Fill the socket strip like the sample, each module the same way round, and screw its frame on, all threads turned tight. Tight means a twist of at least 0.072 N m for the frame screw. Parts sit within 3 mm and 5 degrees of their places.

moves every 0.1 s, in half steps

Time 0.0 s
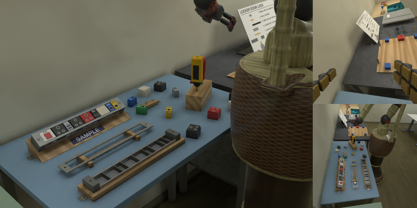C527 R562597642531550581584527452132e587479544

R502498498
B495501500
B482503500
R507494497 B469505500
B463506500
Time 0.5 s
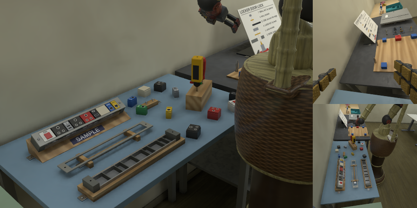C527 R567597636531550581584526452132e592479538

B469505500
B483503500
hold
hold
hold
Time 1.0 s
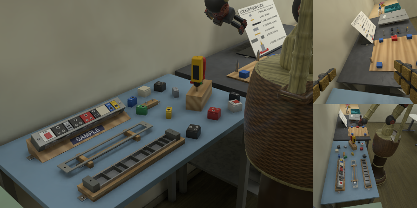C527 R570598631531550581584526452132e596480533

hold
hold
R510492490
hold
hold
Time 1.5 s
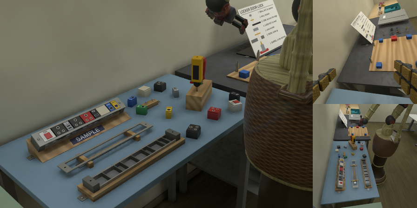C527 R572597629530550581584527452132e597479532

hold
hold
R487498485478500497460
R466498468458502497460
R445496460463504519460
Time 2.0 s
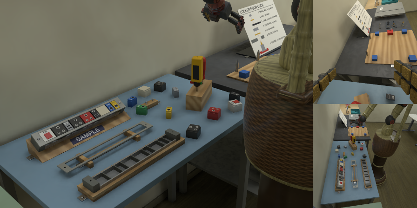C527 R566597626532563571583517447132e595475533

R435500458481508543500
R441498459490510559460
R449496461491510563460
R455498464481510561460
R454500466470508555460
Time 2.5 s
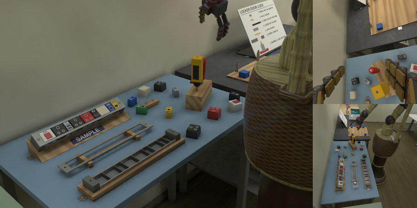C527 R551598615500581559560547435095e605470524

R453498472467508548468
R452498474468508544500
R458496475474508537500
R468496477480510526500
R474496478486510519500
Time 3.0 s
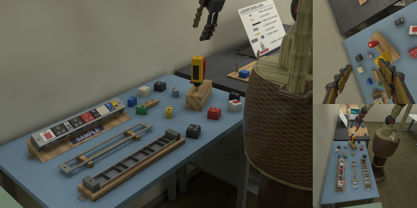C527 R540598609477589540539546420068e603459529

R474496478486510517500
R472496478486510517500
R463500474483516515500
R440502457474528509500
R422502443463536500500
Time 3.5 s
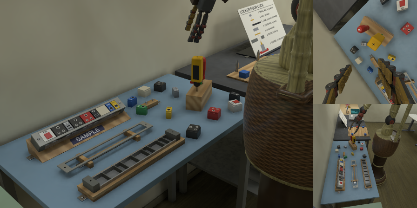C527 R528598601473592529518534408068e596454534

R421502438459538491500
R425506441459538483500
R428508444464536478500
R437512450470530477500
R449516459479520481500
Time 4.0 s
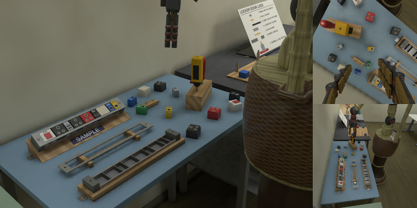C527 R510600588494600506492505400068e578458541

R465520470488510487500
R480522479495504495500
R492518490496502499500
hold
hold
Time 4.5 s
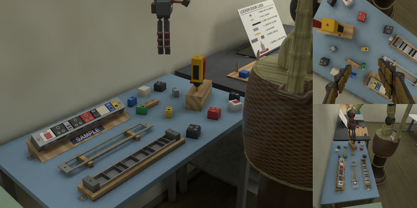C527 R504605583500600500486500401068e569463544

hold
R502498498
R502498498
hold
R506494499
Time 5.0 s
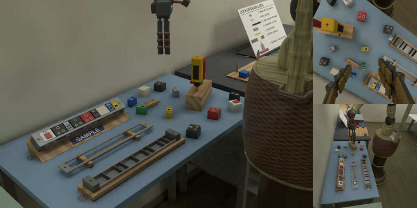C527 R504606583500600500487500401068e569463544

hold
hold
hold
hold
R504498501
R504506501e491510504
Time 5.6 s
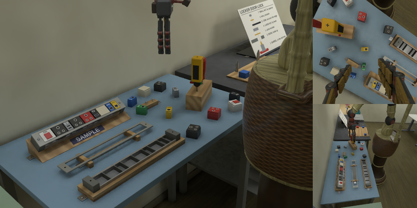C527 R504605583500600500487500401068e569463544

R504516499e491520504
R504526499e491532504
R502534498e489538504
R502538500e489540506
R504536501e489538506
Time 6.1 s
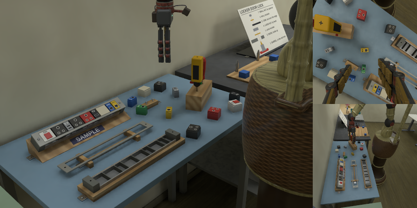C527 R504614583500600500487500401068e568470545

R504528501e493534503
R504524501e495534503
R504526499e493536503
R502526498e493536503
R502528500e491536502
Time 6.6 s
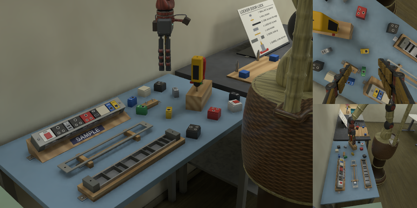C527 R504623583500600500487500401068e568478545

R502528500e493536505
R504530501e491536504
R504526501e493534503
R504524501e493534503
R504524499e493534503
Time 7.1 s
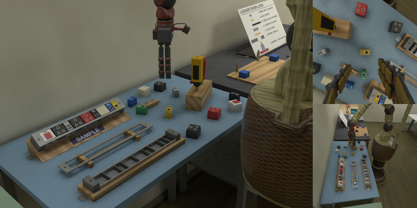C527 R505631583500600500487500401068e568486545

R502526498e493534503
R502528500e493534503
R502530500e491536504
R504526501e493534503
R504528499e493534503
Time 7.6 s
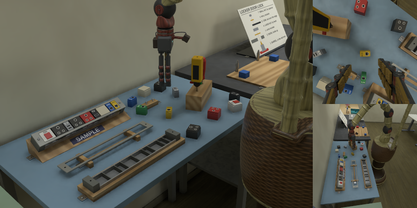C527 R504639583500600500487500401068e568495545

R504526499e493534503
R504526499e493534503
R502524500e493534503
R502528500e493534505
R502526500e493534503
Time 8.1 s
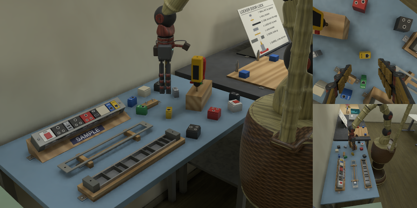C527 R505647583500600500487500401068e568503545

R504528501e493534503
R504526501e493534503
R504526499e493532503
R502524500e493532503
R502526500e493532503
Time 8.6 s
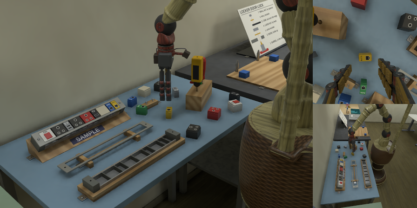C527 R505655583500600500487500401068e568510545

R502526500e493534503
R502524498e496532501
R502518498e498530500
R504508501e500522500
R504500501e496510501
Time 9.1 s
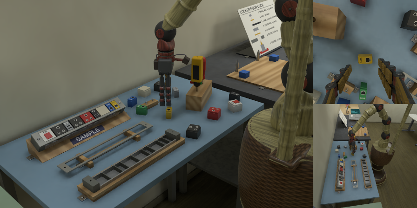C527 R504660583500600500487500401068e569517544

Re493504503
hold
hold
R502500500
R500512498
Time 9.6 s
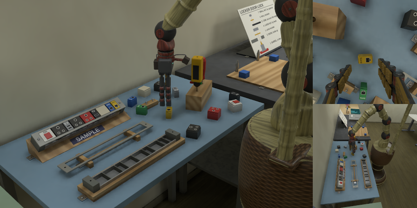C527 R504660583500600500487500401068e568518544

R498524498
R498532498502502498500
R498532500
R500530498
R502524500500500502486
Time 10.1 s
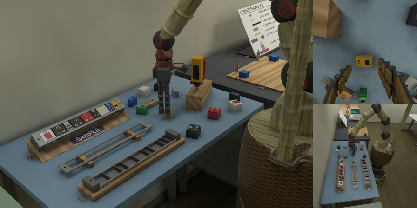C527 R503669582501600500486501401068e563521547

R504516501
R504510501
R502504498
R502500498
hold
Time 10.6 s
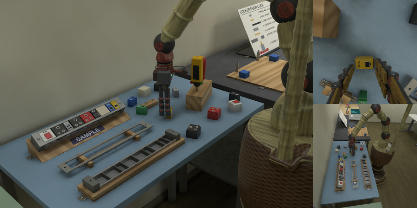C527 R503672582500600500486500401054e562523548

R502498500500500500460
R502496500500500500460
R502496500500500500460
R504496501500500500460
R504498501500500500490
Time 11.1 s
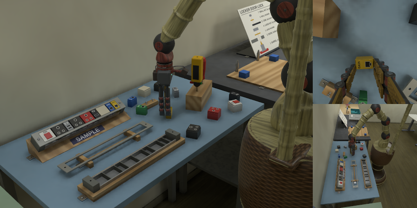C527 R503672582501600500486500401044e562523548

R502498500500500500490
R502496500500500500490
hold
hold
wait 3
R502474498
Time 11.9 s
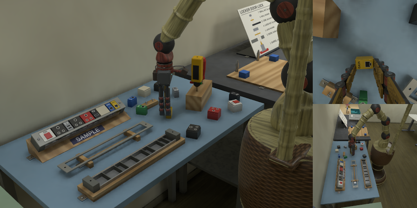C527 R503672583501600500486500401044e562523548

R503448497502498502500
R502422490505494507500
R503412478509486514500
R499418457515474526500
R500436434520462533500
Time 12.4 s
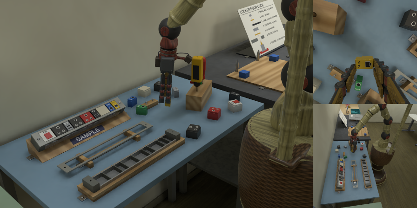C527 R503654578489599507496506400044e577512537

R499458418524456534500
R497472409522454529500
R496484401515450515500
R499492398506448499500
R501500400498450479500
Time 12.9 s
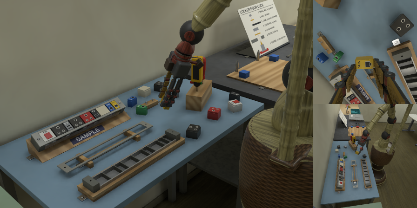C527 R502647553466593513536525410044e594507523

R500506402495454464500
R501510406493456458500
R502514413492462460500
R503522427494472470500
R504528444496484481500
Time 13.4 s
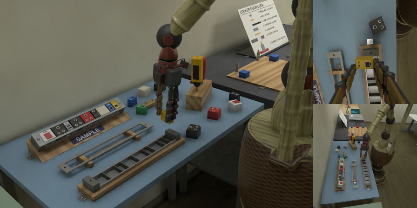C527 R502651530495600502570505429044e581509520

R505530466496492489500
R505526487
R502516498
R504504501
hold
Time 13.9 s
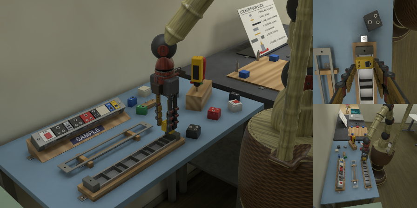C527 R502657525500600500573500431044e574512520

hold
hold
R502498500
R502502500502500498500
R502506500503500497500
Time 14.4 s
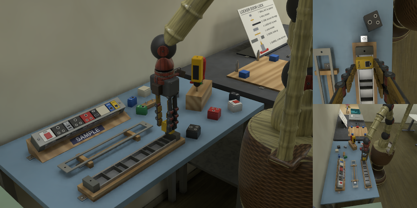C527 R502658525501600501573500431044e574512520

R502508498503500495500
R502506498505500495500
R502506500
R504506501
R504508501
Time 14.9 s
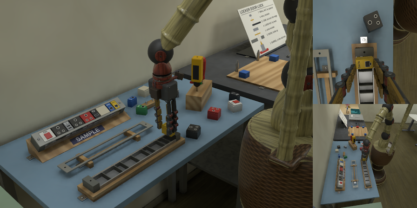C527 R502661525504600504573500431044e570514519

R502508500
R502506498
R504506499
R504506501
R502508500
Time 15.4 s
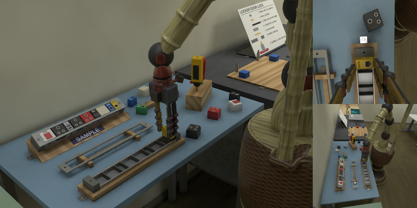C527 R502663525503600504573500431044e568515519

R502508500
R502508500
R504506501
R504506501
R504508499
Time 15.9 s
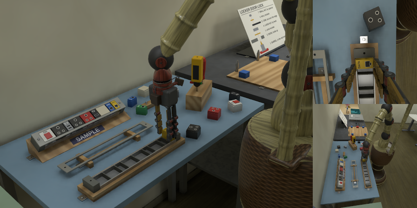C527 R502666525503600504573500431044e566516519

R504508499
R502506500
R502506500
hold
hold
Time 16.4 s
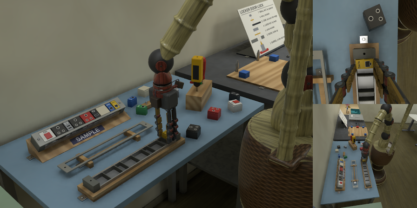C527 R502668525503600504573500431044e565517519

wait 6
R504496501500500500510
hold
hold
R502496500
hold
hold
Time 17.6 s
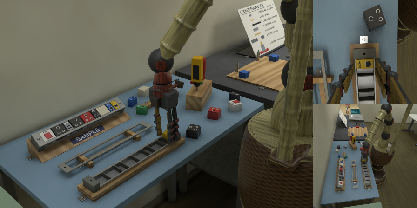C527 R502668525504600504573500431054e565517519

hold
hold
R504484501500500500515
R504460501
R501440516499502504500
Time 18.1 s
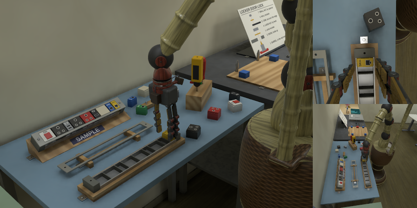C527 R502663526503600504573500431054e567515519

R497432544499508512500
R492444576501520523500
R488466596503532533500
R488486604504542540500
R484492603505546544500
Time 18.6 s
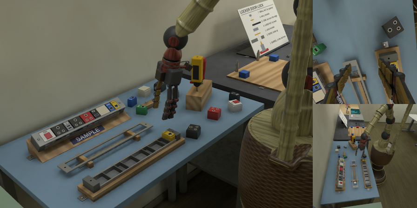C527 R499654548478597507550518415069e582510524

R480496602505548544500
R476496605501550541500
R471498608498550530500
R465498609492550517500
R457498605485550503500
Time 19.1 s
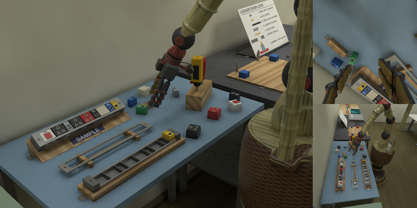C527 R490653575460589519502522402069e582512531

R452498602478552489500
R449500596472550478500
R447500587471548471500
R446504581472544469500
R447508577476540470500
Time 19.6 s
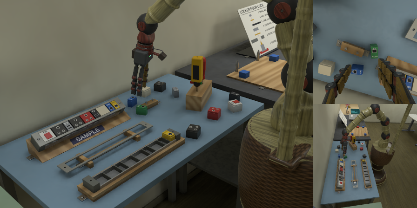C527 R476654600488599507462502407069e560523549

R453518566483530476500
R464530552489518483500
R479536530496508491500
R493534513
R502524500
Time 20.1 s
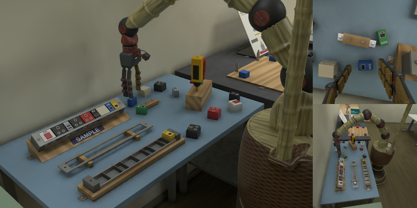C527 R468662610501600500451500413069e545539561

hold
R502500500
hold
hold
hold
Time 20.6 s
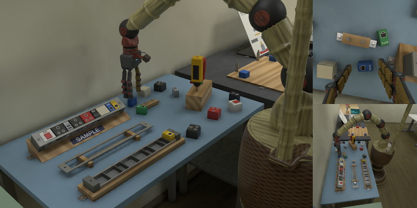C527 R468664610500600500451500413069e544540561

R502508498
R500522498498502500500
R500530498
R502526500500500502486
R504518499
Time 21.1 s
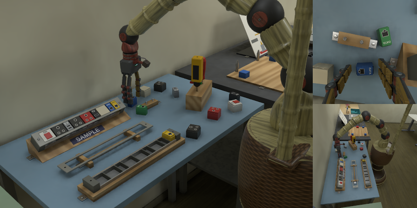C527 R468671609500600499451500413069e542543562

R504508499
hold
hold
R502498500500500500460
R502498500500500500460
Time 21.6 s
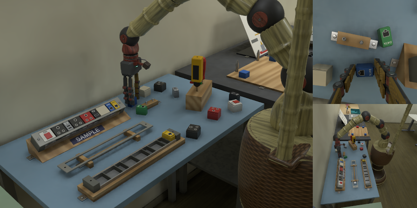C527 R468672609500600500451500413045e542543563

R504496501500500500460
R504496499500500500490
R504496499500500500490
R502496500500500500490
R502496500
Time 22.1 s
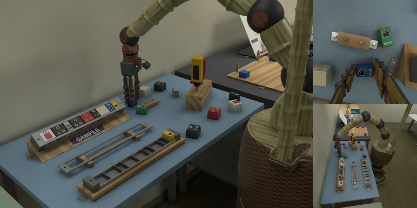C527 R468672609500600500451500413044e542543563

hold
hold
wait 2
R502472500
R504444499502502502500
R508414491505506507500
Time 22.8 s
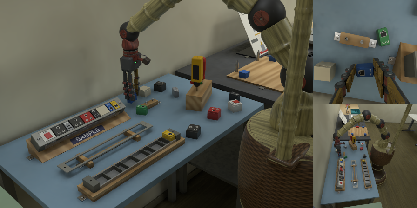C527 R468665609499600501450500413044e544541561

R517404479506514511500
R529414461510526521500
R541436443512538531500
R547460432511546537500
R547476430506548538500
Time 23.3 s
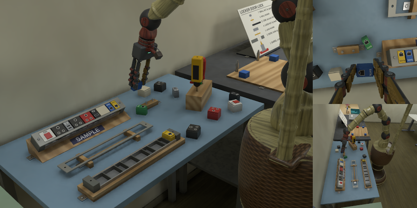C527 R477648596475596514426491433044e565520546

R548490428498550538500
R547494424492550537500
R548496416485552532500
R548496410476552526500
R543496405470554518500
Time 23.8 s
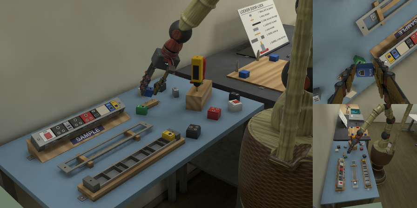C527 R488647576457588521412464471044e584511531

R537498404465554511500
R529498402461552500500
R525498403459550489500
R520498406463550482500
R516498407467550475500
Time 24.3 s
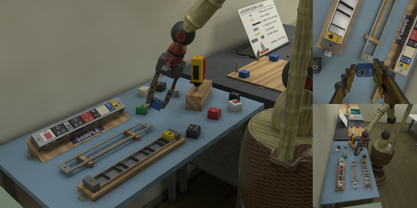C527 R496647551466594511410465527044e590509523

R512500406470550469500
R510502404474550466500
R512512404482542468500
R511524408487532473500
R508540432494520482500
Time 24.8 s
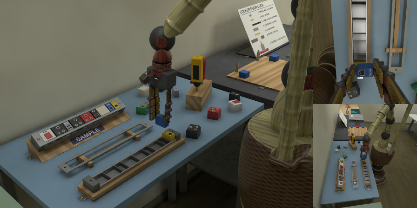C527 R498652524497600501426497567044e578511519

R506552462496510489500
R505548487
R502536498
R502518500
hold
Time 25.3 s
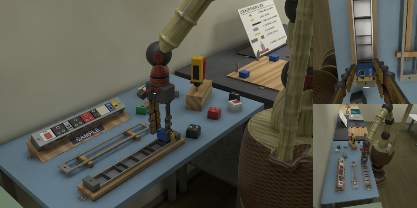C527 R499662521500600500427500569044e569515519

hold
hold
hold
R502500500
R504504501
R504508501
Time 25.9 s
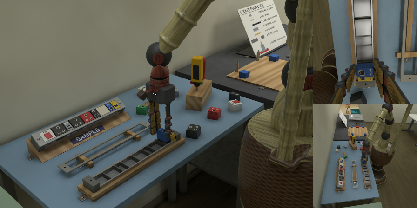C527 R499663521500600500427500569044e568516519

R504508501
R502506500
R502506500
R502506500
R502506500
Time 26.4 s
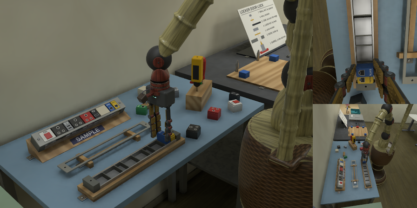C527 R499665521501600500427501569044e566517519

R502506500
R504506501
R504506501
R504506501
R502504498
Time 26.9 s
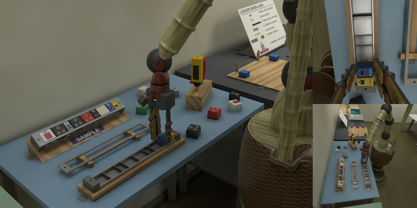C527 R499668521500600500427500569044e565518519

hold
hold
hold
R502498500500500502510
hold
hold
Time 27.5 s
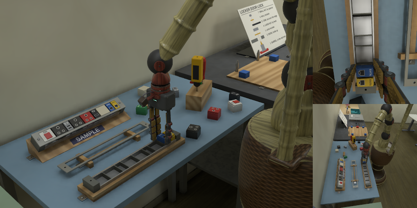C527 R499668521499600500427500569044e565518519

hold
hold
hold
hold
hold
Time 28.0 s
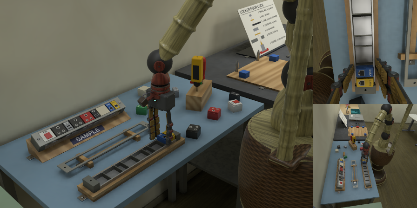C527 R498669521500600500427500569054e565518519

R504486499500500500514
R504462501
R499442514502500502500
R494436546502502509500
R491448574503506517500
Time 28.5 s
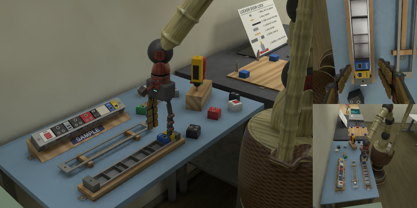C527 R498661523498600501428498569068e572514520

R487464591504508528500
R484480595507510534500
R487488589509514535500
R485490589511516535500
R486494593513518533500
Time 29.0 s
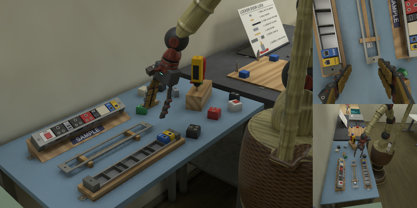C527 R494654549469595508440474576068e583511525

R485496599512518529500
R488498606510518521500
R490496614508520512500
R496498618505522507500
R502498617503522503500
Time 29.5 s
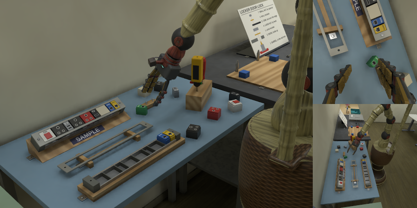C527 R490653577457588521459460582068e581514533

R508496616503520503500
R516496616500520498500
R525498614496520491500
R533498607489520483500
R542498593485518476500
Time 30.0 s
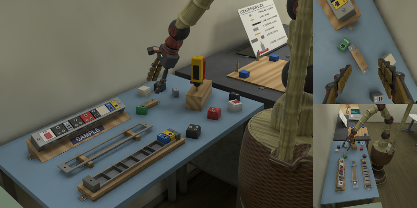C527 R494653607466591524472466590068e577517545

R549500578481516474500
R555500567478514471500
R561502560477514473500
R565508561477512473500
R564518556480508477500
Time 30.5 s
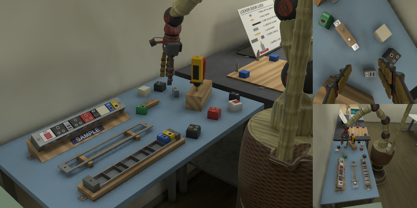C527 R508654625492599507479491597068e572522560

R552532546485504485500
R535540528492502490500
R518536512
R506524501
R503512497
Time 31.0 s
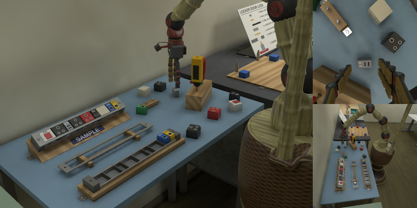C527 R516663632500600500481500598068e570529569

hold
hold
R502510500
R502524502
R502530500
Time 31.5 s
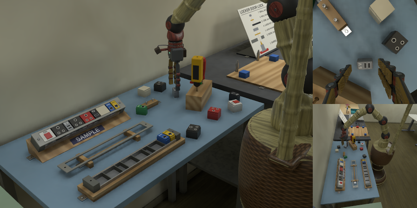C527 R516667632500600500481500598068e568531570

R500526500500500500486
R502518498
R502510498
R502502498
hold
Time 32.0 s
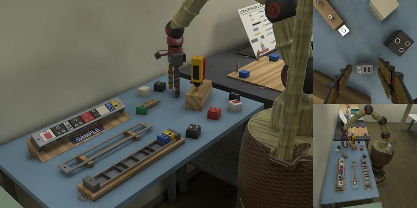C527 R516672632500600500481500598065e567533572

hold
R502498498500500500460
R502498498500500500460
R502496500500500502460
R502496500500500502460
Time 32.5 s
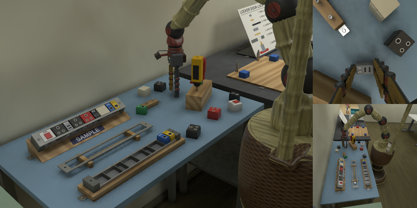C527 R516672632500600500481500598045e567533572

R502496498500500500490
R502498498500500500490
R502496498500500500490
hold
hold
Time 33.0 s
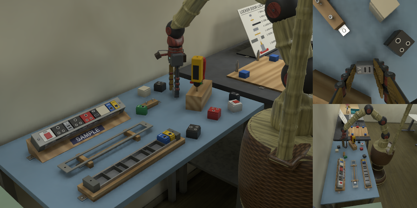C527 R516672632500600500481500598044e567533572

hold
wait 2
R502472500
R500444498
R496416491505494503500
R488408481510488508500
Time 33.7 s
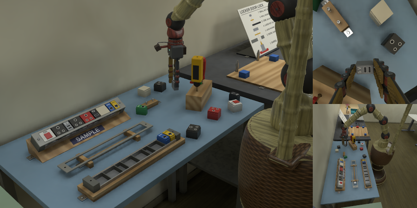C527 R515660631498600503478497597044e570528568

R474414460519476516500
R459434440526464522500
R451460430532454521500
R451478432533450519500
R456492436529448516500
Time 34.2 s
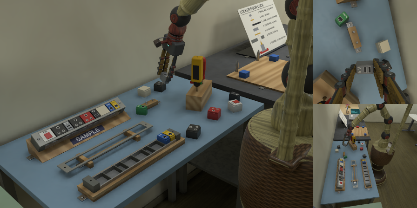C527 R503647615476594524447467578044e580516547

R462494439528444512500
R467496436527442508500
R467498432526442501500
R468498428523442497500
R469498424521440490500
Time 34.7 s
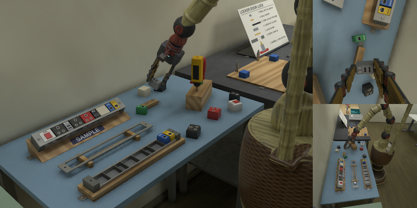C527 R494647597459587528418452531044e584513537

R471496422519440488500
R473498423519440488500
R476498421519440488500
R476498419519440488500
R476496419521440490500
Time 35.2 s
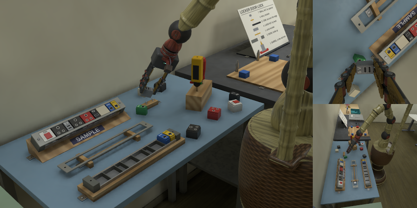C527 R486647576456587521411462474044e584512531

R478498420521440490500
R480498420521440490500
R480498420521440490500
R481498418520438492500
R481498418520438494500
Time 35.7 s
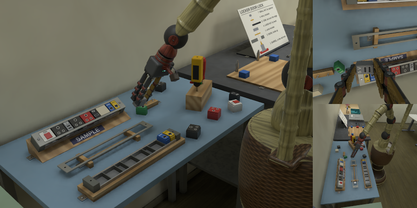C527 R480647555453587514438479424044e583512526

R481498418522440494500
R482498419522440494500
R483498417522440494500
R482496419521440496500
R482496419522440494500
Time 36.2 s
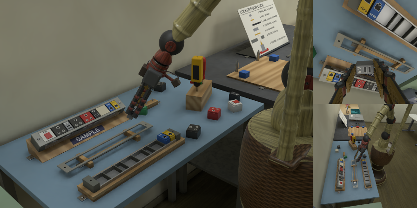C527 R475647534452588506487500401044e582512521

R484498419521440490500
R486498419519440486500
R488498422517442479500
R488500424514444472500
R488502422513446468500
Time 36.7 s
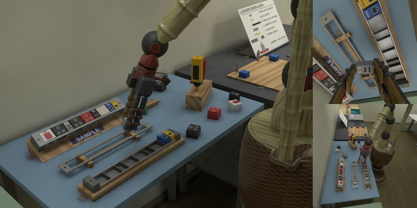C527 R471648513468595500541514410044e574514516

R485504415509448465500
R485508409508452463500
R485518407506462464500
R486526411504474470500
R491538437502486482500
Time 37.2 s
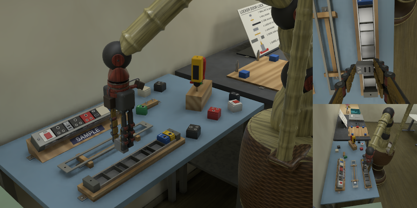C527 R466653489498600501572502431044e554523506

R497546465
R502544488498500500500
R504532499
R502518500
R502504500500500500500
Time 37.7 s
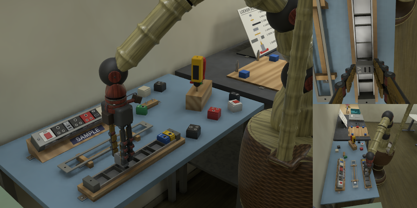C527 R466662486500600500573500431044e548528503

hold
hold
hold
R502500500
R502506500
R502510498
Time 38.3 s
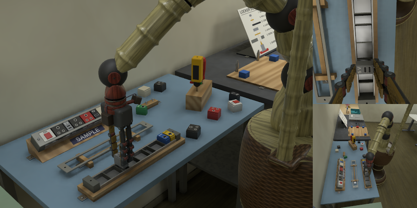C527 R466664486500600500573500431044e547529503

R504508499
R504508501
R504508501
R504508501
R504508501
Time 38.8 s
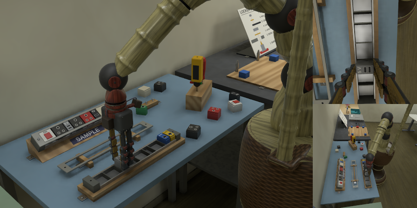C527 R466666486500600500573500431044e546530503

R504508501
R502506500
R502502500
hold
hold
R502496498500500500510
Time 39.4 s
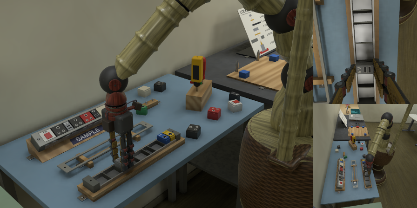C527 R466668486500600500573500431044e545531503

hold
hold
R504496501
hold
hold
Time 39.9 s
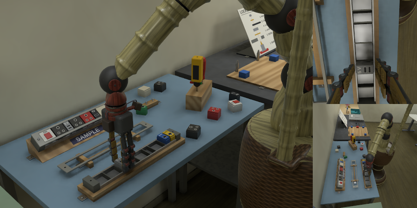C527 R466668486500600500573500431052e545531503

hold
hold
R502492500500500500514
R502472500
R505448503500500502500
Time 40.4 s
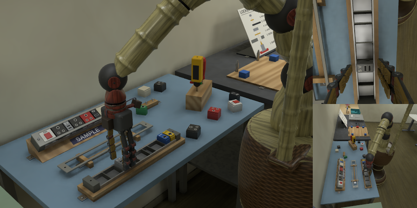C527 R466665486500600500573500431068e545530503

R527434516498500508500
R552436534497500514500
R572454548497500524500
R579474553497500532500
R580488556496500536500
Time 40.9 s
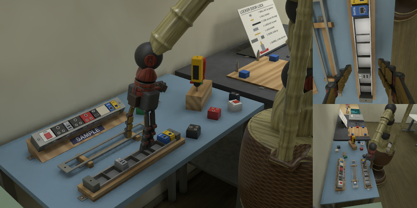C527 R481654497479598497571513431068e569516510

R576492555498502536500e599466527
R579496562501502533500e593474524
R580496568502502527500e588482521
R582498575505504513500e572488517
R580496578509504498500e556490514
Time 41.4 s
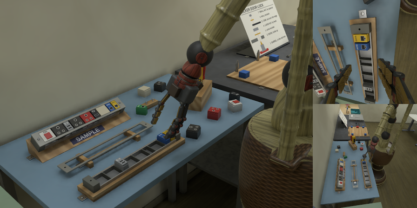C527 R502653515457590499565530430068e595509516

R577498582509504488500e543490511
R574498583508504483500
R576496586508504483500
R575498588510504484500
R575498590509504486500
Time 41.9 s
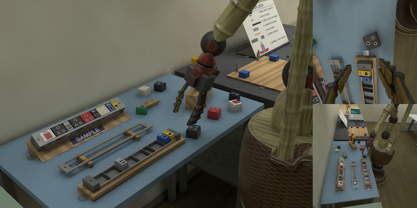C527 R520654534468594506566527430068e607507518

R573496589509504486500
R571496589507504487500
R571496589507504487500
R571498591508504490500
R571496591510504492500e513506495
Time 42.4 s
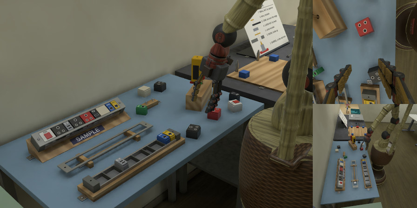C527 R540654560477597512567524430068e612506517

R570496593510504492500e511508496
R570496593510504492500e502504502
R568496594510504492500e492500510
R566496594508504491500e486500517
R568498592502504488500e479500532
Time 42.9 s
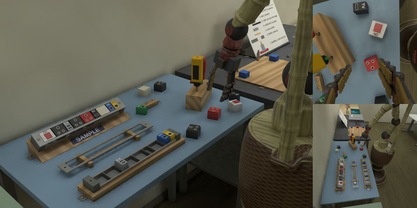C527 R558654583483597518566525430068e612507518

R570498593497504485500e471500549
R568500592490502481500e467504569
R568504592486502481500
R565510587483502484500
R561514580482502488500
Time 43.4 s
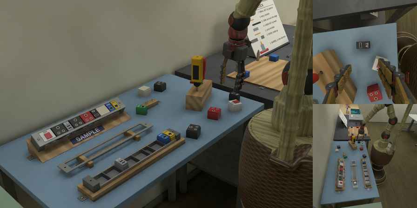C527 R575656606496600506568507427068e605509536

R550522564486500491500
R539528549491500492500
R523532527
R508528510
R502516502
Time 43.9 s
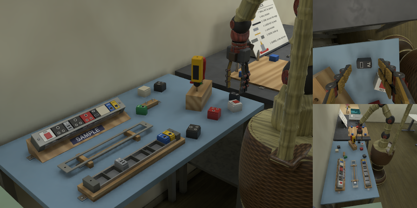C527 R582664615500600500568500426068e602514552

hold
R500498500500500500500
hold
hold
R500496498
hold
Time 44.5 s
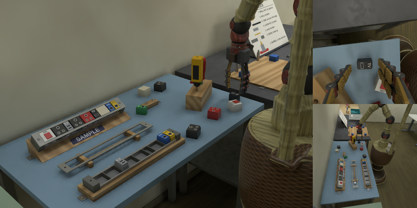C527 R582664616500600500568500426068e602514553

R499496496
hold
hold
hold
R498510498
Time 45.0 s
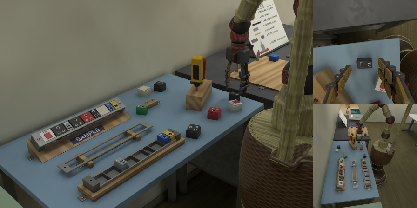C527 R581664615500600500568500426068e602514553

R498524498502498500500
R500530498
R500526498500498500486
R500518498
R500510498
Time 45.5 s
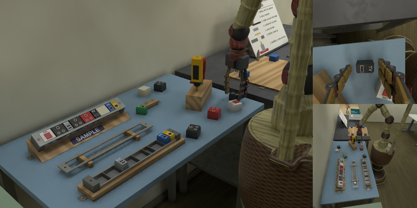C527 R581671615500600500569500427068e600517558

hold
hold
R500496498500500500460
R500498498500500500460
R500498498500500500460
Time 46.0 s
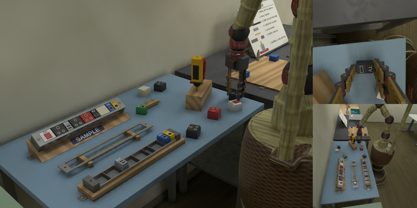C527 R581672615500600500569500427045e600517558

R502498498500500500460
R502498498500500500490
R500498498500500500490
R500498498500500500490
hold
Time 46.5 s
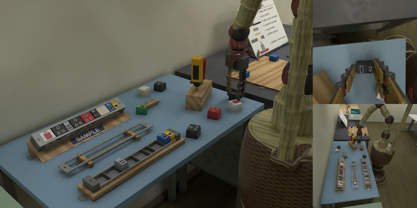C527 R581672615500600500569500427044e600517558

hold
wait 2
R500472498
R499444496502502500500
R491418486506506501500
R478412471509512504500
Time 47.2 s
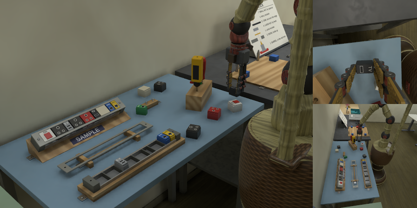C527 R581665615500600501568501427044e603513549

R455422450514526509500
R440442434519540514500
R435462429518550520500
R437476431511556525500
R440486434504558528500
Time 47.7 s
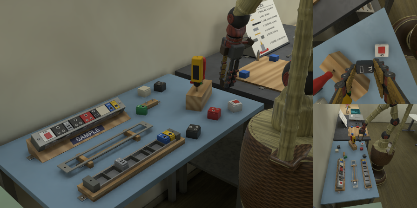C527 R566648598490598520534522408044e610507522

R442490437498558528500
R444494435492560527500
R443496433486560526500
R443498433483560523500
R442498435479560520500
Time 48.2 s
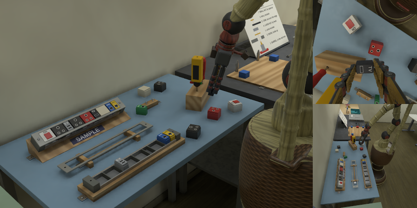C527 R550647581480596522476517405044e616507514

R443500433477560520500
R441500432477560520500
R441498432477558520500
R443498433477558520500
R443498433475560519500
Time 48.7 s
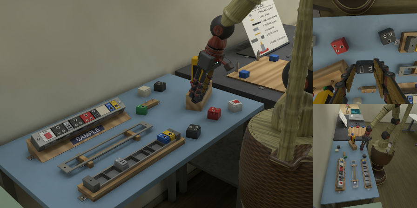C527 R534647564475595517428493431044e615507516

R443498433475560519500
R443496433475558519500
R443498433474558519500
R443498433472558517500
R443498433470558516500
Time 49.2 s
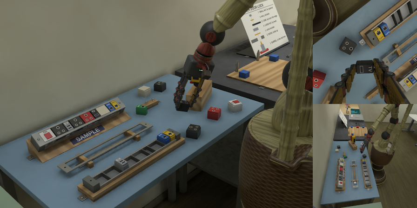C527 R519647546468594512406470482044e611508517

R443498433469558510500
R445500433469558502500
R443500433471558492500
R443502431473558484500
R442506428476556477500
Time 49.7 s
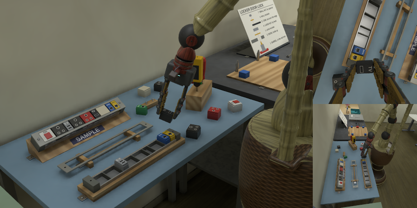C527 R505648530472596505410472534044e596509518

R438510426481550472500
R439516424488540469500
R442526428494528472500
R458540448497516483500
R478548471497508493500
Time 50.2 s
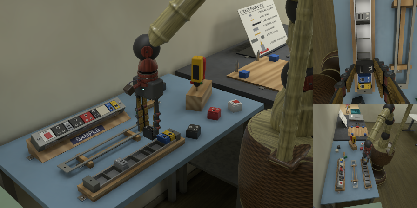C527 R488654510500600501426499568044e568516514

R496544489
R502534498
R504518501
hold
hold
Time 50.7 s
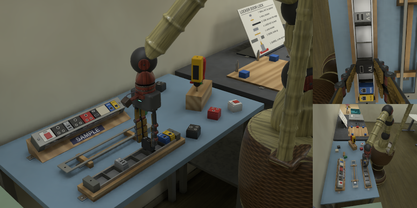C527 R487662509500600500427500569044e562520514

hold
R502498500
hold
R503498503
hold
hold
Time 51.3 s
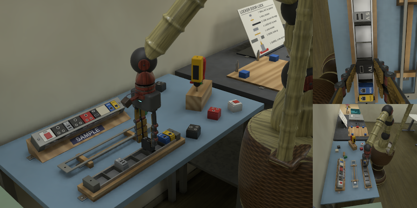C527 R487663509500600500427500569044e562520514

R504498501
hold
hold
R504500501
R504504501
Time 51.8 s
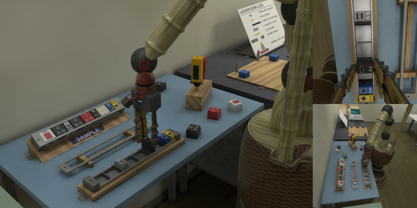C527 R487663509500600500427500569044e562520514

R504508501
R504508501
R502508500
R502508500
R502508500
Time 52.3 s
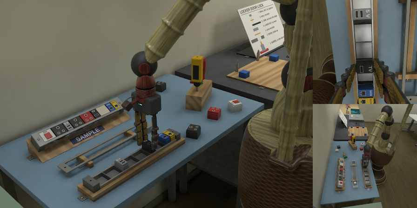C527 R487666509500600500427500569044e560522514

R504508501
R504506501
R502506500
hold
R502500498
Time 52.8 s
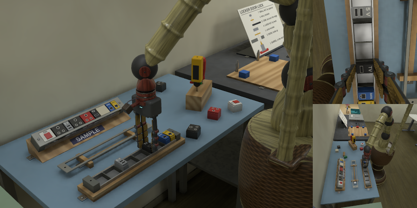C527 R487668509500600500427500569044e559522514

hold
hold
R502496500500500500500
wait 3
R502496500500500500510
hold
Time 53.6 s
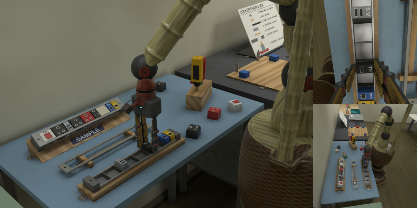C527 R487668509501600500427500569044e559522514

hold
hold
hold
hold
hold
hold
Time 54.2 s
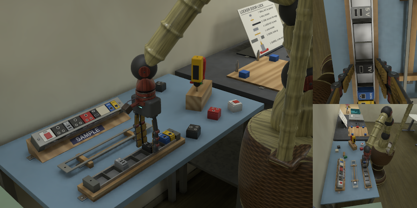C527 R487668509500600500427500569054e559522514

R504488499500500502514
R504466499
R510446510499498504500
R529438537500494508500
R544446561503490517500
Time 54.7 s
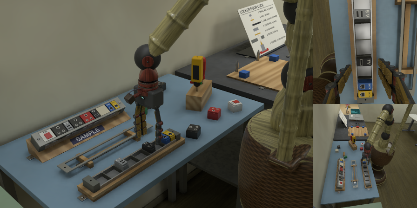C527 R489659512497600500426498567068e568517515

R552462572505486526500
R554480575508482530500
R550490572510478531500
R551494570515476526500
R554496575520474521500
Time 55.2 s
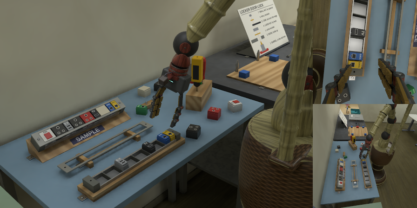C527 R503654532471596504419473553068e592510520

R559496578521474515500
R568496584523472505500
R576498586524470493500
R580498586521470486500
R582498585520470482500
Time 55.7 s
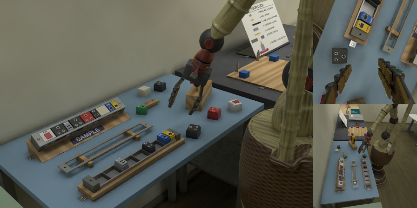C527 R520654553466593513410464523068e606509520

R587498580519468479500
R590496578517468479500
R593498575513470478500
R592498569509470477500
R591498562503470474500
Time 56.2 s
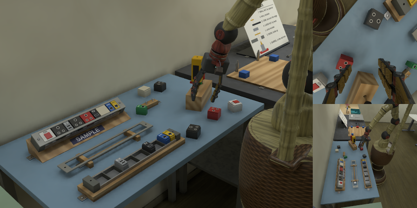C527 R541654571476596516403477494068e611508519

R590498558498470473500
R590500556494470472500
R590504556489474475500
R590510556486478479500
R585518551487482483500
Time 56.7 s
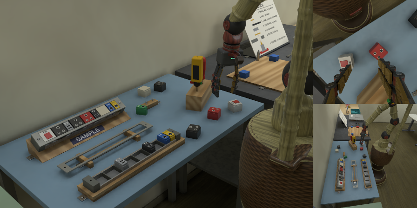C527 R566655588495600505406497467068e607508527

R571528542492490488500
R551534527495496493500
R526534514
R509528504
R502514500
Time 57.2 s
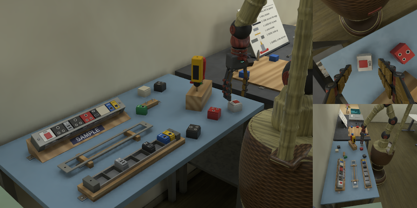C527 R578664594500600500407499463068e604511538

hold
hold
hold
hold
R502512500500496500500
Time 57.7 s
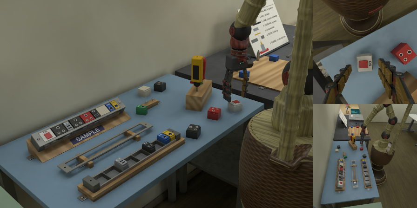C527 R578664594500600500407500463068e603511539

R502524498500494500500
R500530498
R500526498500498500486
R502518500
R502510498
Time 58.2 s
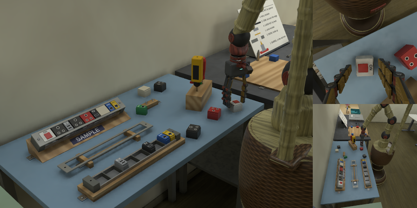C527 R577671594500600500409500459068e601514545

hold
hold
hold
hold
R502498500500500500460
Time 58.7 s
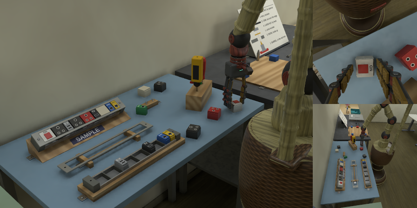C527 R577672594500600500409500460055e600514545

R502498500500500500460
R502498498500500500460
R500498498500500500490
R500498498500500500490
R502498498500500500490
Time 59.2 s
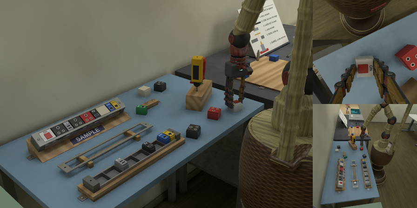C527 R577672594500600500409500460044e600514545

hold
hold
hold
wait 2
R500472498
R498446498
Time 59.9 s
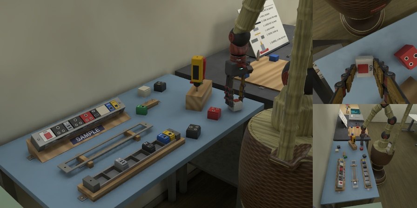C527 R577669594500600500409500460044e601513544

R490422492503502503500
R476412480505504503500
R451422463509506506500
R429442448512508511500
R417462439515512517500
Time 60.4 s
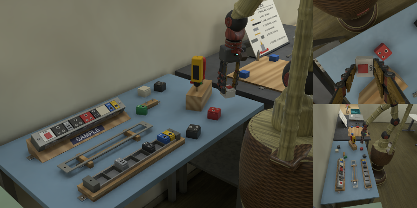C527 R565650586495599510406499465044e610507522

R413472439513516523500
R411482436507520526500
R410490434503522525500
R410496434497522524500
R410498432492522521500
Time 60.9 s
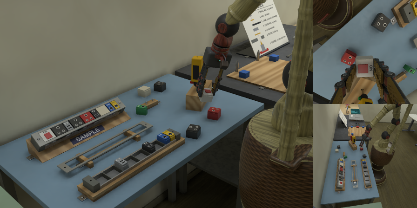C527 R541647569478596518403481483044e617507514

R413498430488522520500
R413498428488520520500
R415498427486520519500
R416498425486522519500
R418498423484522519500
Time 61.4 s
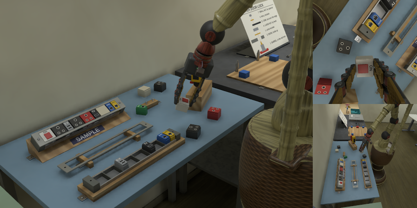C527 R518647550467593514406466506044e611508517

R419496421481520521500
R419498419481518521500
R421498418482520519500
R422498416479520514500
R424498414477520512500
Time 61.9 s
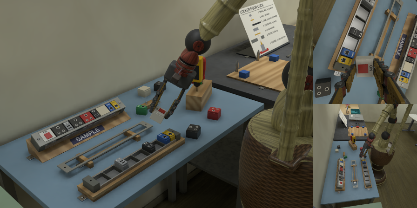C527 R497647529456589506415456529044e600509518

R426498413478518508500
R429498411478518506500
R429498409476518505500
R431498410477520503500
R433498410481520494500
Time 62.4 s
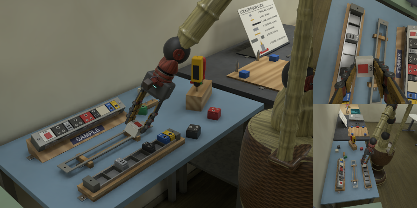C527 R479647509453588498423460550044e586512515

R437498411483520482500
R444500419487518473500
R448502426492514470500
R451504430497512467500
R455506433499510465500
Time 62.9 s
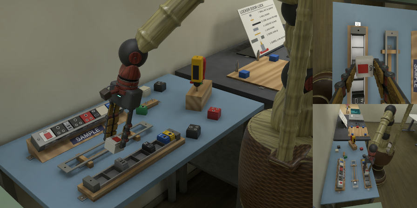C527 R463648486479598497425486565044e564519507

R453510433503508468500
R453516433504508470500
R459526440503506478500
R470534457502502488500
R488532477
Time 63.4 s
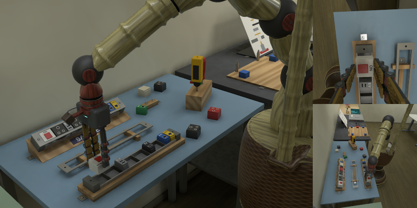C527 R452655472500600501427500568044e541534497

R499526494
R504514501
hold
R502498500
hold
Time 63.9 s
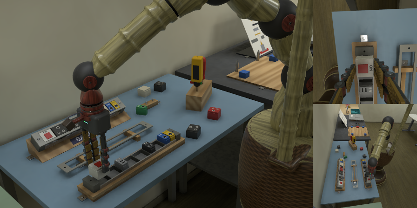C527 R451659471500600500427499568044e539536496

hold
R504500501498502500500
R503504503498502498500
R502508502
R502508500
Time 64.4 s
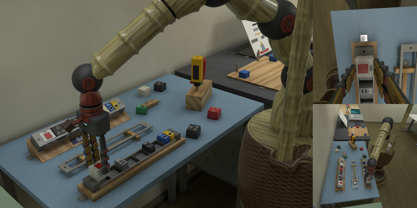C527 R451661471501600500428501569044e538537496

R504508501
R504506501
R502506500
R502506500
R502508500
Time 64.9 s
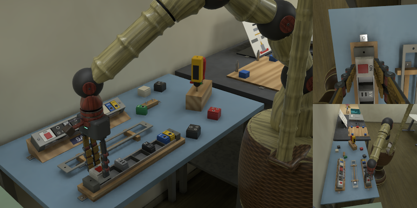C527 R451664471501600500427501569044e537539496

R504506499
R504506499
R504506501
R502508500
R502508500
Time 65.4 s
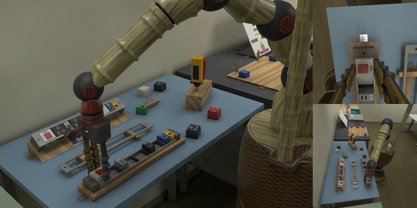C527 R451667471501600500427501569044e536540495

R504508501
R504506501
hold
hold
R504500499500500500510
hold
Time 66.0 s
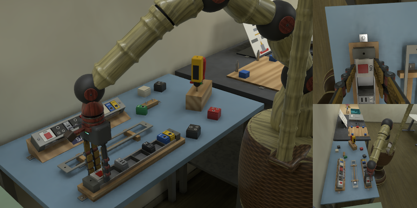C527 R451668471500600500428500569044e536541495

hold
hold
R502500500
R502496500
R504482501500500500514
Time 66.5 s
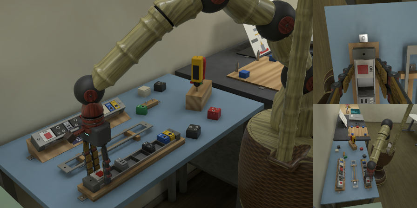C527 R451669471500600500428500569054e535541495

R504458501
R514442511499500504500
R535438530498498510500
R555446548496496520500
R565462559494494527500
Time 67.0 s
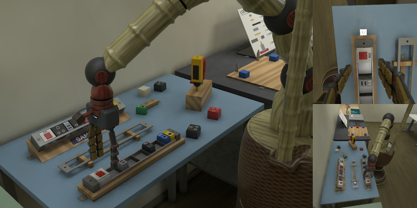C527 R457657477493600498427496568068e548529500

R567478561495492532500
R563488558497492534500
R561492558501492535500
R567494561503492535500
R574494567504490529500
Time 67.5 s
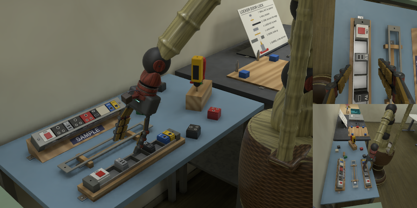C527 R474654493462592494426474562068e574516510

R579494572508490520500
R578494574512492509500
R579496572514492501500
R577498571512492490500
R577500571513492478500
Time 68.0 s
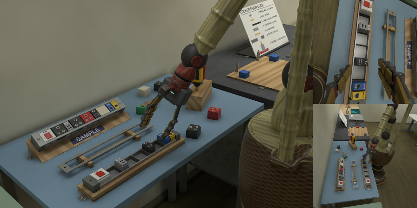C527 R495654512455589498424462553068e593511516

R571500568511492470500
R568498564509492465500
R567500559506492462500
R571502562504490462500
R572506564502490464500
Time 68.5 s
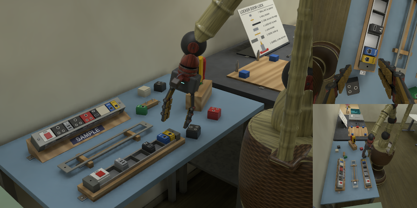C527 R512655527479598501413481545068e595509519

R570510564500492469500
R564518556499496477500
R552526546499498485500
R535530530
R517530514
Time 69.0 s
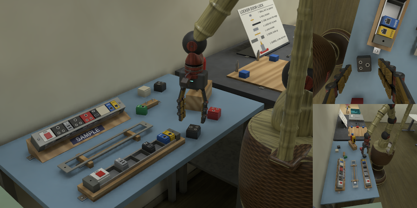C527 R528661542499600499408499540068e591510523

R507522504
hold
hold
hold
hold
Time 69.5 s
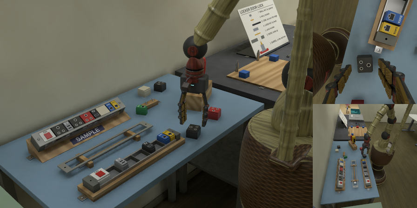C527 R529664542500600500408500540068e589511524

hold
R502512502500500498500
R502524502
R502530502
R502524500500500502486
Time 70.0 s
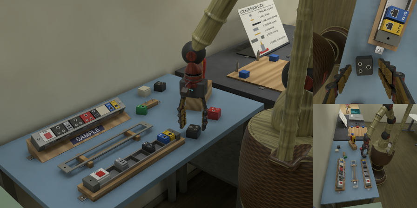C527 R528670543501600500408501540068e584513526

R504516499
R506510499
R504504501
hold
hold
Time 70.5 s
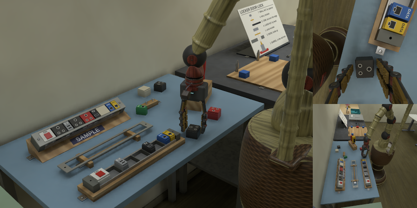C527 R529672543500600500408500540055e582514526

R502496498500500500460
R502496498500500500460
R502498500500500500460
R504498501500500500460
R504498501500500500490
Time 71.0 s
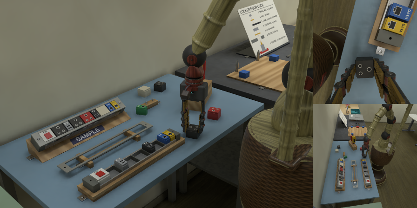C527 R529672542500600500408500540044e582514526

R504498501500500500490
R502498500500500500490
hold
hold
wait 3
R502472498
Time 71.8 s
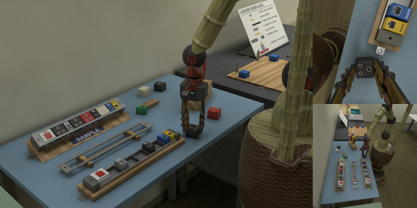C527 R528672543500600500408500540044e582514526

R500444498
R490418488501502504500
R475410474502504509500
R450422455503506517500
R433442441502508527500
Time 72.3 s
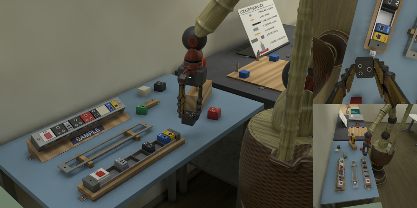C527 R523653537493600502410493542044e597508520

R426464435501510535500
R428476436496510538500
R429484438494510540500
R430488436492510539500
R425494429487510530500
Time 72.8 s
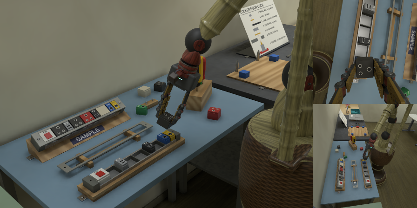C527 R503648520462593502421466551044e602509517

R420496424486510519500
R417498421485510501500
R417500421486510487500
R422500424489510475500
R429502428494510468500
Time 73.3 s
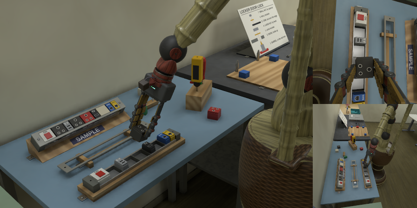C527 R481648500465594497426475562044e582512513

R434504433497510465500
R436508437499510465500
R436514437503508468500
R439522440504506472500
R457538454502504482500
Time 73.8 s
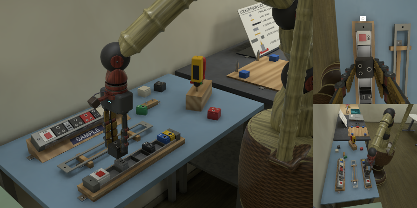C527 R465651484494600499426496568044e552525503

R475548472500502492500
R492544490
R502532498
R504516501
hold
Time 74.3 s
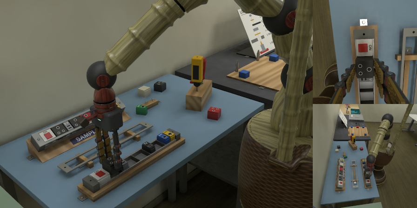C527 R459662479501600500427501569044e543533500

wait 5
R504494501
hold
hold
hold
R504498501
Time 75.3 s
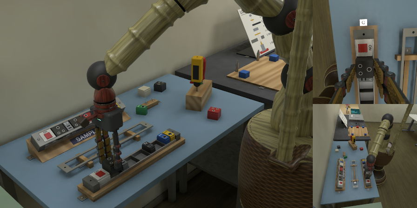C527 R459662479500600500427500569044e543533500

R503502503
R503506503
R504508501
R504506501
R504506501
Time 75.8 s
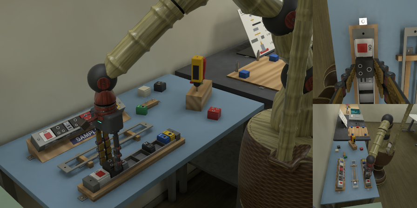C527 R459664480500600500427500569044e542534500

R504506501
R504508501
R504506501502500500500
R504506501
R504508501
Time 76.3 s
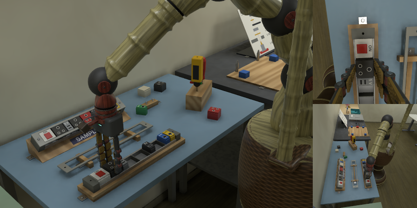C527 R459667480500600500427500569044e542535499

R504508501
R504504501
hold
hold
R502496500500500500500
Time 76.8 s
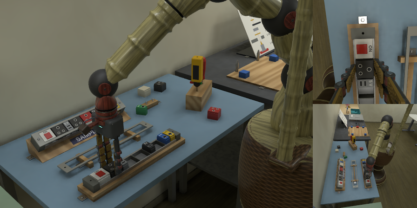C527 R459668480500600500427500569044e541535499

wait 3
R504496499500500500510
hold
hold
R502496500
hold
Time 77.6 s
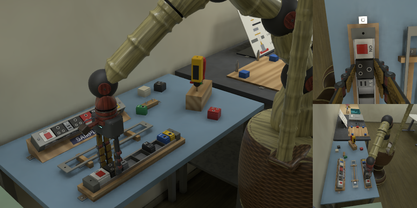C527 R459668479500600500427500569046e541535499

hold
hold
hold
R504488501500500500514
R504466501
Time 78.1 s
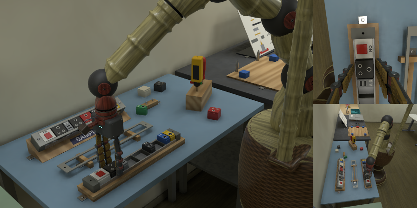C527 R459668480500600500427500569057e541535500

R505440507501498504500
R509420526499496512500
R514418552498494520500
R518432579497488532500
R522454599500482541500
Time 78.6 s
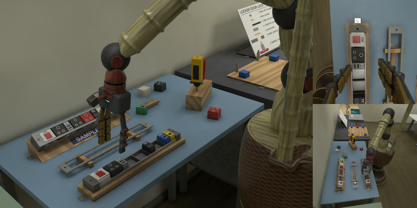C527 R461650490485599498424490565068e557522507

R523470605505476546500
R522480607513472544500
R524488609521470537500
R524492609525468526500
R526496610530468511500
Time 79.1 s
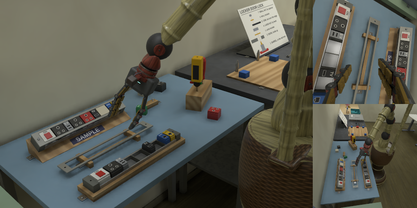C527 R467646519452588500420456540068e578514517

R525496612533470501500
R525498614531470496500
R527498614530470494500
R529498614530470492500
R529496614531470490500
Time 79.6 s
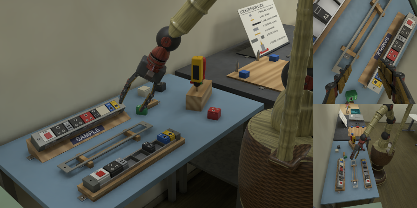C527 R473646545452587510413451507068e581513524

R527496614531470490500
R527498614531470490500
R527498614531470490500
R527498614529470488500
R527496614529470488500
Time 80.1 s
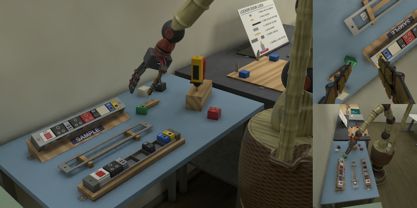C527 R480646578455587521413463466068e581514532

R527496614530470486500
R529498614528470485500
R529498614526470483500
R529498614525470481500
R527498614519468477500
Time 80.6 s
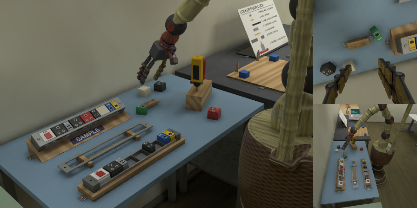C527 R487646605459587528423484439068e579516542

R527502612509468469500
R530506611496470460500
R528512610485472456500
R527520606478476459500
R527534596475482464500
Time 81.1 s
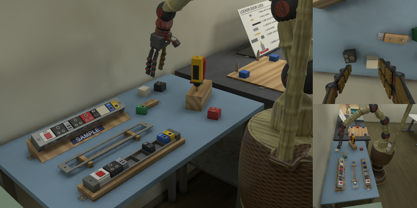C527 R494649637485598514444503417068e568526563

R524544579478488471500
R517550555484494480500
R512550531492498490500
R506542511497500497500
R503528503500500500500
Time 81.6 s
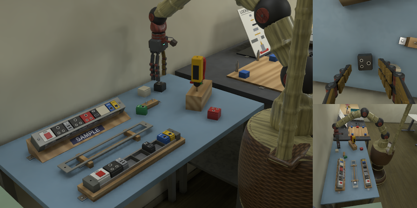C527 R498662650500600499449500414068e559542580

R502512498
R502502498
hold
hold
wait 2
R500498498
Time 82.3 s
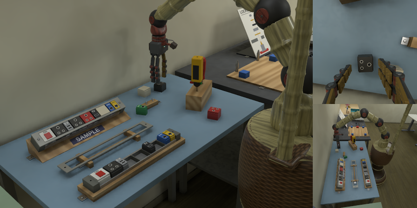C527 R498664650500600500449500414068e559543581

hold
hold
hold
R500510498
R500522498
R502530498
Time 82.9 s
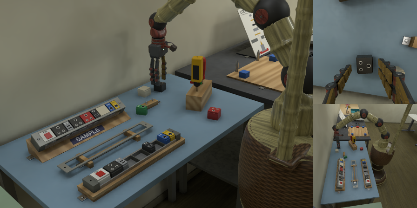C527 R497668650500600500449500414068e558545581

R502526498500500500486
R502518498
R502510498
hold
hold
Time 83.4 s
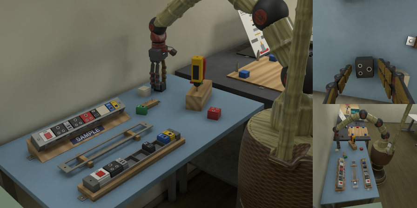C527 R497672650500600500449500414064e557547582

hold
R502496498500500500460
R502496498500500500460
R502496498500500500460
R502498498500500500460
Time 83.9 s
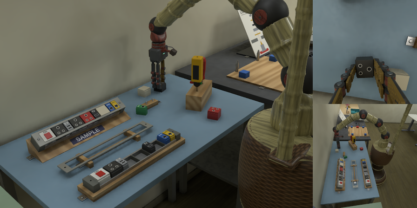C527 R497672650500600500449500414045e557547582

R502498500500500500490
R502498500500500500490
R502498500500500500490
R502498498
hold
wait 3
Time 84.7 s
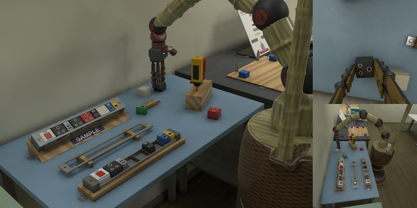C527 R497672650500600500450500414044e557547582

R502472498
R501444496
R497416485505502505500
R497410465510506510500
R491418437520512521500
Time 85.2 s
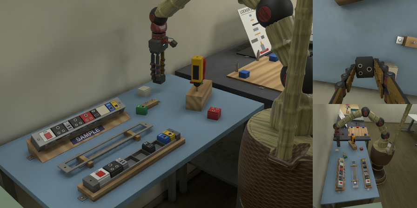C527 R497658647497600504448502415044e561537575

R486438413524518530500
R483460398525526538500
R481472396520532543500
R482484394511534543500
R482490394500536539500
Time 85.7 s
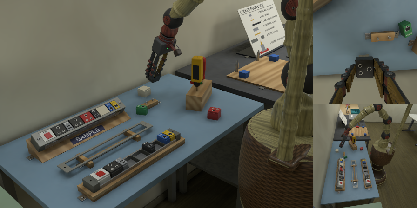C527 R492647621468590528428496431044e576519549

R484496392487536530500
R484496390479534522500
R482496390474534519500
R483498388472534517500
R483498388470534514500
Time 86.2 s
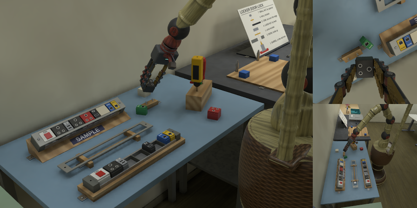C527 R487647591457587526413469460044e582514535

R483498388471534512500
R483496388469534512500
R483498386469532512500
R483498388467534511500
R483498386467534509500
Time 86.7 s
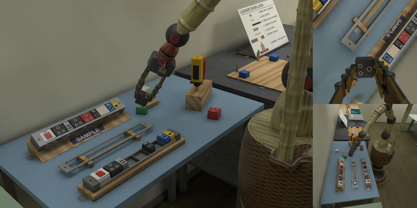C527 R483647562454587517411454499044e584513527

R481496386468534507500
R481496386468534506500
R483498386467534501500
R483500386465534493500
R483500386468536477500
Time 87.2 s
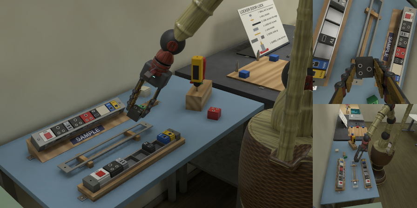C527 R478647532456590506419457540044e583513520

R483502386473534466500
R483504386480532457500
R487508389487526454500
R487516395492520460500
R489526406496514469500
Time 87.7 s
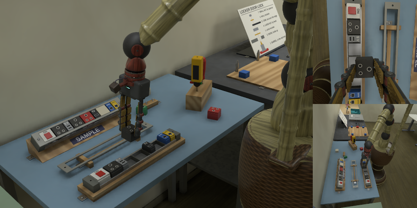C527 R473650503491600500425493566044e564518512

R494536433500506482500
R498546463500502492500
R503544486
R503534497
R502516500
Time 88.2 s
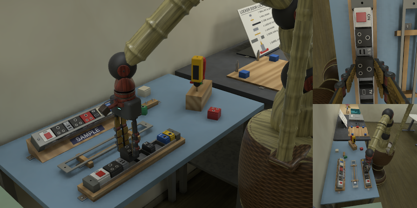C527 R472661493500600500427500569044e553525507

R502504500
hold
hold
R502498500
R504502501
R504506501
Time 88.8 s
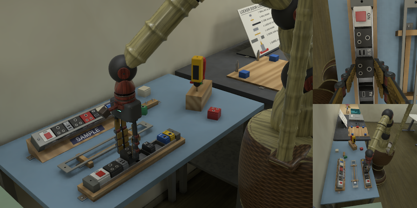C527 R472663493500600500427500569044e552526506

R504506501
R504506501
R504506501
R504506501
R502506500
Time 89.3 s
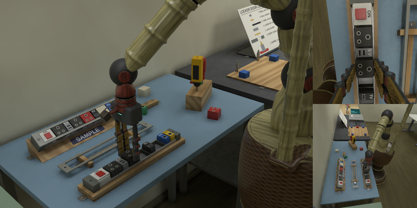C527 R472666493500600500427500569044e551527506

R502506500
R502506498
R502506498
R504506501
R504504501
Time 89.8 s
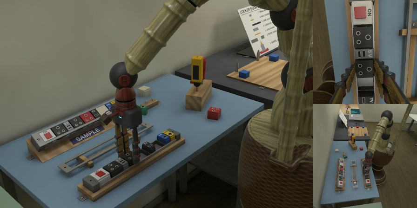C527 R472668493500600500427500569044e549528506

hold
hold
R504500501500500498510
hold
hold
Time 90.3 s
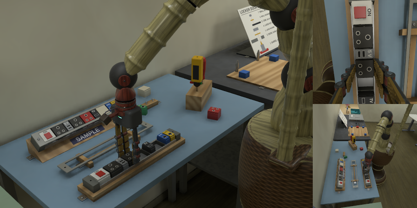C527 R472668493500600500427500569044e549528506

R504500501500500500500
hold
hold
hold
hold
R502482498500500500514
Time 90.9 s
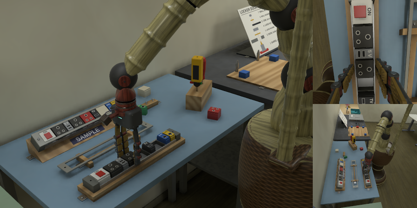C527 R472669493500600500427500569054e549529506

R502458498
R514440513499498504500
R537438537499492512500
R557448559499480522500
R569464572502468531500
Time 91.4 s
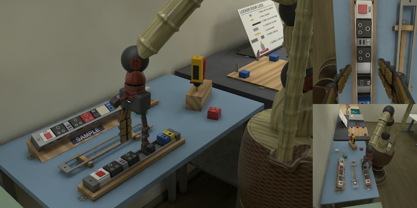C527 R479657500491600499423494563068e564519511

R572478575507460536500
R569488572514454538500
R567492569522450533500
R569494572527450526500
R572496577530448514500
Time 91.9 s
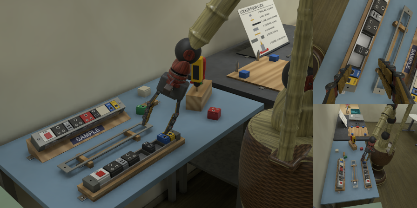C527 R495654518463593501411464528068e593511517

R577498580533448499500
R579496582533446487500
R580498584533446480500
R580498584529446478500
R581498583525446477500
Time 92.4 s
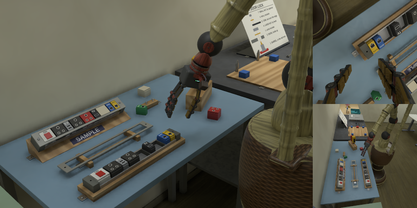C527 R515654538464593508410468472068e605508519

R581496583520444472500
R579498580515444468500
R577500580509446467500
R580504578505446466500
R578506578500450469500
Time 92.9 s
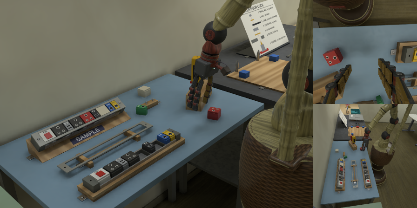C527 R538654561486599506436496424068e606507521

R574512575495460474500
R566518565494472480500
R554526552497484487500
R538530535498494491500
R519532518501498496500
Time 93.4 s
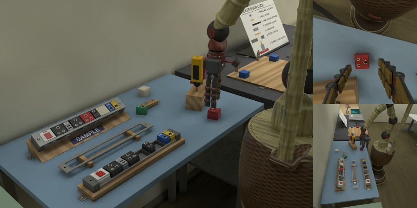C527 R552660576499600500455499411068e599509531

R507524508
R504510501
hold
hold
hold
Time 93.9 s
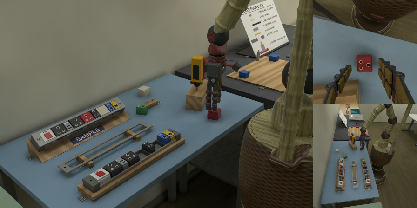C527 R553664578500600500455500411068e597510534

R502512500
R502524500
R502530500498500500500
R502526500500500500486
R502518500
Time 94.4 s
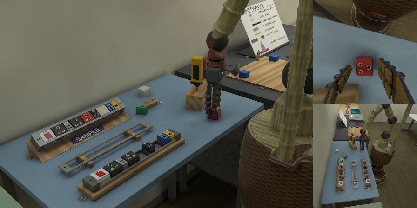C527 R553670578501600500455500411068e592513538

R502508500
R502502500
hold
hold
R502498500498500500460
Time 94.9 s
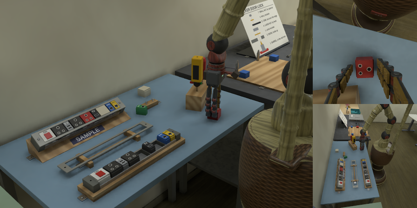C527 R553672578500600500455500411058e591514539

R502498500498500500460
R502498500500500500460
R502496498502500500490
R502496498500500500490
R504498501500500502490
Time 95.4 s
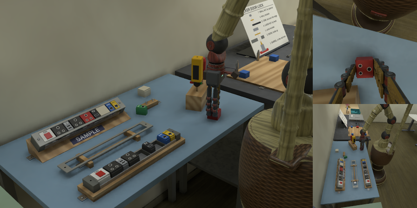C527 R553672578501600500455500411044e591514539

hold
hold
R502498498
hold
hold
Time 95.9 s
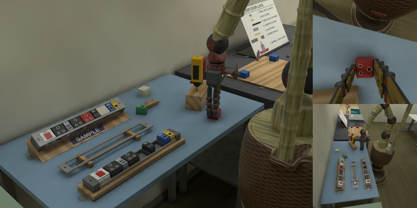C527 R553672578500600500455500411044e591514539

hold
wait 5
R504474501
R500446498500502500500
R490420490502506502500
R479412475505512505500
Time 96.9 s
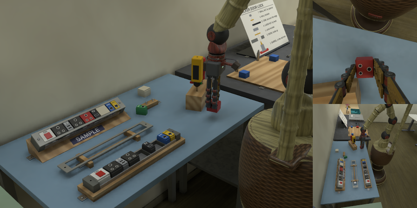C527 R552660576499600501452500412044e598510532

R457422454508526512500
R440440438506542518500
R431462430503552523500
R427474429500556529500
R427486427495556534500
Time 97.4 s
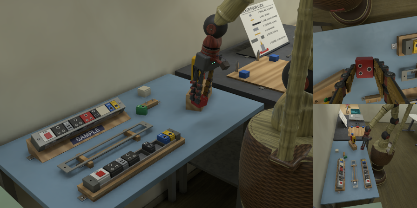C527 R535648559483598511421493439044e611506518

R430490426491556535500
R430494424484558529500
R427496421476558526500
R425498421473556523500
R425498419471556520500
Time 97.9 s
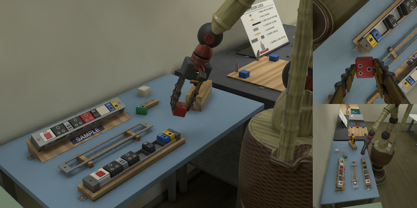C527 R515648539466593509406467490044e610507517

R427496419468556514500
R427498419467556503500
R431502422470556489500
R432504424472554480500
R434506425478552471500
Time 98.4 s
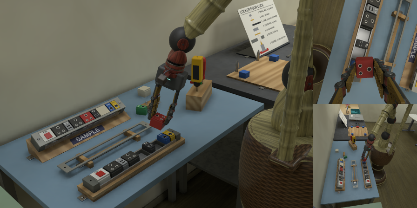C527 R496648519476597502414477545044e592509517

R436508425483550466500
R436516427491540467500
R440526434495528474500
R459540452499516485500
R479548473499508494500
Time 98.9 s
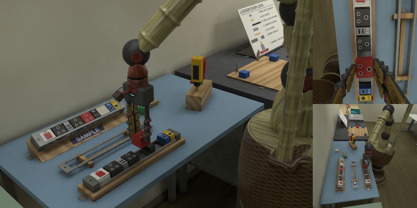C527 R481656503500600501427500568044e563518512

R496544489
R502534498
R504518501
hold
Re480498496
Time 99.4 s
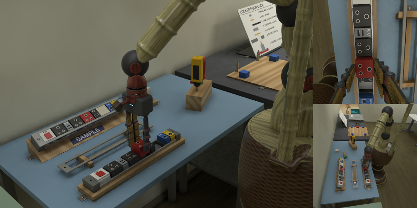C527 R480662502500600500427500569044e557522511

hold
hold
hold
R504500501
R504504499
R504506499
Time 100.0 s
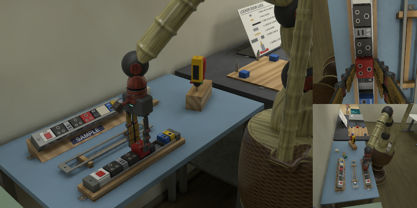C527 R481663502500600500427500569044e556522511

R502506500
R502506500
R502506500
R504506501
R504506501
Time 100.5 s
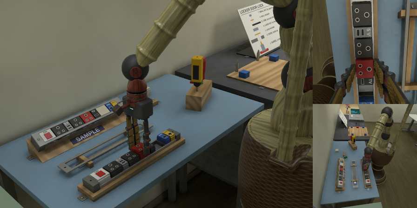C527 R480666502500600500427500569044e555523510

R502506500
R502506498
R502506498
R502504500
R502502500
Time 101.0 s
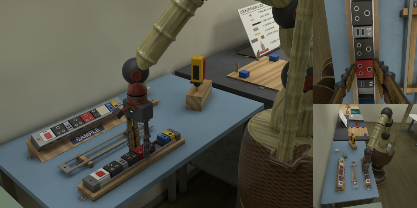C527 R481668502500600500427500569044e554524510

hold
hold
R502496500500500500500
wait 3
R502498500500500500510
hold
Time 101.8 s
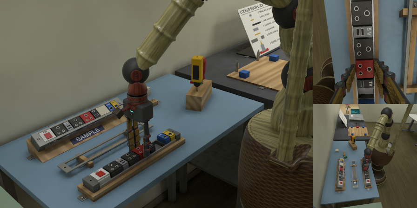C527 R480668502500600500427500568044e554524510

hold
hold
hold
hold
R504486499500500500514
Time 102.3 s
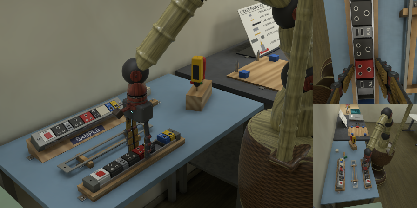C527 R480668502500600500427500569054e554524510

R504466499
R501446513500500502500
R501440543500500508500
R501448574500500518500
R501464592500500527500
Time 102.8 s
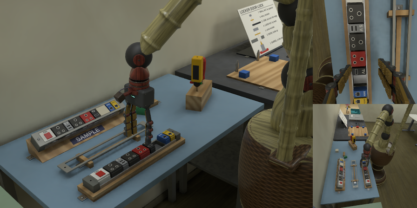C527 R480657510493600500427495568068e563518514

R500478596503500533500
R499486594508500539500
R499490594511500537500
R498492598513500535500
R498496604516500530500
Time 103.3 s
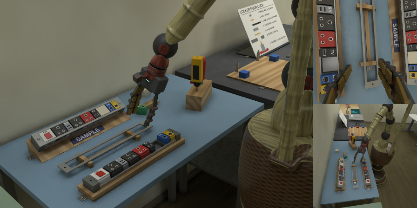C527 R479654536462592505433468567068e577514522

R499496610516500520500
R501498613514500509500
R500496616514502503500
R502498617515502499500
R504498617513502497500
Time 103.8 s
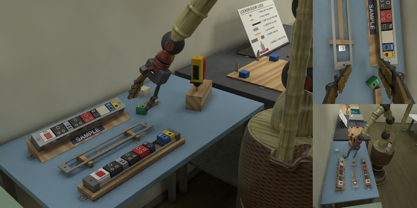C527 R478654565454587517436455562068e576515530

R504498617513502497500
R502496617511502498500
R502496615509502496500
R504498617505500487500
R505498613500500480500
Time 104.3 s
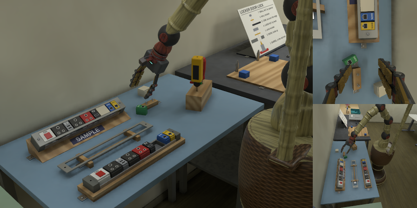C527 R478654595459588523434454559068e571519542

R502500605494500472500
R502502595487500467500
R502504588483500466500
R504506587482500470500
R504510587481500472500
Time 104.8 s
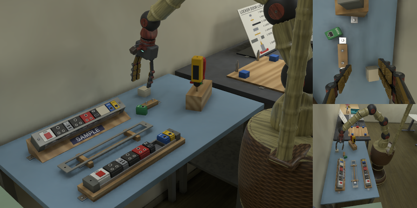C527 R478655621486598511424482563068e558529560

R505516581483500476500
R504524568487500483500
R504530550492500490500
R503530525
R503524507
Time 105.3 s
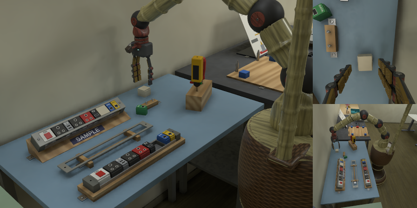C527 R479662637500600499423501564068e549545575

R502510500
hold
hold
R504512501
R504524499
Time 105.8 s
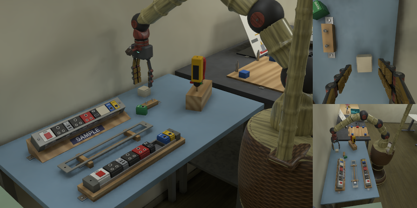C527 R479665637500600500423500564068e548546575

R504530499
R502524498500502500486
R502518498
R502508500
R502502500
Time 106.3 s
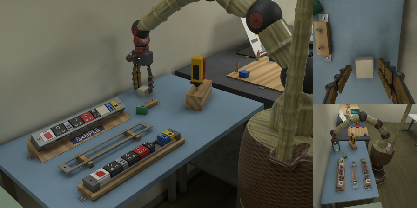C527 R479672637500600500424500565068e547549577

hold
R504496499500498500460
R504496499500498500460
R502496498500500500460
R502496500500502500460
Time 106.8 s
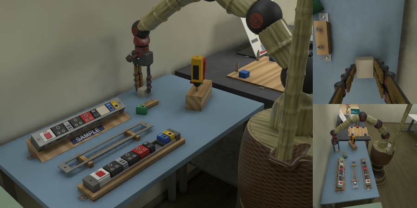C527 R479672637500600500423500564045e547549577

R502496500500500500490
R504496501500500502490
R504496499500500502490
hold
hold
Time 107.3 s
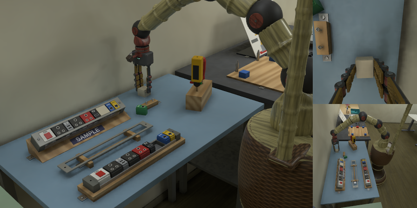C527 R479672637500600500423500564044e547549577

hold
hold
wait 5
R502470500
R502444498502500500500
R505418487505500505500
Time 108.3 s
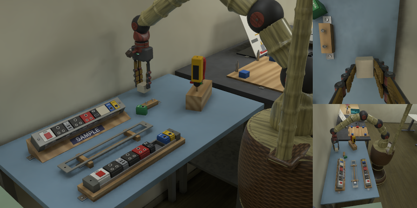C527 R478667637500600500423499564044e548546575

R507414469508500510500
R507422446515500517500
R509442426519500525500
R511462419520502529500
R511472419520502531500
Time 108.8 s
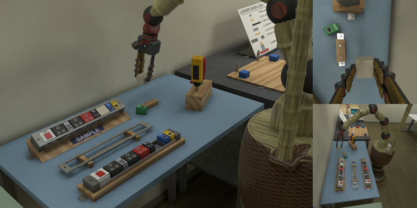C527 R480649620479596517427473563044e563526557

R512482417518500530500
R511486410514500530500
R513490401509500526500
R514492395502500519500
R515494391496500511500
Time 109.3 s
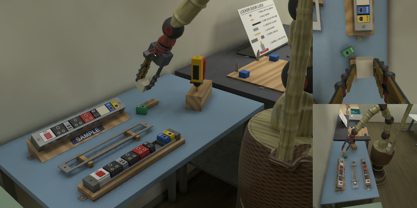C527 R483647594457587526436451559044e577516539

R515496393491498504500
R515498391487498501500
R513498390487498501500
R513498388488498499500
R515496389486498497500
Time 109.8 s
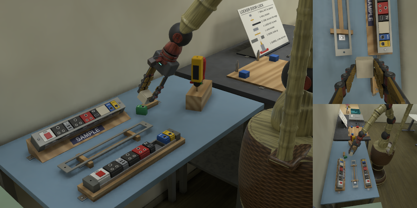C527 R487647565456588518436455563044e585512528

R515496389484500490500
R515498391482500480500
R514500397482500470500
R512502402483500466500
R514506407483500464500
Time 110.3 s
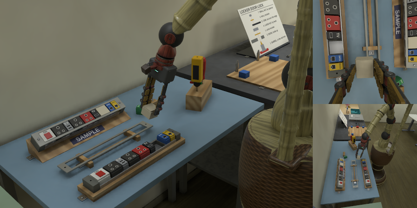C527 R490648537476597506430479568044e584510522

R516508407487500463500
R516516405491500467500
R515524411493500474500
R513538437495500483500
R507546467498500491500
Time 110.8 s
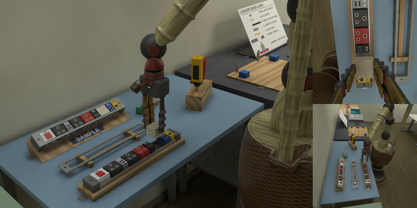C527 R493655518499600501427498569044e572514517

R504544489
R503534497
R502516498
hold
hold
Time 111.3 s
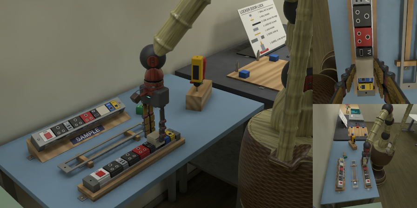C527 R494663516500600500427500569044e566517516

hold
R502498500
R502502500
R502504500
R504506501
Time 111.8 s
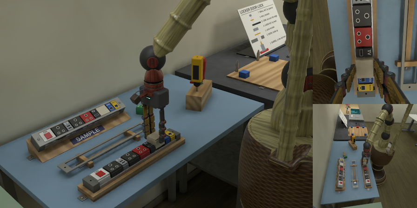C527 R493664516500600500427500569044e565518516

R504506501
R502506500
R502506500
R502506500
R502506500
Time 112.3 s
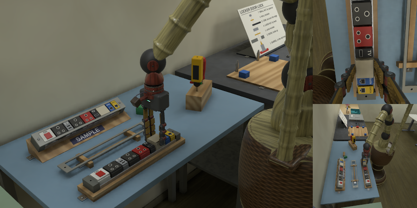C527 R494666516500600500427500569044e564519516

R502506500
R502506500
R502506500
R502504498
hold
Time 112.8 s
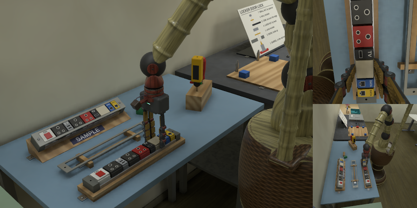C527 R493669516500600500427500569044e562520516

hold
R502498500500500500510
hold
hold
hold
hold
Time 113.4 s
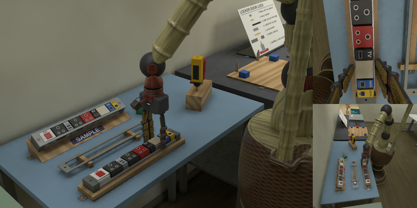C527 R493669516500600500427500569054e562520516

hold
R504492499500500500530
R504474499
R498452502500500502500
R474442507500500510500
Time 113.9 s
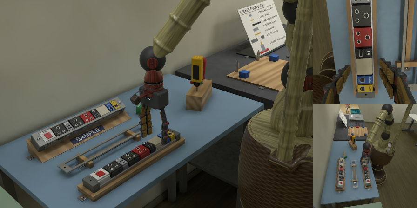C527 R492663516499600500427499569077e565518516

R450448512500500518500
R432464514500500529500
R423480516502500531500
R414492521502500521500
R406500521
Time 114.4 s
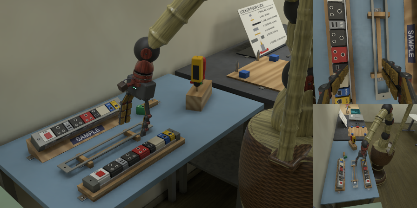C527 R472656521479598501429484569084e566517518

R410508520501500488500
R423512518500500473500
R440520514500500473500
R459528510498500479500
R480530506501500488500
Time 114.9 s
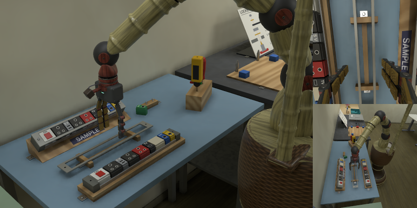C527 R454663524499600500427500569084e542531520

R493524503501500496500
R500512500
hold
R504498501
hold
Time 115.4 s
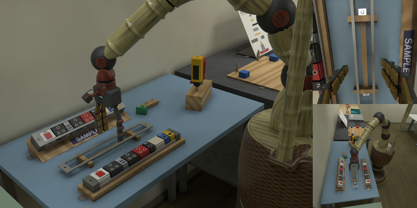C527 R454665525500600500427500569084e539534521

hold
hold
R502510498
R504524499
R504532499
R502528500500500500485
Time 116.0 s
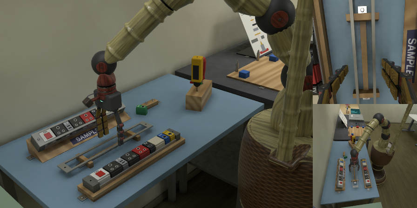C527 R454670525500600500427500569084e537537521

R504520501
R504510501
hold
hold
R502496500500500500467
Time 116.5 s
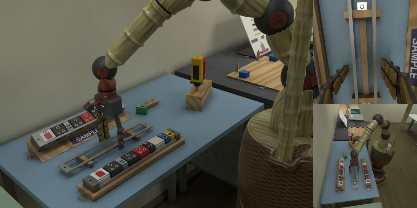C527 R454674525500600500427500569077e536538521

hold
hold
hold
hold
hold
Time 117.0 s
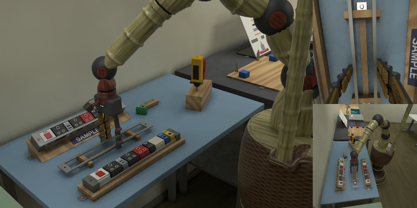C527 R454674525500600500427500569057e535538521

hold
R502496498500500500504
hold
hold
hold
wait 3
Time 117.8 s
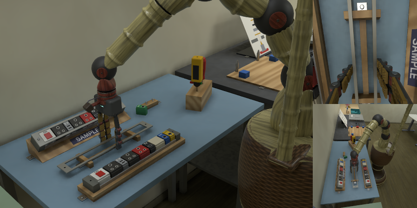C527 R454674525500600500427500569057e535538521

R504472499
R507448495
R522428482
R544430464
R561446445
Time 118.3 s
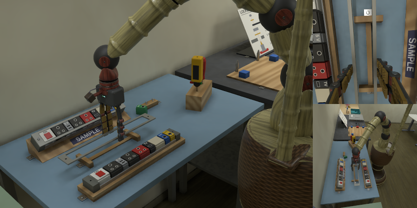C527 R458662521500600500427500569057e543530519

R571470433
R574490432
R569500437498500500500
R558510447
R548516459
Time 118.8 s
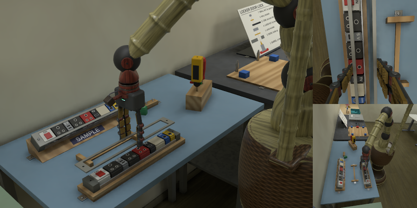C527 R475660504499600500427499569057e556523511

R530522476
R515524489
R507514497
hold
R502494500
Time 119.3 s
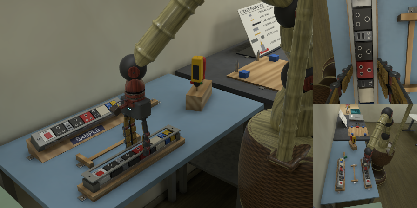C527 R479665501500600500427500569057e555524510

hold
hold
R502498500
R502500500
R502502500
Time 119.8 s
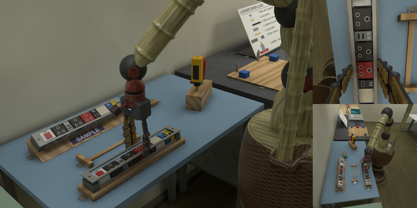C527 R479665501500600500427500569057e555524510

R502502500
R504504501
R504506501
R504508501
R502506500
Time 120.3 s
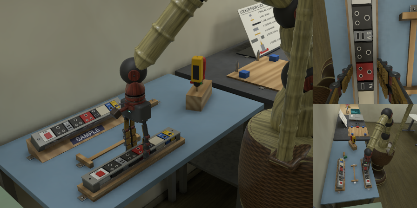C527 R479668501500600500427500569057e554525510

hold
R504500499
hold
hold
R502496500
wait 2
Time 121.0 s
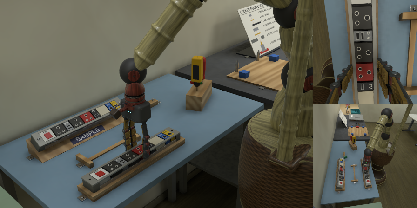C527 R479668501500600500427500569057e553525510

hold
R502496500500500500510
hold
hold
hold
hold
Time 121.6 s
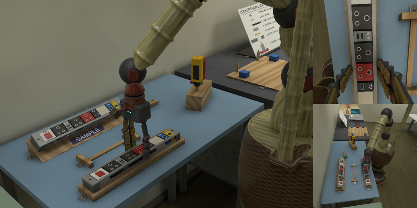C527 R479668501500600500427500569062e553525510

R504498499
R504496499500500500460
R506480501500500500460
R505456505502500502460
R512446531500500508500
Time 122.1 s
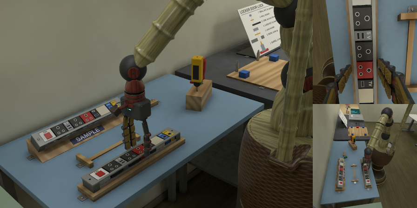C527 R479664501500600500427500569065e556523510

R519446563499498516462
R526462587500496527500
R527478596503496535500
R527490594509496537500
R523494593513494537500
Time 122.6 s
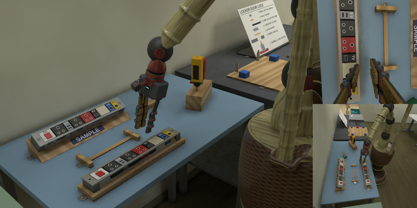C527 R485656523475597501428480566026e576514518

R522496597515494534500
R522498607517496528500
R517498612519496518500
R512498617517496508500
R506496618515496497500
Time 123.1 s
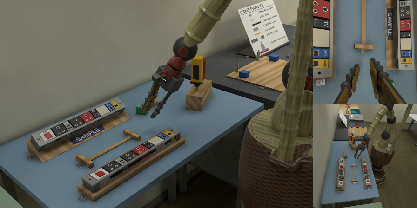C527 R489656550455588512431457558027e583513525

R501496621512496490500
R499498620508496481500
R496498616500496469500
R490500606495496464500
R488502596491496463500
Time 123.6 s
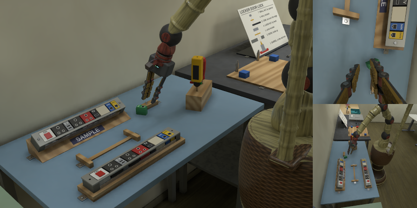C527 R488656580472595513421470554027e573517537

R487506591487496465500
R487510591485496466500
R489522580487496473500
R491534561491498484500
R496536536497498493500
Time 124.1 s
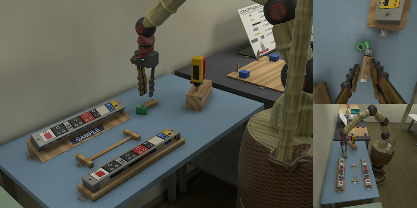C527 R484661602499600500415499553027e556530555

R501532515500500498500
R502520502
hold
hold
hold
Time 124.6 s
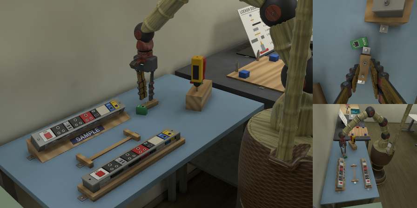C527 R483667604500600500415500553027e553533558

R504506501
R504514501500500500490
R502518500
R500514500
R502508500
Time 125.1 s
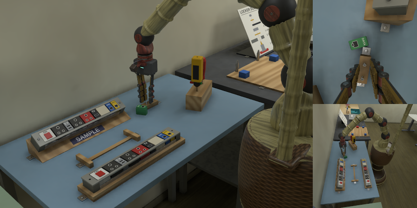C527 R483671604500600500415500553026e551535559

R504502501
hold
hold
R502496498500500500491
hold
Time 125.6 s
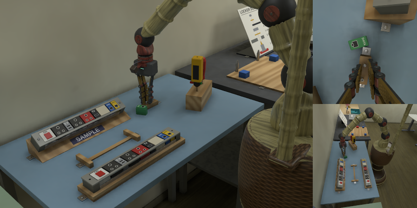C527 R483671604500600500415500553013e551535559

hold
hold
hold
hold
R502472500
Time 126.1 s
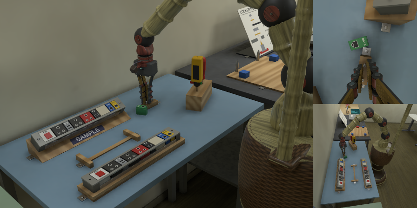C527 R483671604500600500415500553008e551535559

R503446495502498502500
R501426476506498509500
R504424452511498517500
R502438431515498526500
R503462419516498532500
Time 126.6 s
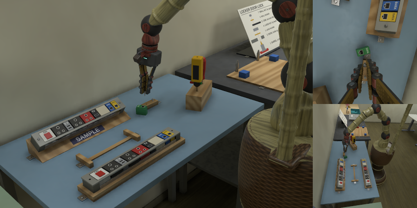C527 R483655592485598509416482551008e563523547

R502484413515498534500
R498492414513496533500
R491496406509494533500
R487496399506494530500
R484496394499494522500
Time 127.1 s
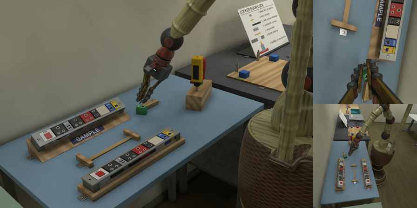C527 R481654567457588518423454544008e577516531

R480496392494492511500
R474496392491492504500
R470500391491492502500
R468498391489492502500
R468498389489492502500
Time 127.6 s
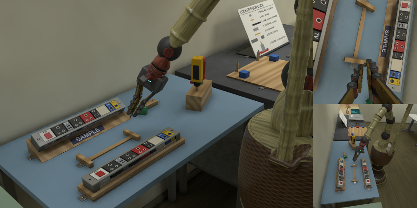C527 R473653539452587508422453542008e576515523

R468496391489492502500
R466498391491492502500
R462496392491492502500
R462498392492492500500
R461498394491492492500
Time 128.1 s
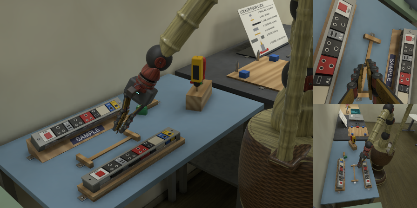C527 R463654511451587499420456540008e570517516

R461498394493492484500
R462496400495492474500
R467498407499494467500
R469498414500496463500
R472500418502496462500
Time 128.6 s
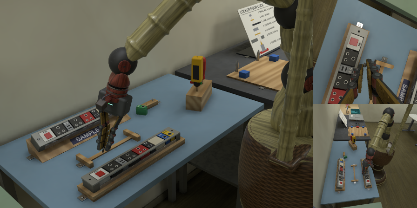C527 R454654486477597496409480537008e555523506

R472500420504496464500
R472502420505498468500
R475504427503498476500
R480508441503498486500
R488512461501500494500
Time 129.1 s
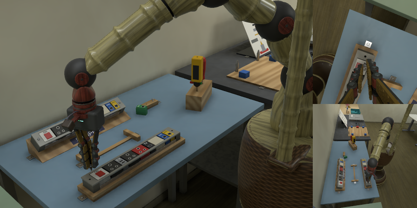C527 R446656467500600501406500535008e537537495

R496516479
R500510492
hold
hold
hold
hold
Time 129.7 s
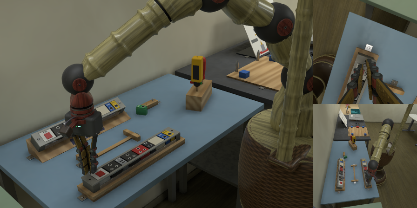C527 R446659466500600500406500535008e535540493

R502498500
R500502500
R500504500
R502506500
R502506500
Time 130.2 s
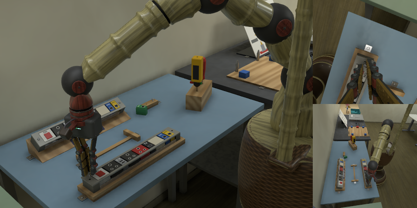C527 R445660466500600500406500535008e535541493

R504506501
R504504501
R504504501
R502502500
R502502500
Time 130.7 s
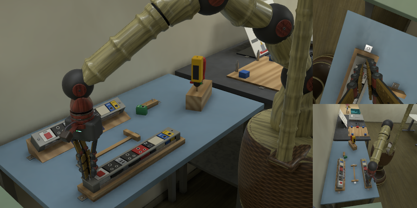C527 R445662466500600500406500535008e534542493

R502502500
R504502501
R504502499
R504502499
R504496501
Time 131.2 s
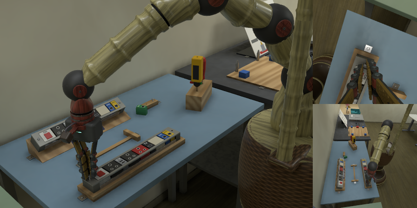C527 R445663466500600500406500535008e534542493

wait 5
R502498498
hold
hold
R504496499
R504494501
hold
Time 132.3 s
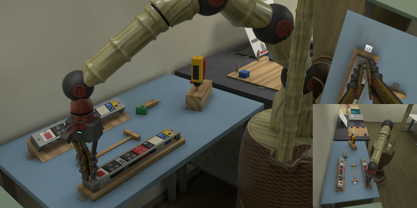C527 R445663466500600500406500535008e534542493

R503494503
R503498503
R504500501
R504500501
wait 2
R504496501
R502494500
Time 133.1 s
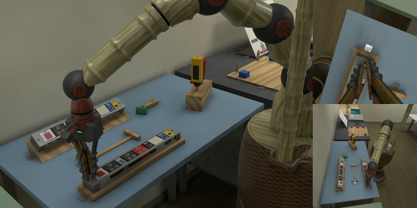C527 R445663466500600500406500535008e534542493

R503494497
R501494494
R501498494
R502500498
R502500500
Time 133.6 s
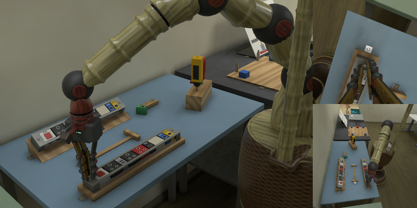C527 R445663465500600500406500535008e533542492

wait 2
R502496500
R502494500
R502494502500500500500
R502494502
R502496502
R502500500
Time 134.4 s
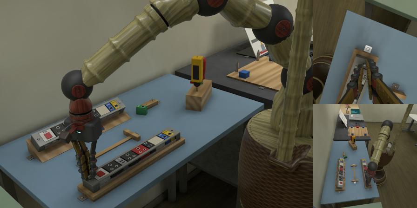C527 R445663466500600500406500535008e533543493

hold
hold
R504496499
R504494501
hold
R503494503
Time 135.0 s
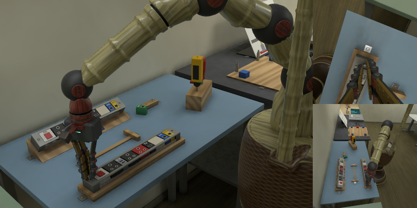C527 R445663466500600500406500535008e533543493

R505498503
R504500501
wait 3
R504496501
R504494501
R506492499
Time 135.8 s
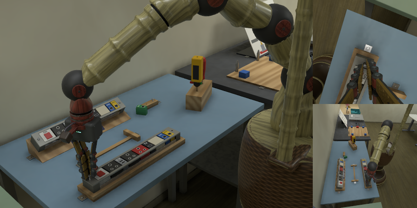C527 R445663466500600500406500535008e533542493

R507494497
R506498499
R504502501
R504502501
hold
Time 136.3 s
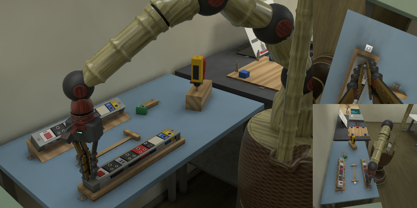C527 R445664466500600500406500535008e534542493

hold
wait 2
R502498500
R502500500
R504502501
hold
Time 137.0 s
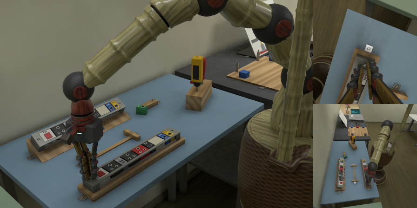C527 R445664466500600500406500535008e533543493

hold
hold
R504496501500500500510
hold
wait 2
R502496498
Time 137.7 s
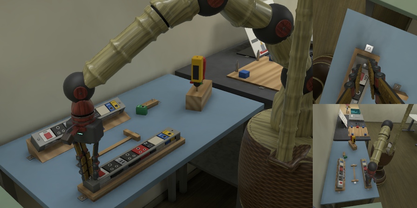C527 R446664466500600500406500535016e533543493

R502498498
R503486503500500500508
R507464508
R516452530498500508500
R534460562497500516500
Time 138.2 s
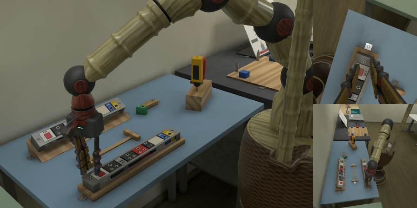C527 R447659468498600500406499535026e537538495

R545476585495500525500
R543486589493500533500
R539492584494500538500
R538494580498500538500
R542494582500502537500
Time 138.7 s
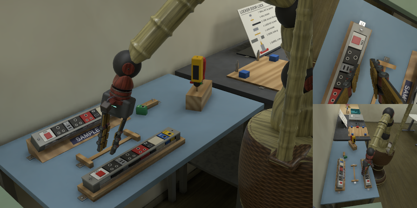C527 R457656491469595494411473535026e558523508

R544494591503502533500
R546496600507502526500
R546496602509502514500
R544496603511502504500
R541496607511504498500
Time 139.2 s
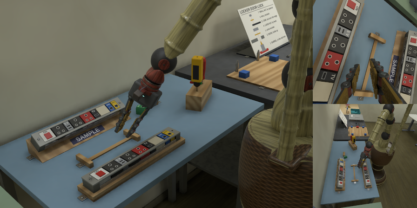C527 R469656516450587500418453534026e572517517

R538498610511504496500
R538498612513504497500
R535496614513504497500
R535496616511504496500
R528496616511502496500
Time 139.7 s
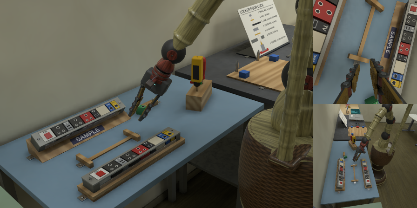C527 R477656542452587509419452533026e577515524

R528496616513502495500
R527496616512504492500
R524496618508504490500
R520496617504504480500
R519498612498502471500
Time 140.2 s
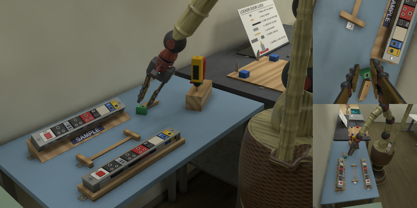C527 R484656574461590517415457531026e576516534

R516500606491502465500
R517502596487502463500
R515506591485502464500
R515510591483500466500
R515518583485500472500
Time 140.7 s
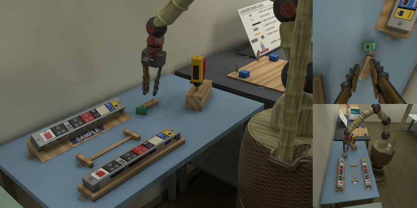C527 R488658600491599505407490534026e563524551

R514526568490500481500
R511530545494500491500
R505530524
R505524507
hold
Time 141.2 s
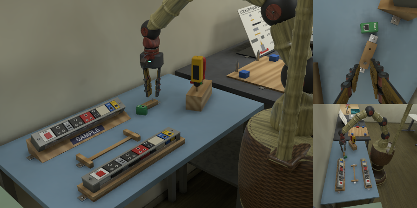C527 R490667611500600499406500535026e556533561

hold
hold
hold
R500506500500500498500
R500514500500500498490
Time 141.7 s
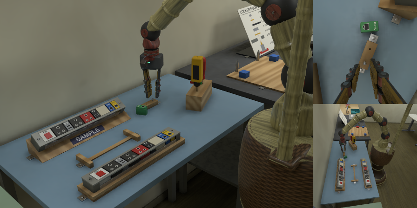C527 R490668611501600500406501535026e556533561

R502518500
R504514501
R504508501
R502502498
hold
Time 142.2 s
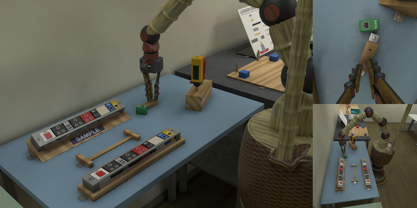C527 R490671612501600500406501535016e554535562

hold
R504496501500500500491
hold
hold
hold
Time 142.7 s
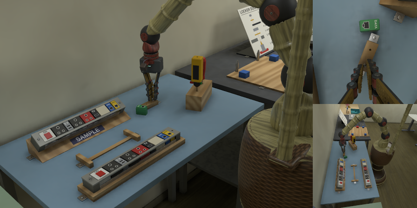C527 R490671612501600500406501535008e554535562

R502498498
hold
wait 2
R502474498502500502500
R504450493
R510432473508500510500
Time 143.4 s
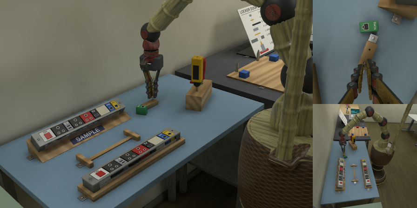C527 R490667611500600501406500535008e556532560

R515434450512500519500
R518446434517500526500
R519464430519500528500
R517480428518500530500
R517484428516500532500
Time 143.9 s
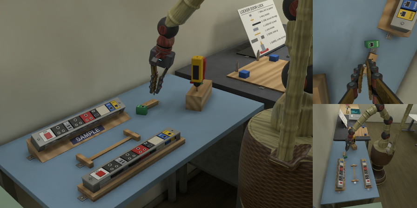C527 R493655594477596516409473532008e574518542

R521488419512500531500
R524488407508498528500
R527492400499498514500
R528496398490498498500
R525498403483498482500
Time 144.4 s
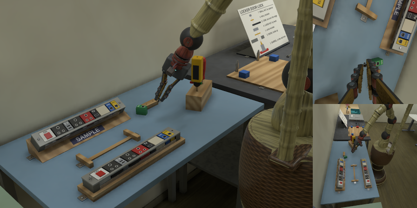C527 R500653570460590520415456530008e589512528

R523500409480498471500
R522500415478500467500
R523500421481500465500
R523500421483498466500
R525502419486500468500
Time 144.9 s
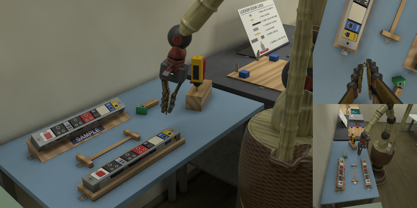C527 R506655547487599505407486535008e585511524

R522504427491500476500
R519508439493500484500
R513514458494500491500
R509516477
R504510493
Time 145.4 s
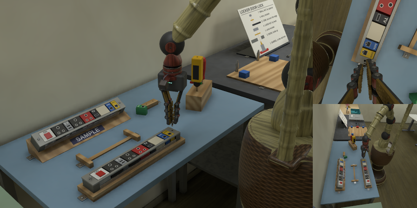C527 R509658533500600501406500535008e580513522

hold
hold
hold
R504498501
R502502500
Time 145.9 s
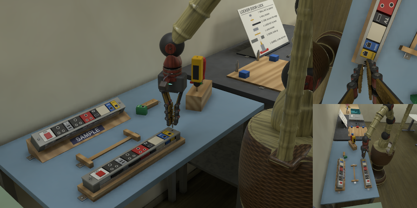C527 R509659533500600500406500535008e579513522

R502506500
R502506502
R502506502
R504506501
R504504499
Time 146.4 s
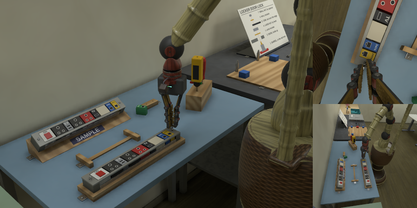C527 R509661534500600500406500535008e577514523

R504502501
R502502500
R502504500
hold
R502502500
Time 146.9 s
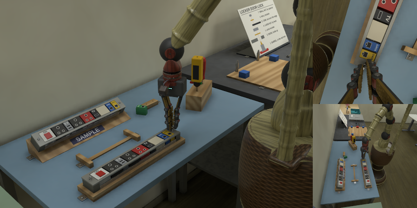C527 R509663534500600500406500535008e576514523

R502502500
R504504499
R504502499
R504502501
R502502500
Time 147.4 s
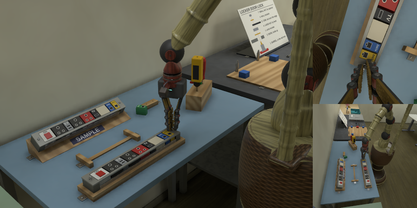C527 R509664534500600500406500535008e575515523

hold
hold
hold
R504496501500498500510
hold
hold
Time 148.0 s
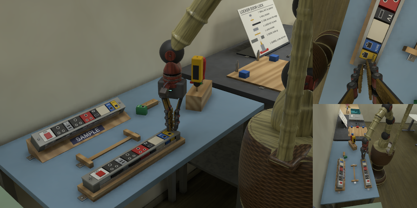C527 R509665534500600500406500534008e575515523

hold
hold
hold
R502484498500500500540
R502462498500500500540
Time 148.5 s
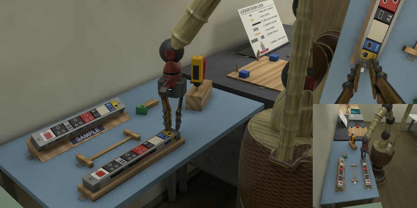C527 R509664534500600500406500534022e576515523

R502436500501500504540
R503414505502502511540
R504400509503502517500
R507394516505500526500
R509394524508500530500
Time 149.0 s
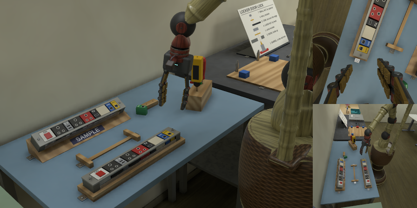C527 R510639536484599503408484535068e598507519

R513398533509502533500
R517406546510502529500
R522414560512502523500
R525426573513502515500
R532442582511504504500
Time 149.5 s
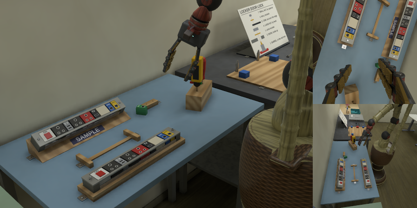C527 R515617551464592513414461533068e627506512

R536458591511504496500
R538472598510504492500
R542484601505504487500
R544494601501504478500
R546500602494502472500
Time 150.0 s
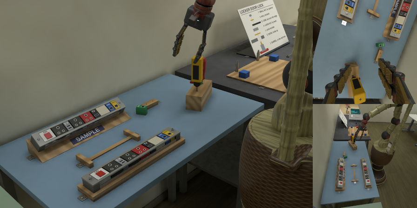C527 R525611577475595516411471535068e623505510

R544504599488502469500
R543504597484502468500
R542506591483502472500
R538508580486502479500
R533512566491500486500
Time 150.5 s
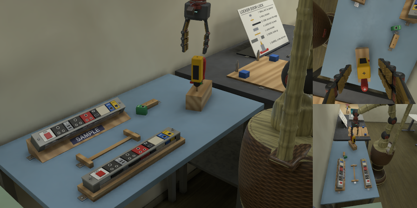C527 R535613600497600502408497538068e604504526

R525514548494500491500
R516518530
R509516516
hold
hold
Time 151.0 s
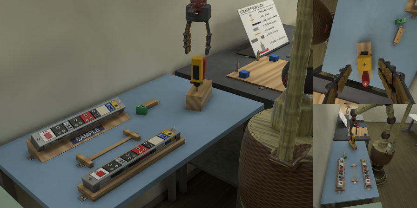C527 R538617606500600500408500538068e600506533

R502498498
hold
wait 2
R500498500
hold
R502498498
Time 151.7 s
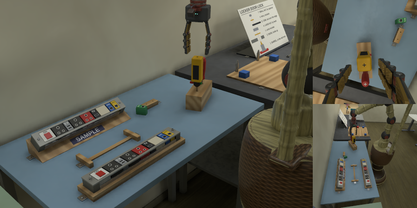C527 R537617606500600500408500538068e599506533

hold
hold
R504512501
R504530499498498500500
R504550499
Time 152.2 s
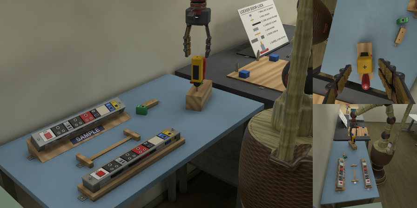C527 R538622606500600499407501537068e599506534

R504560501
R504560499
R504550499500500500486
R502534498
R502522498
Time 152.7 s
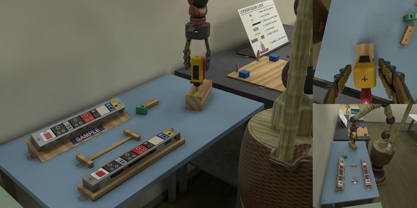C527 R538635606501600499407501537067e594509540

hold
hold
R502496498502500500460
R502498498502500500460
R502498500500500500460
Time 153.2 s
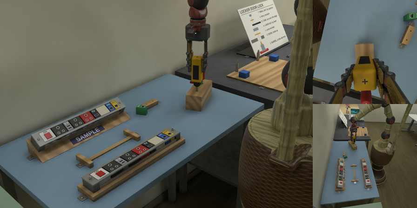C527 R538636606501600500407501537042e594509540

R502496500500500502460
R504496501500500502490
R502496500500500500490
R502496500500500500490
hold
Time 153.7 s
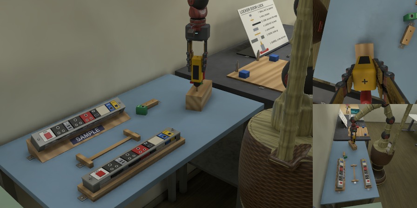C527 R538636606501600499407501537042e594509540

hold
hold
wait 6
R502470498
R502440498
R502410498
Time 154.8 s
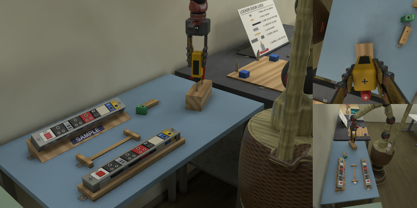C527 R538631606501600499407501537041e596508538

R500400490
R486416458
R470448422
R462472400
R459482393
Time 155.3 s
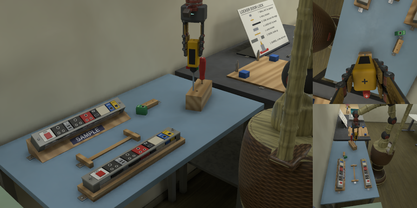C527 R531614590501600500407501537041e603505526

R461490394500500502500
R461492396
R461496394
R461496396
R461498396
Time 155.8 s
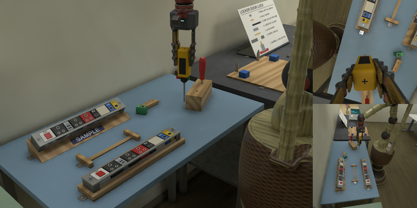C527 R520613561500600501407500537041e607504520

R461500396
R462502398
R465504405
R470506418
R477510434
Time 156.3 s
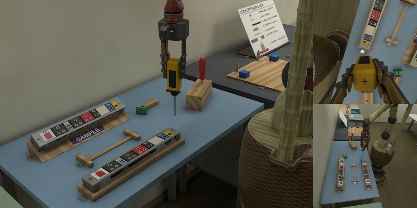C527 R510615537500600501407500537041e605504518

R485514456
R493518474
R500512490
hold
R504494501500500500500
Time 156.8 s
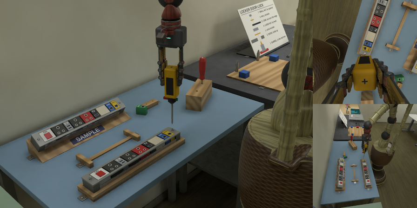C527 R509618532500600500407500537041e603505518

hold
R502498500
R500506500
R502512500
R502514500
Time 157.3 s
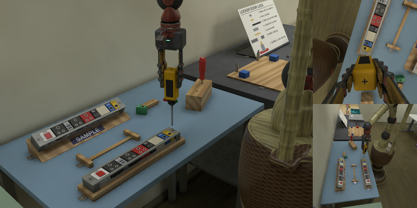C527 R508621532500600500407500537041e601505518

R502512500500500500500
R504506501
R504502501
R504500501
R502502500
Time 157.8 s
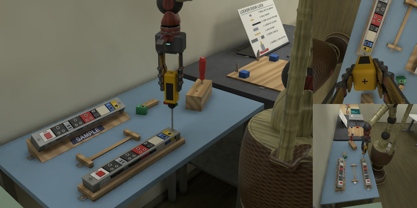C527 R508624532501600500407500537041e600505519

R502502500
R502504500
R502506500
R502508500
hold
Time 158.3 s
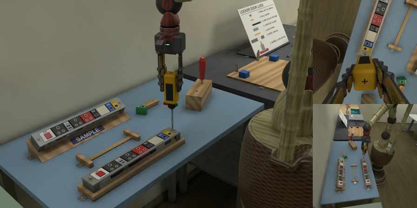C527 R508624532501600500407501537041e598506519

R504508501
hold
hold
hold
hold
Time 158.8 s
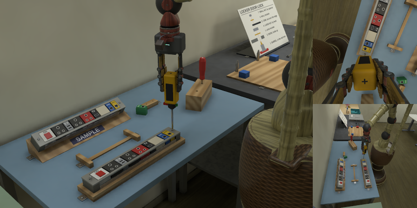C527 R508624532501600500407501537041e598506519

hold
R504508499
hold
hold
R504508501
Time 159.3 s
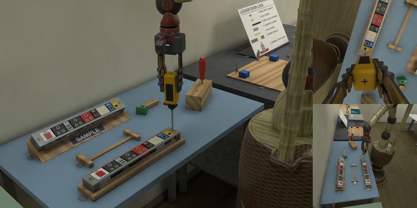C527 R508624532501600500407501537041e598506519

hold
hold
hold
hold
hold
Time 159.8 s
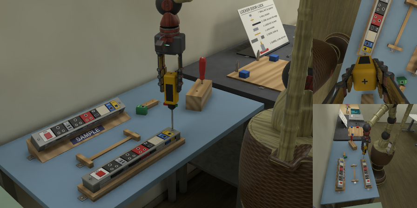C527 R508624532501600500407501537041e598506519

hold
hold
R504508501
hold
hold
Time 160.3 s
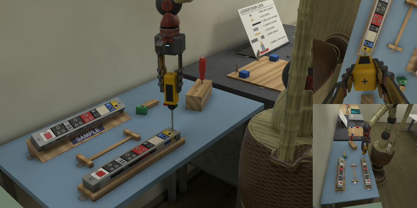C527 R508625532501600500407501537041e598506519

hold
hold
hold
hold
hold
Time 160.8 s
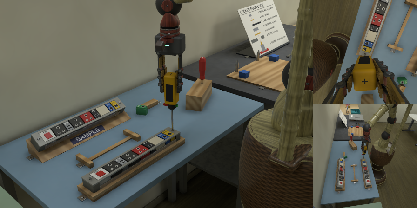C527 R508625532501600500407501537041e598506519

R504506499
hold
hold
R504506501
hold
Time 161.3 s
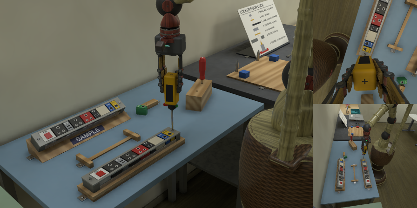C527 R508625532501600500407501537041e598506519

hold
hold
hold
hold
hold
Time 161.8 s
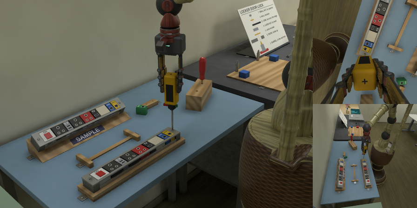C527 R508625532501600499407501536041e598506519

hold
hold
hold
hold
hold
hold
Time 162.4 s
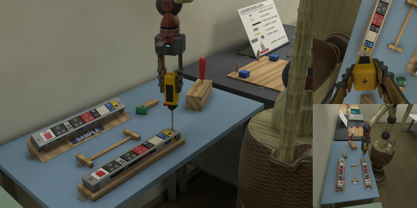C527 R508625532501600500407501536041e598506519

hold
hold
hold
R504504501502490502500
R504500501500482502500
R504496501500484502500
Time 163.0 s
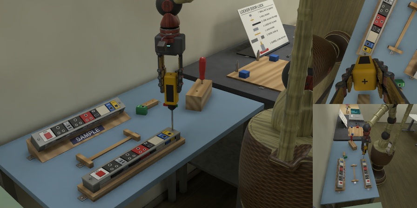C527 R508625532501600499404501529041e598506519

R504490499502492502500
R504486499
R504482501
R504486501
hold
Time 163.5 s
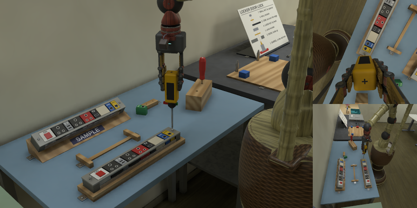C527 R508623532500600500404500527041e600505519

hold
hold
R495472493
R486452481
R466450458
R446464437500502500500
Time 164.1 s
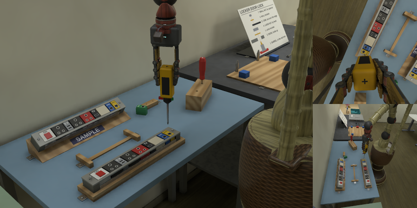C527 R503615526500600501404500527041e599505518

R430476424498504500500
R425482419498504500500
R427488419498504502500
R427492419499504504500
R429494420500504502500
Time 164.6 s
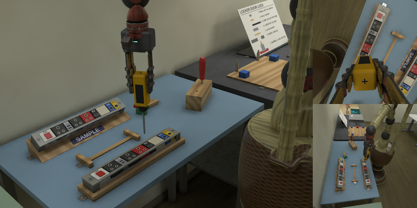C527 R482613504501600501405500531041e582508514

R428494417498504502500
R426496417498506502500
R427496419
R427498419500504502500
R429498420498506502500
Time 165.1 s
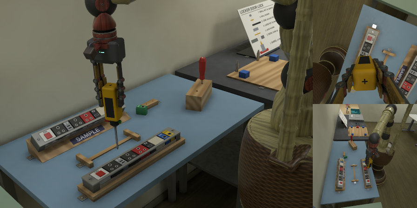C527 R462613482501600501406501535041e562516506

R431500422
R433502429499504504500
R445506439
R457508450
R472514468498500502500
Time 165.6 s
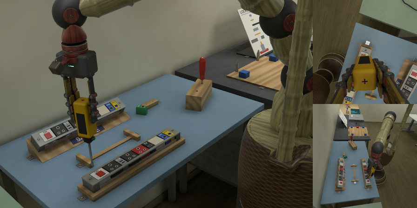C527 R446616465501600501407500537041e546527496

R485516483
R495508495
hold
hold
hold
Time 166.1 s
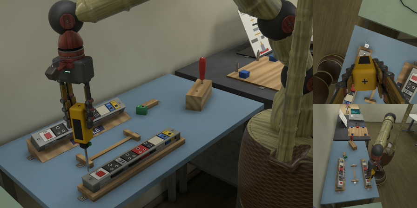C527 R444618464500600500407500537041e544529495

R504506501
R503514503
R505516503
R504510501
R504506501
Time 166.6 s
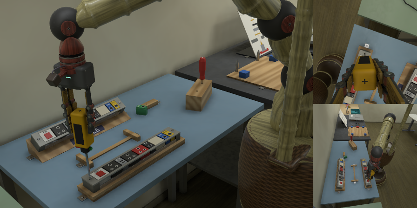C527 R444622464500600500407500537041e543530495

R504502501
R504500501
R504500499
R504502499
R502504500
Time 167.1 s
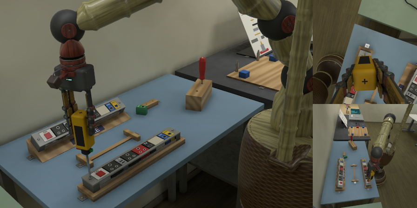C527 R445624464500600500407500537041e543531495

R502506500
R502508500
hold
hold
hold
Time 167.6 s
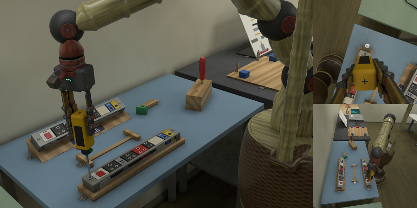C527 R444624464501600500407501537041e542531495

R504510501
hold
hold
hold
hold
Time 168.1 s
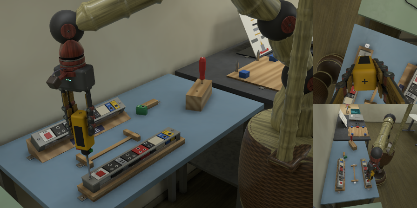C527 R444624464501600500407501537041e542531495

hold
hold
hold
hold
hold
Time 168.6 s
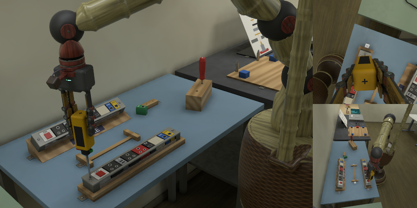C527 R444624464501600500407501537041e542531495

hold
R504508501
hold
hold
R504508501
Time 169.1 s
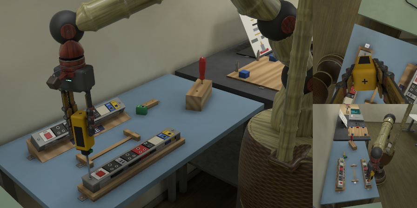C527 R444624464501600500407501537041e542531495

hold
hold
R504508501
hold
hold
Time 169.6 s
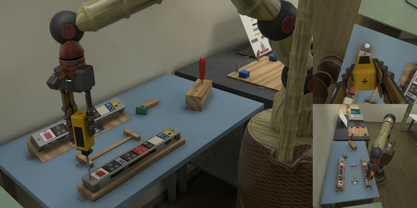C527 R444624464501600500407501537041e542531495

R504508501
hold
hold
R504508501
hold
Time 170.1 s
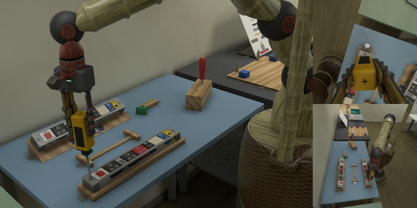C527 R444625464501600500407501537041e542531495

hold
R504508501
hold
hold
hold
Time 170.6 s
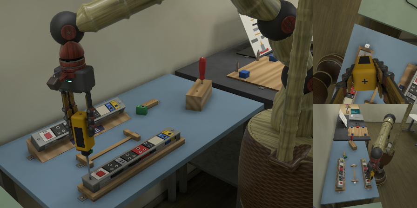C527 R444625464501600500407501537041e542531495

R504508501
hold
hold
hold
hold
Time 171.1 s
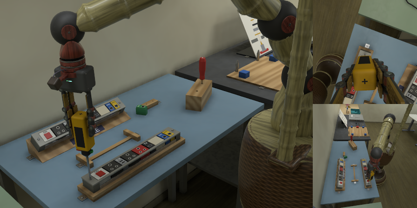C527 R445625464501600499407501536041e542531495

hold
hold
hold
hold
hold
hold
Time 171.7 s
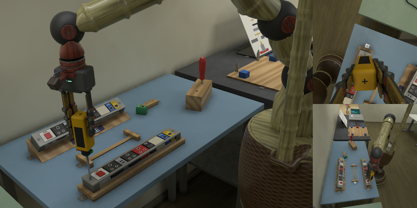C527 R445625464501600500407501536041e542531495

hold
R504504501500492502500
R504502501500482502500
R504498501500484502500
R504492501
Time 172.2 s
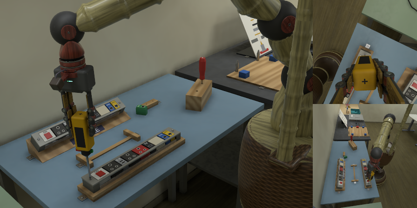C527 R444625464501600500404501527041e542531495

R504486501
R504482499
hold
hold
R504494501
hold
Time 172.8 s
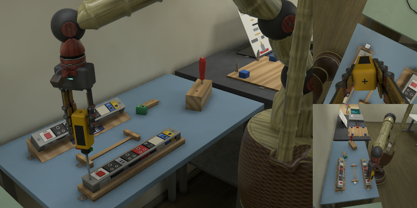C527 R445623464500600500404500527041e543530495

R503490503
R507470506
R512450513
R527440536
R546448563
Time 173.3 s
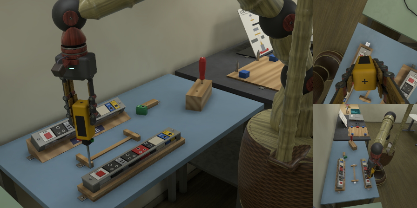C527 R447616468500600500404500527041e547526498

R558458582
R561470589502502498500
R561480589
R561490589502502498500
R561492591
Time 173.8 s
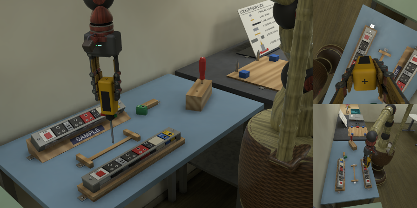C527 R462610491500600500404500528041e563515508

R563492591500502498500
R564494591500504498500
R563494591
R563494591
R563494591502502498500
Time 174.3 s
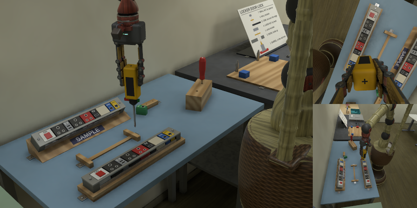C527 R478609515500600499405500530041e579509516

R563494591502504500500e539482520
R563494591
R563494591502502498500
R563496591502502498500
R562496593502502498500
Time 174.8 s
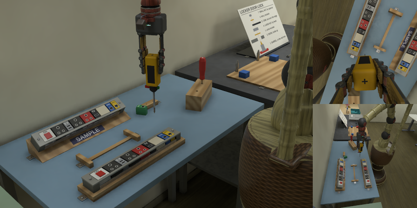C527 R494609540500600500405500532041e592505521

R562494593500502498500
R563494591500504498500
R563494591
R562494593502502500500
R562494593502502500500
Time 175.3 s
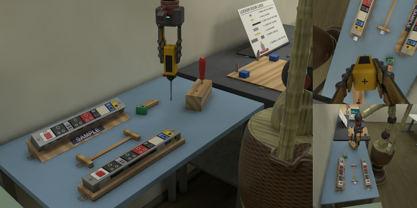C527 R510609564500600499406500535041e600504523

R564496593502502498500
R562496593502502498500
R562496593502502498500
R560498592
R559500588502502498500
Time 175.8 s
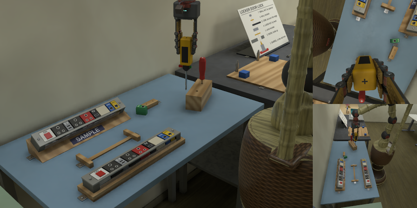C527 R526609588500600499407500536041e602504526

R556502581
R549504570
R539508557
R525514538
R514518521
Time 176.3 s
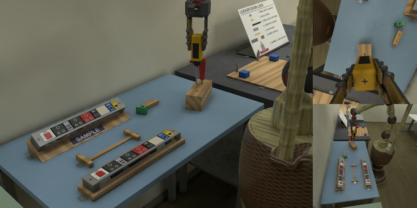C527 R537612605500600499407500537041e601505531

R507512508
hold
hold
hold
R502504500e495514505
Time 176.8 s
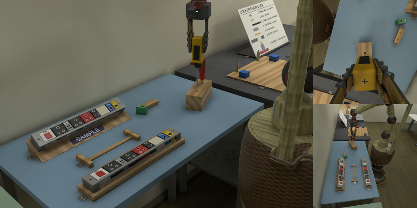C527 R538615606501600500407500537041e600505532

R502516500500500502500
R502524498
R500524498
R503538497
R502550498
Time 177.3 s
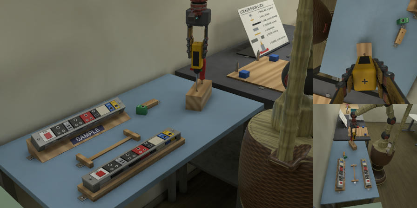C527 R538622606500600500407500537041e599508534

R502556500
R504552501
R504538499
R502522498
R502508498
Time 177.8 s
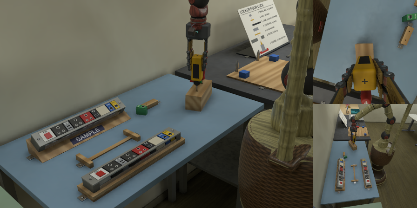C527 R538635606500600500407500537041e595510538

hold
hold
hold
R502496500500500500519
hold
R502496498
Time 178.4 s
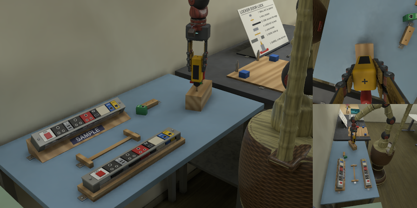C527 R538636606500600500407500537041e595510539

hold
hold
hold
hold
hold
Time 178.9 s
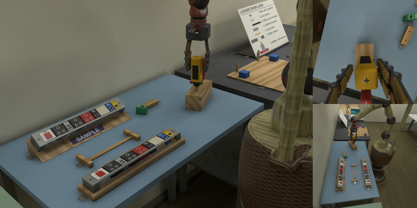C527 R538636606500600500407500537061e595510539

R502490500
R502476500
R502452498500500500520
R504426499
R502404498
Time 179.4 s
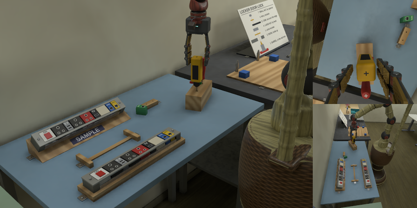C527 R538627606500600500407500537061e598508535

R502396500
R502406500
R502430500
R502456500
hold
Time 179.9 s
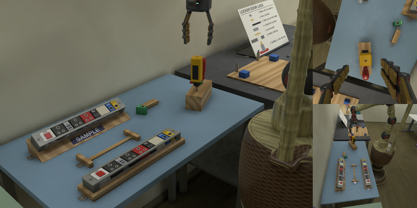C527 R538607606500600500407500537081e602506530

R502494500
hold
hold
hold
hold
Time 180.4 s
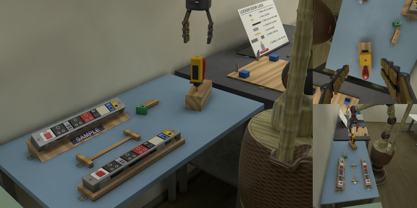C527 R538606606500600500407500537081e602506530

hold
hold
hold
hold
hold
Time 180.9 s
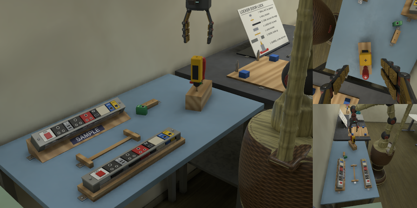C527 R538606606500600500407500537081e602506530

done
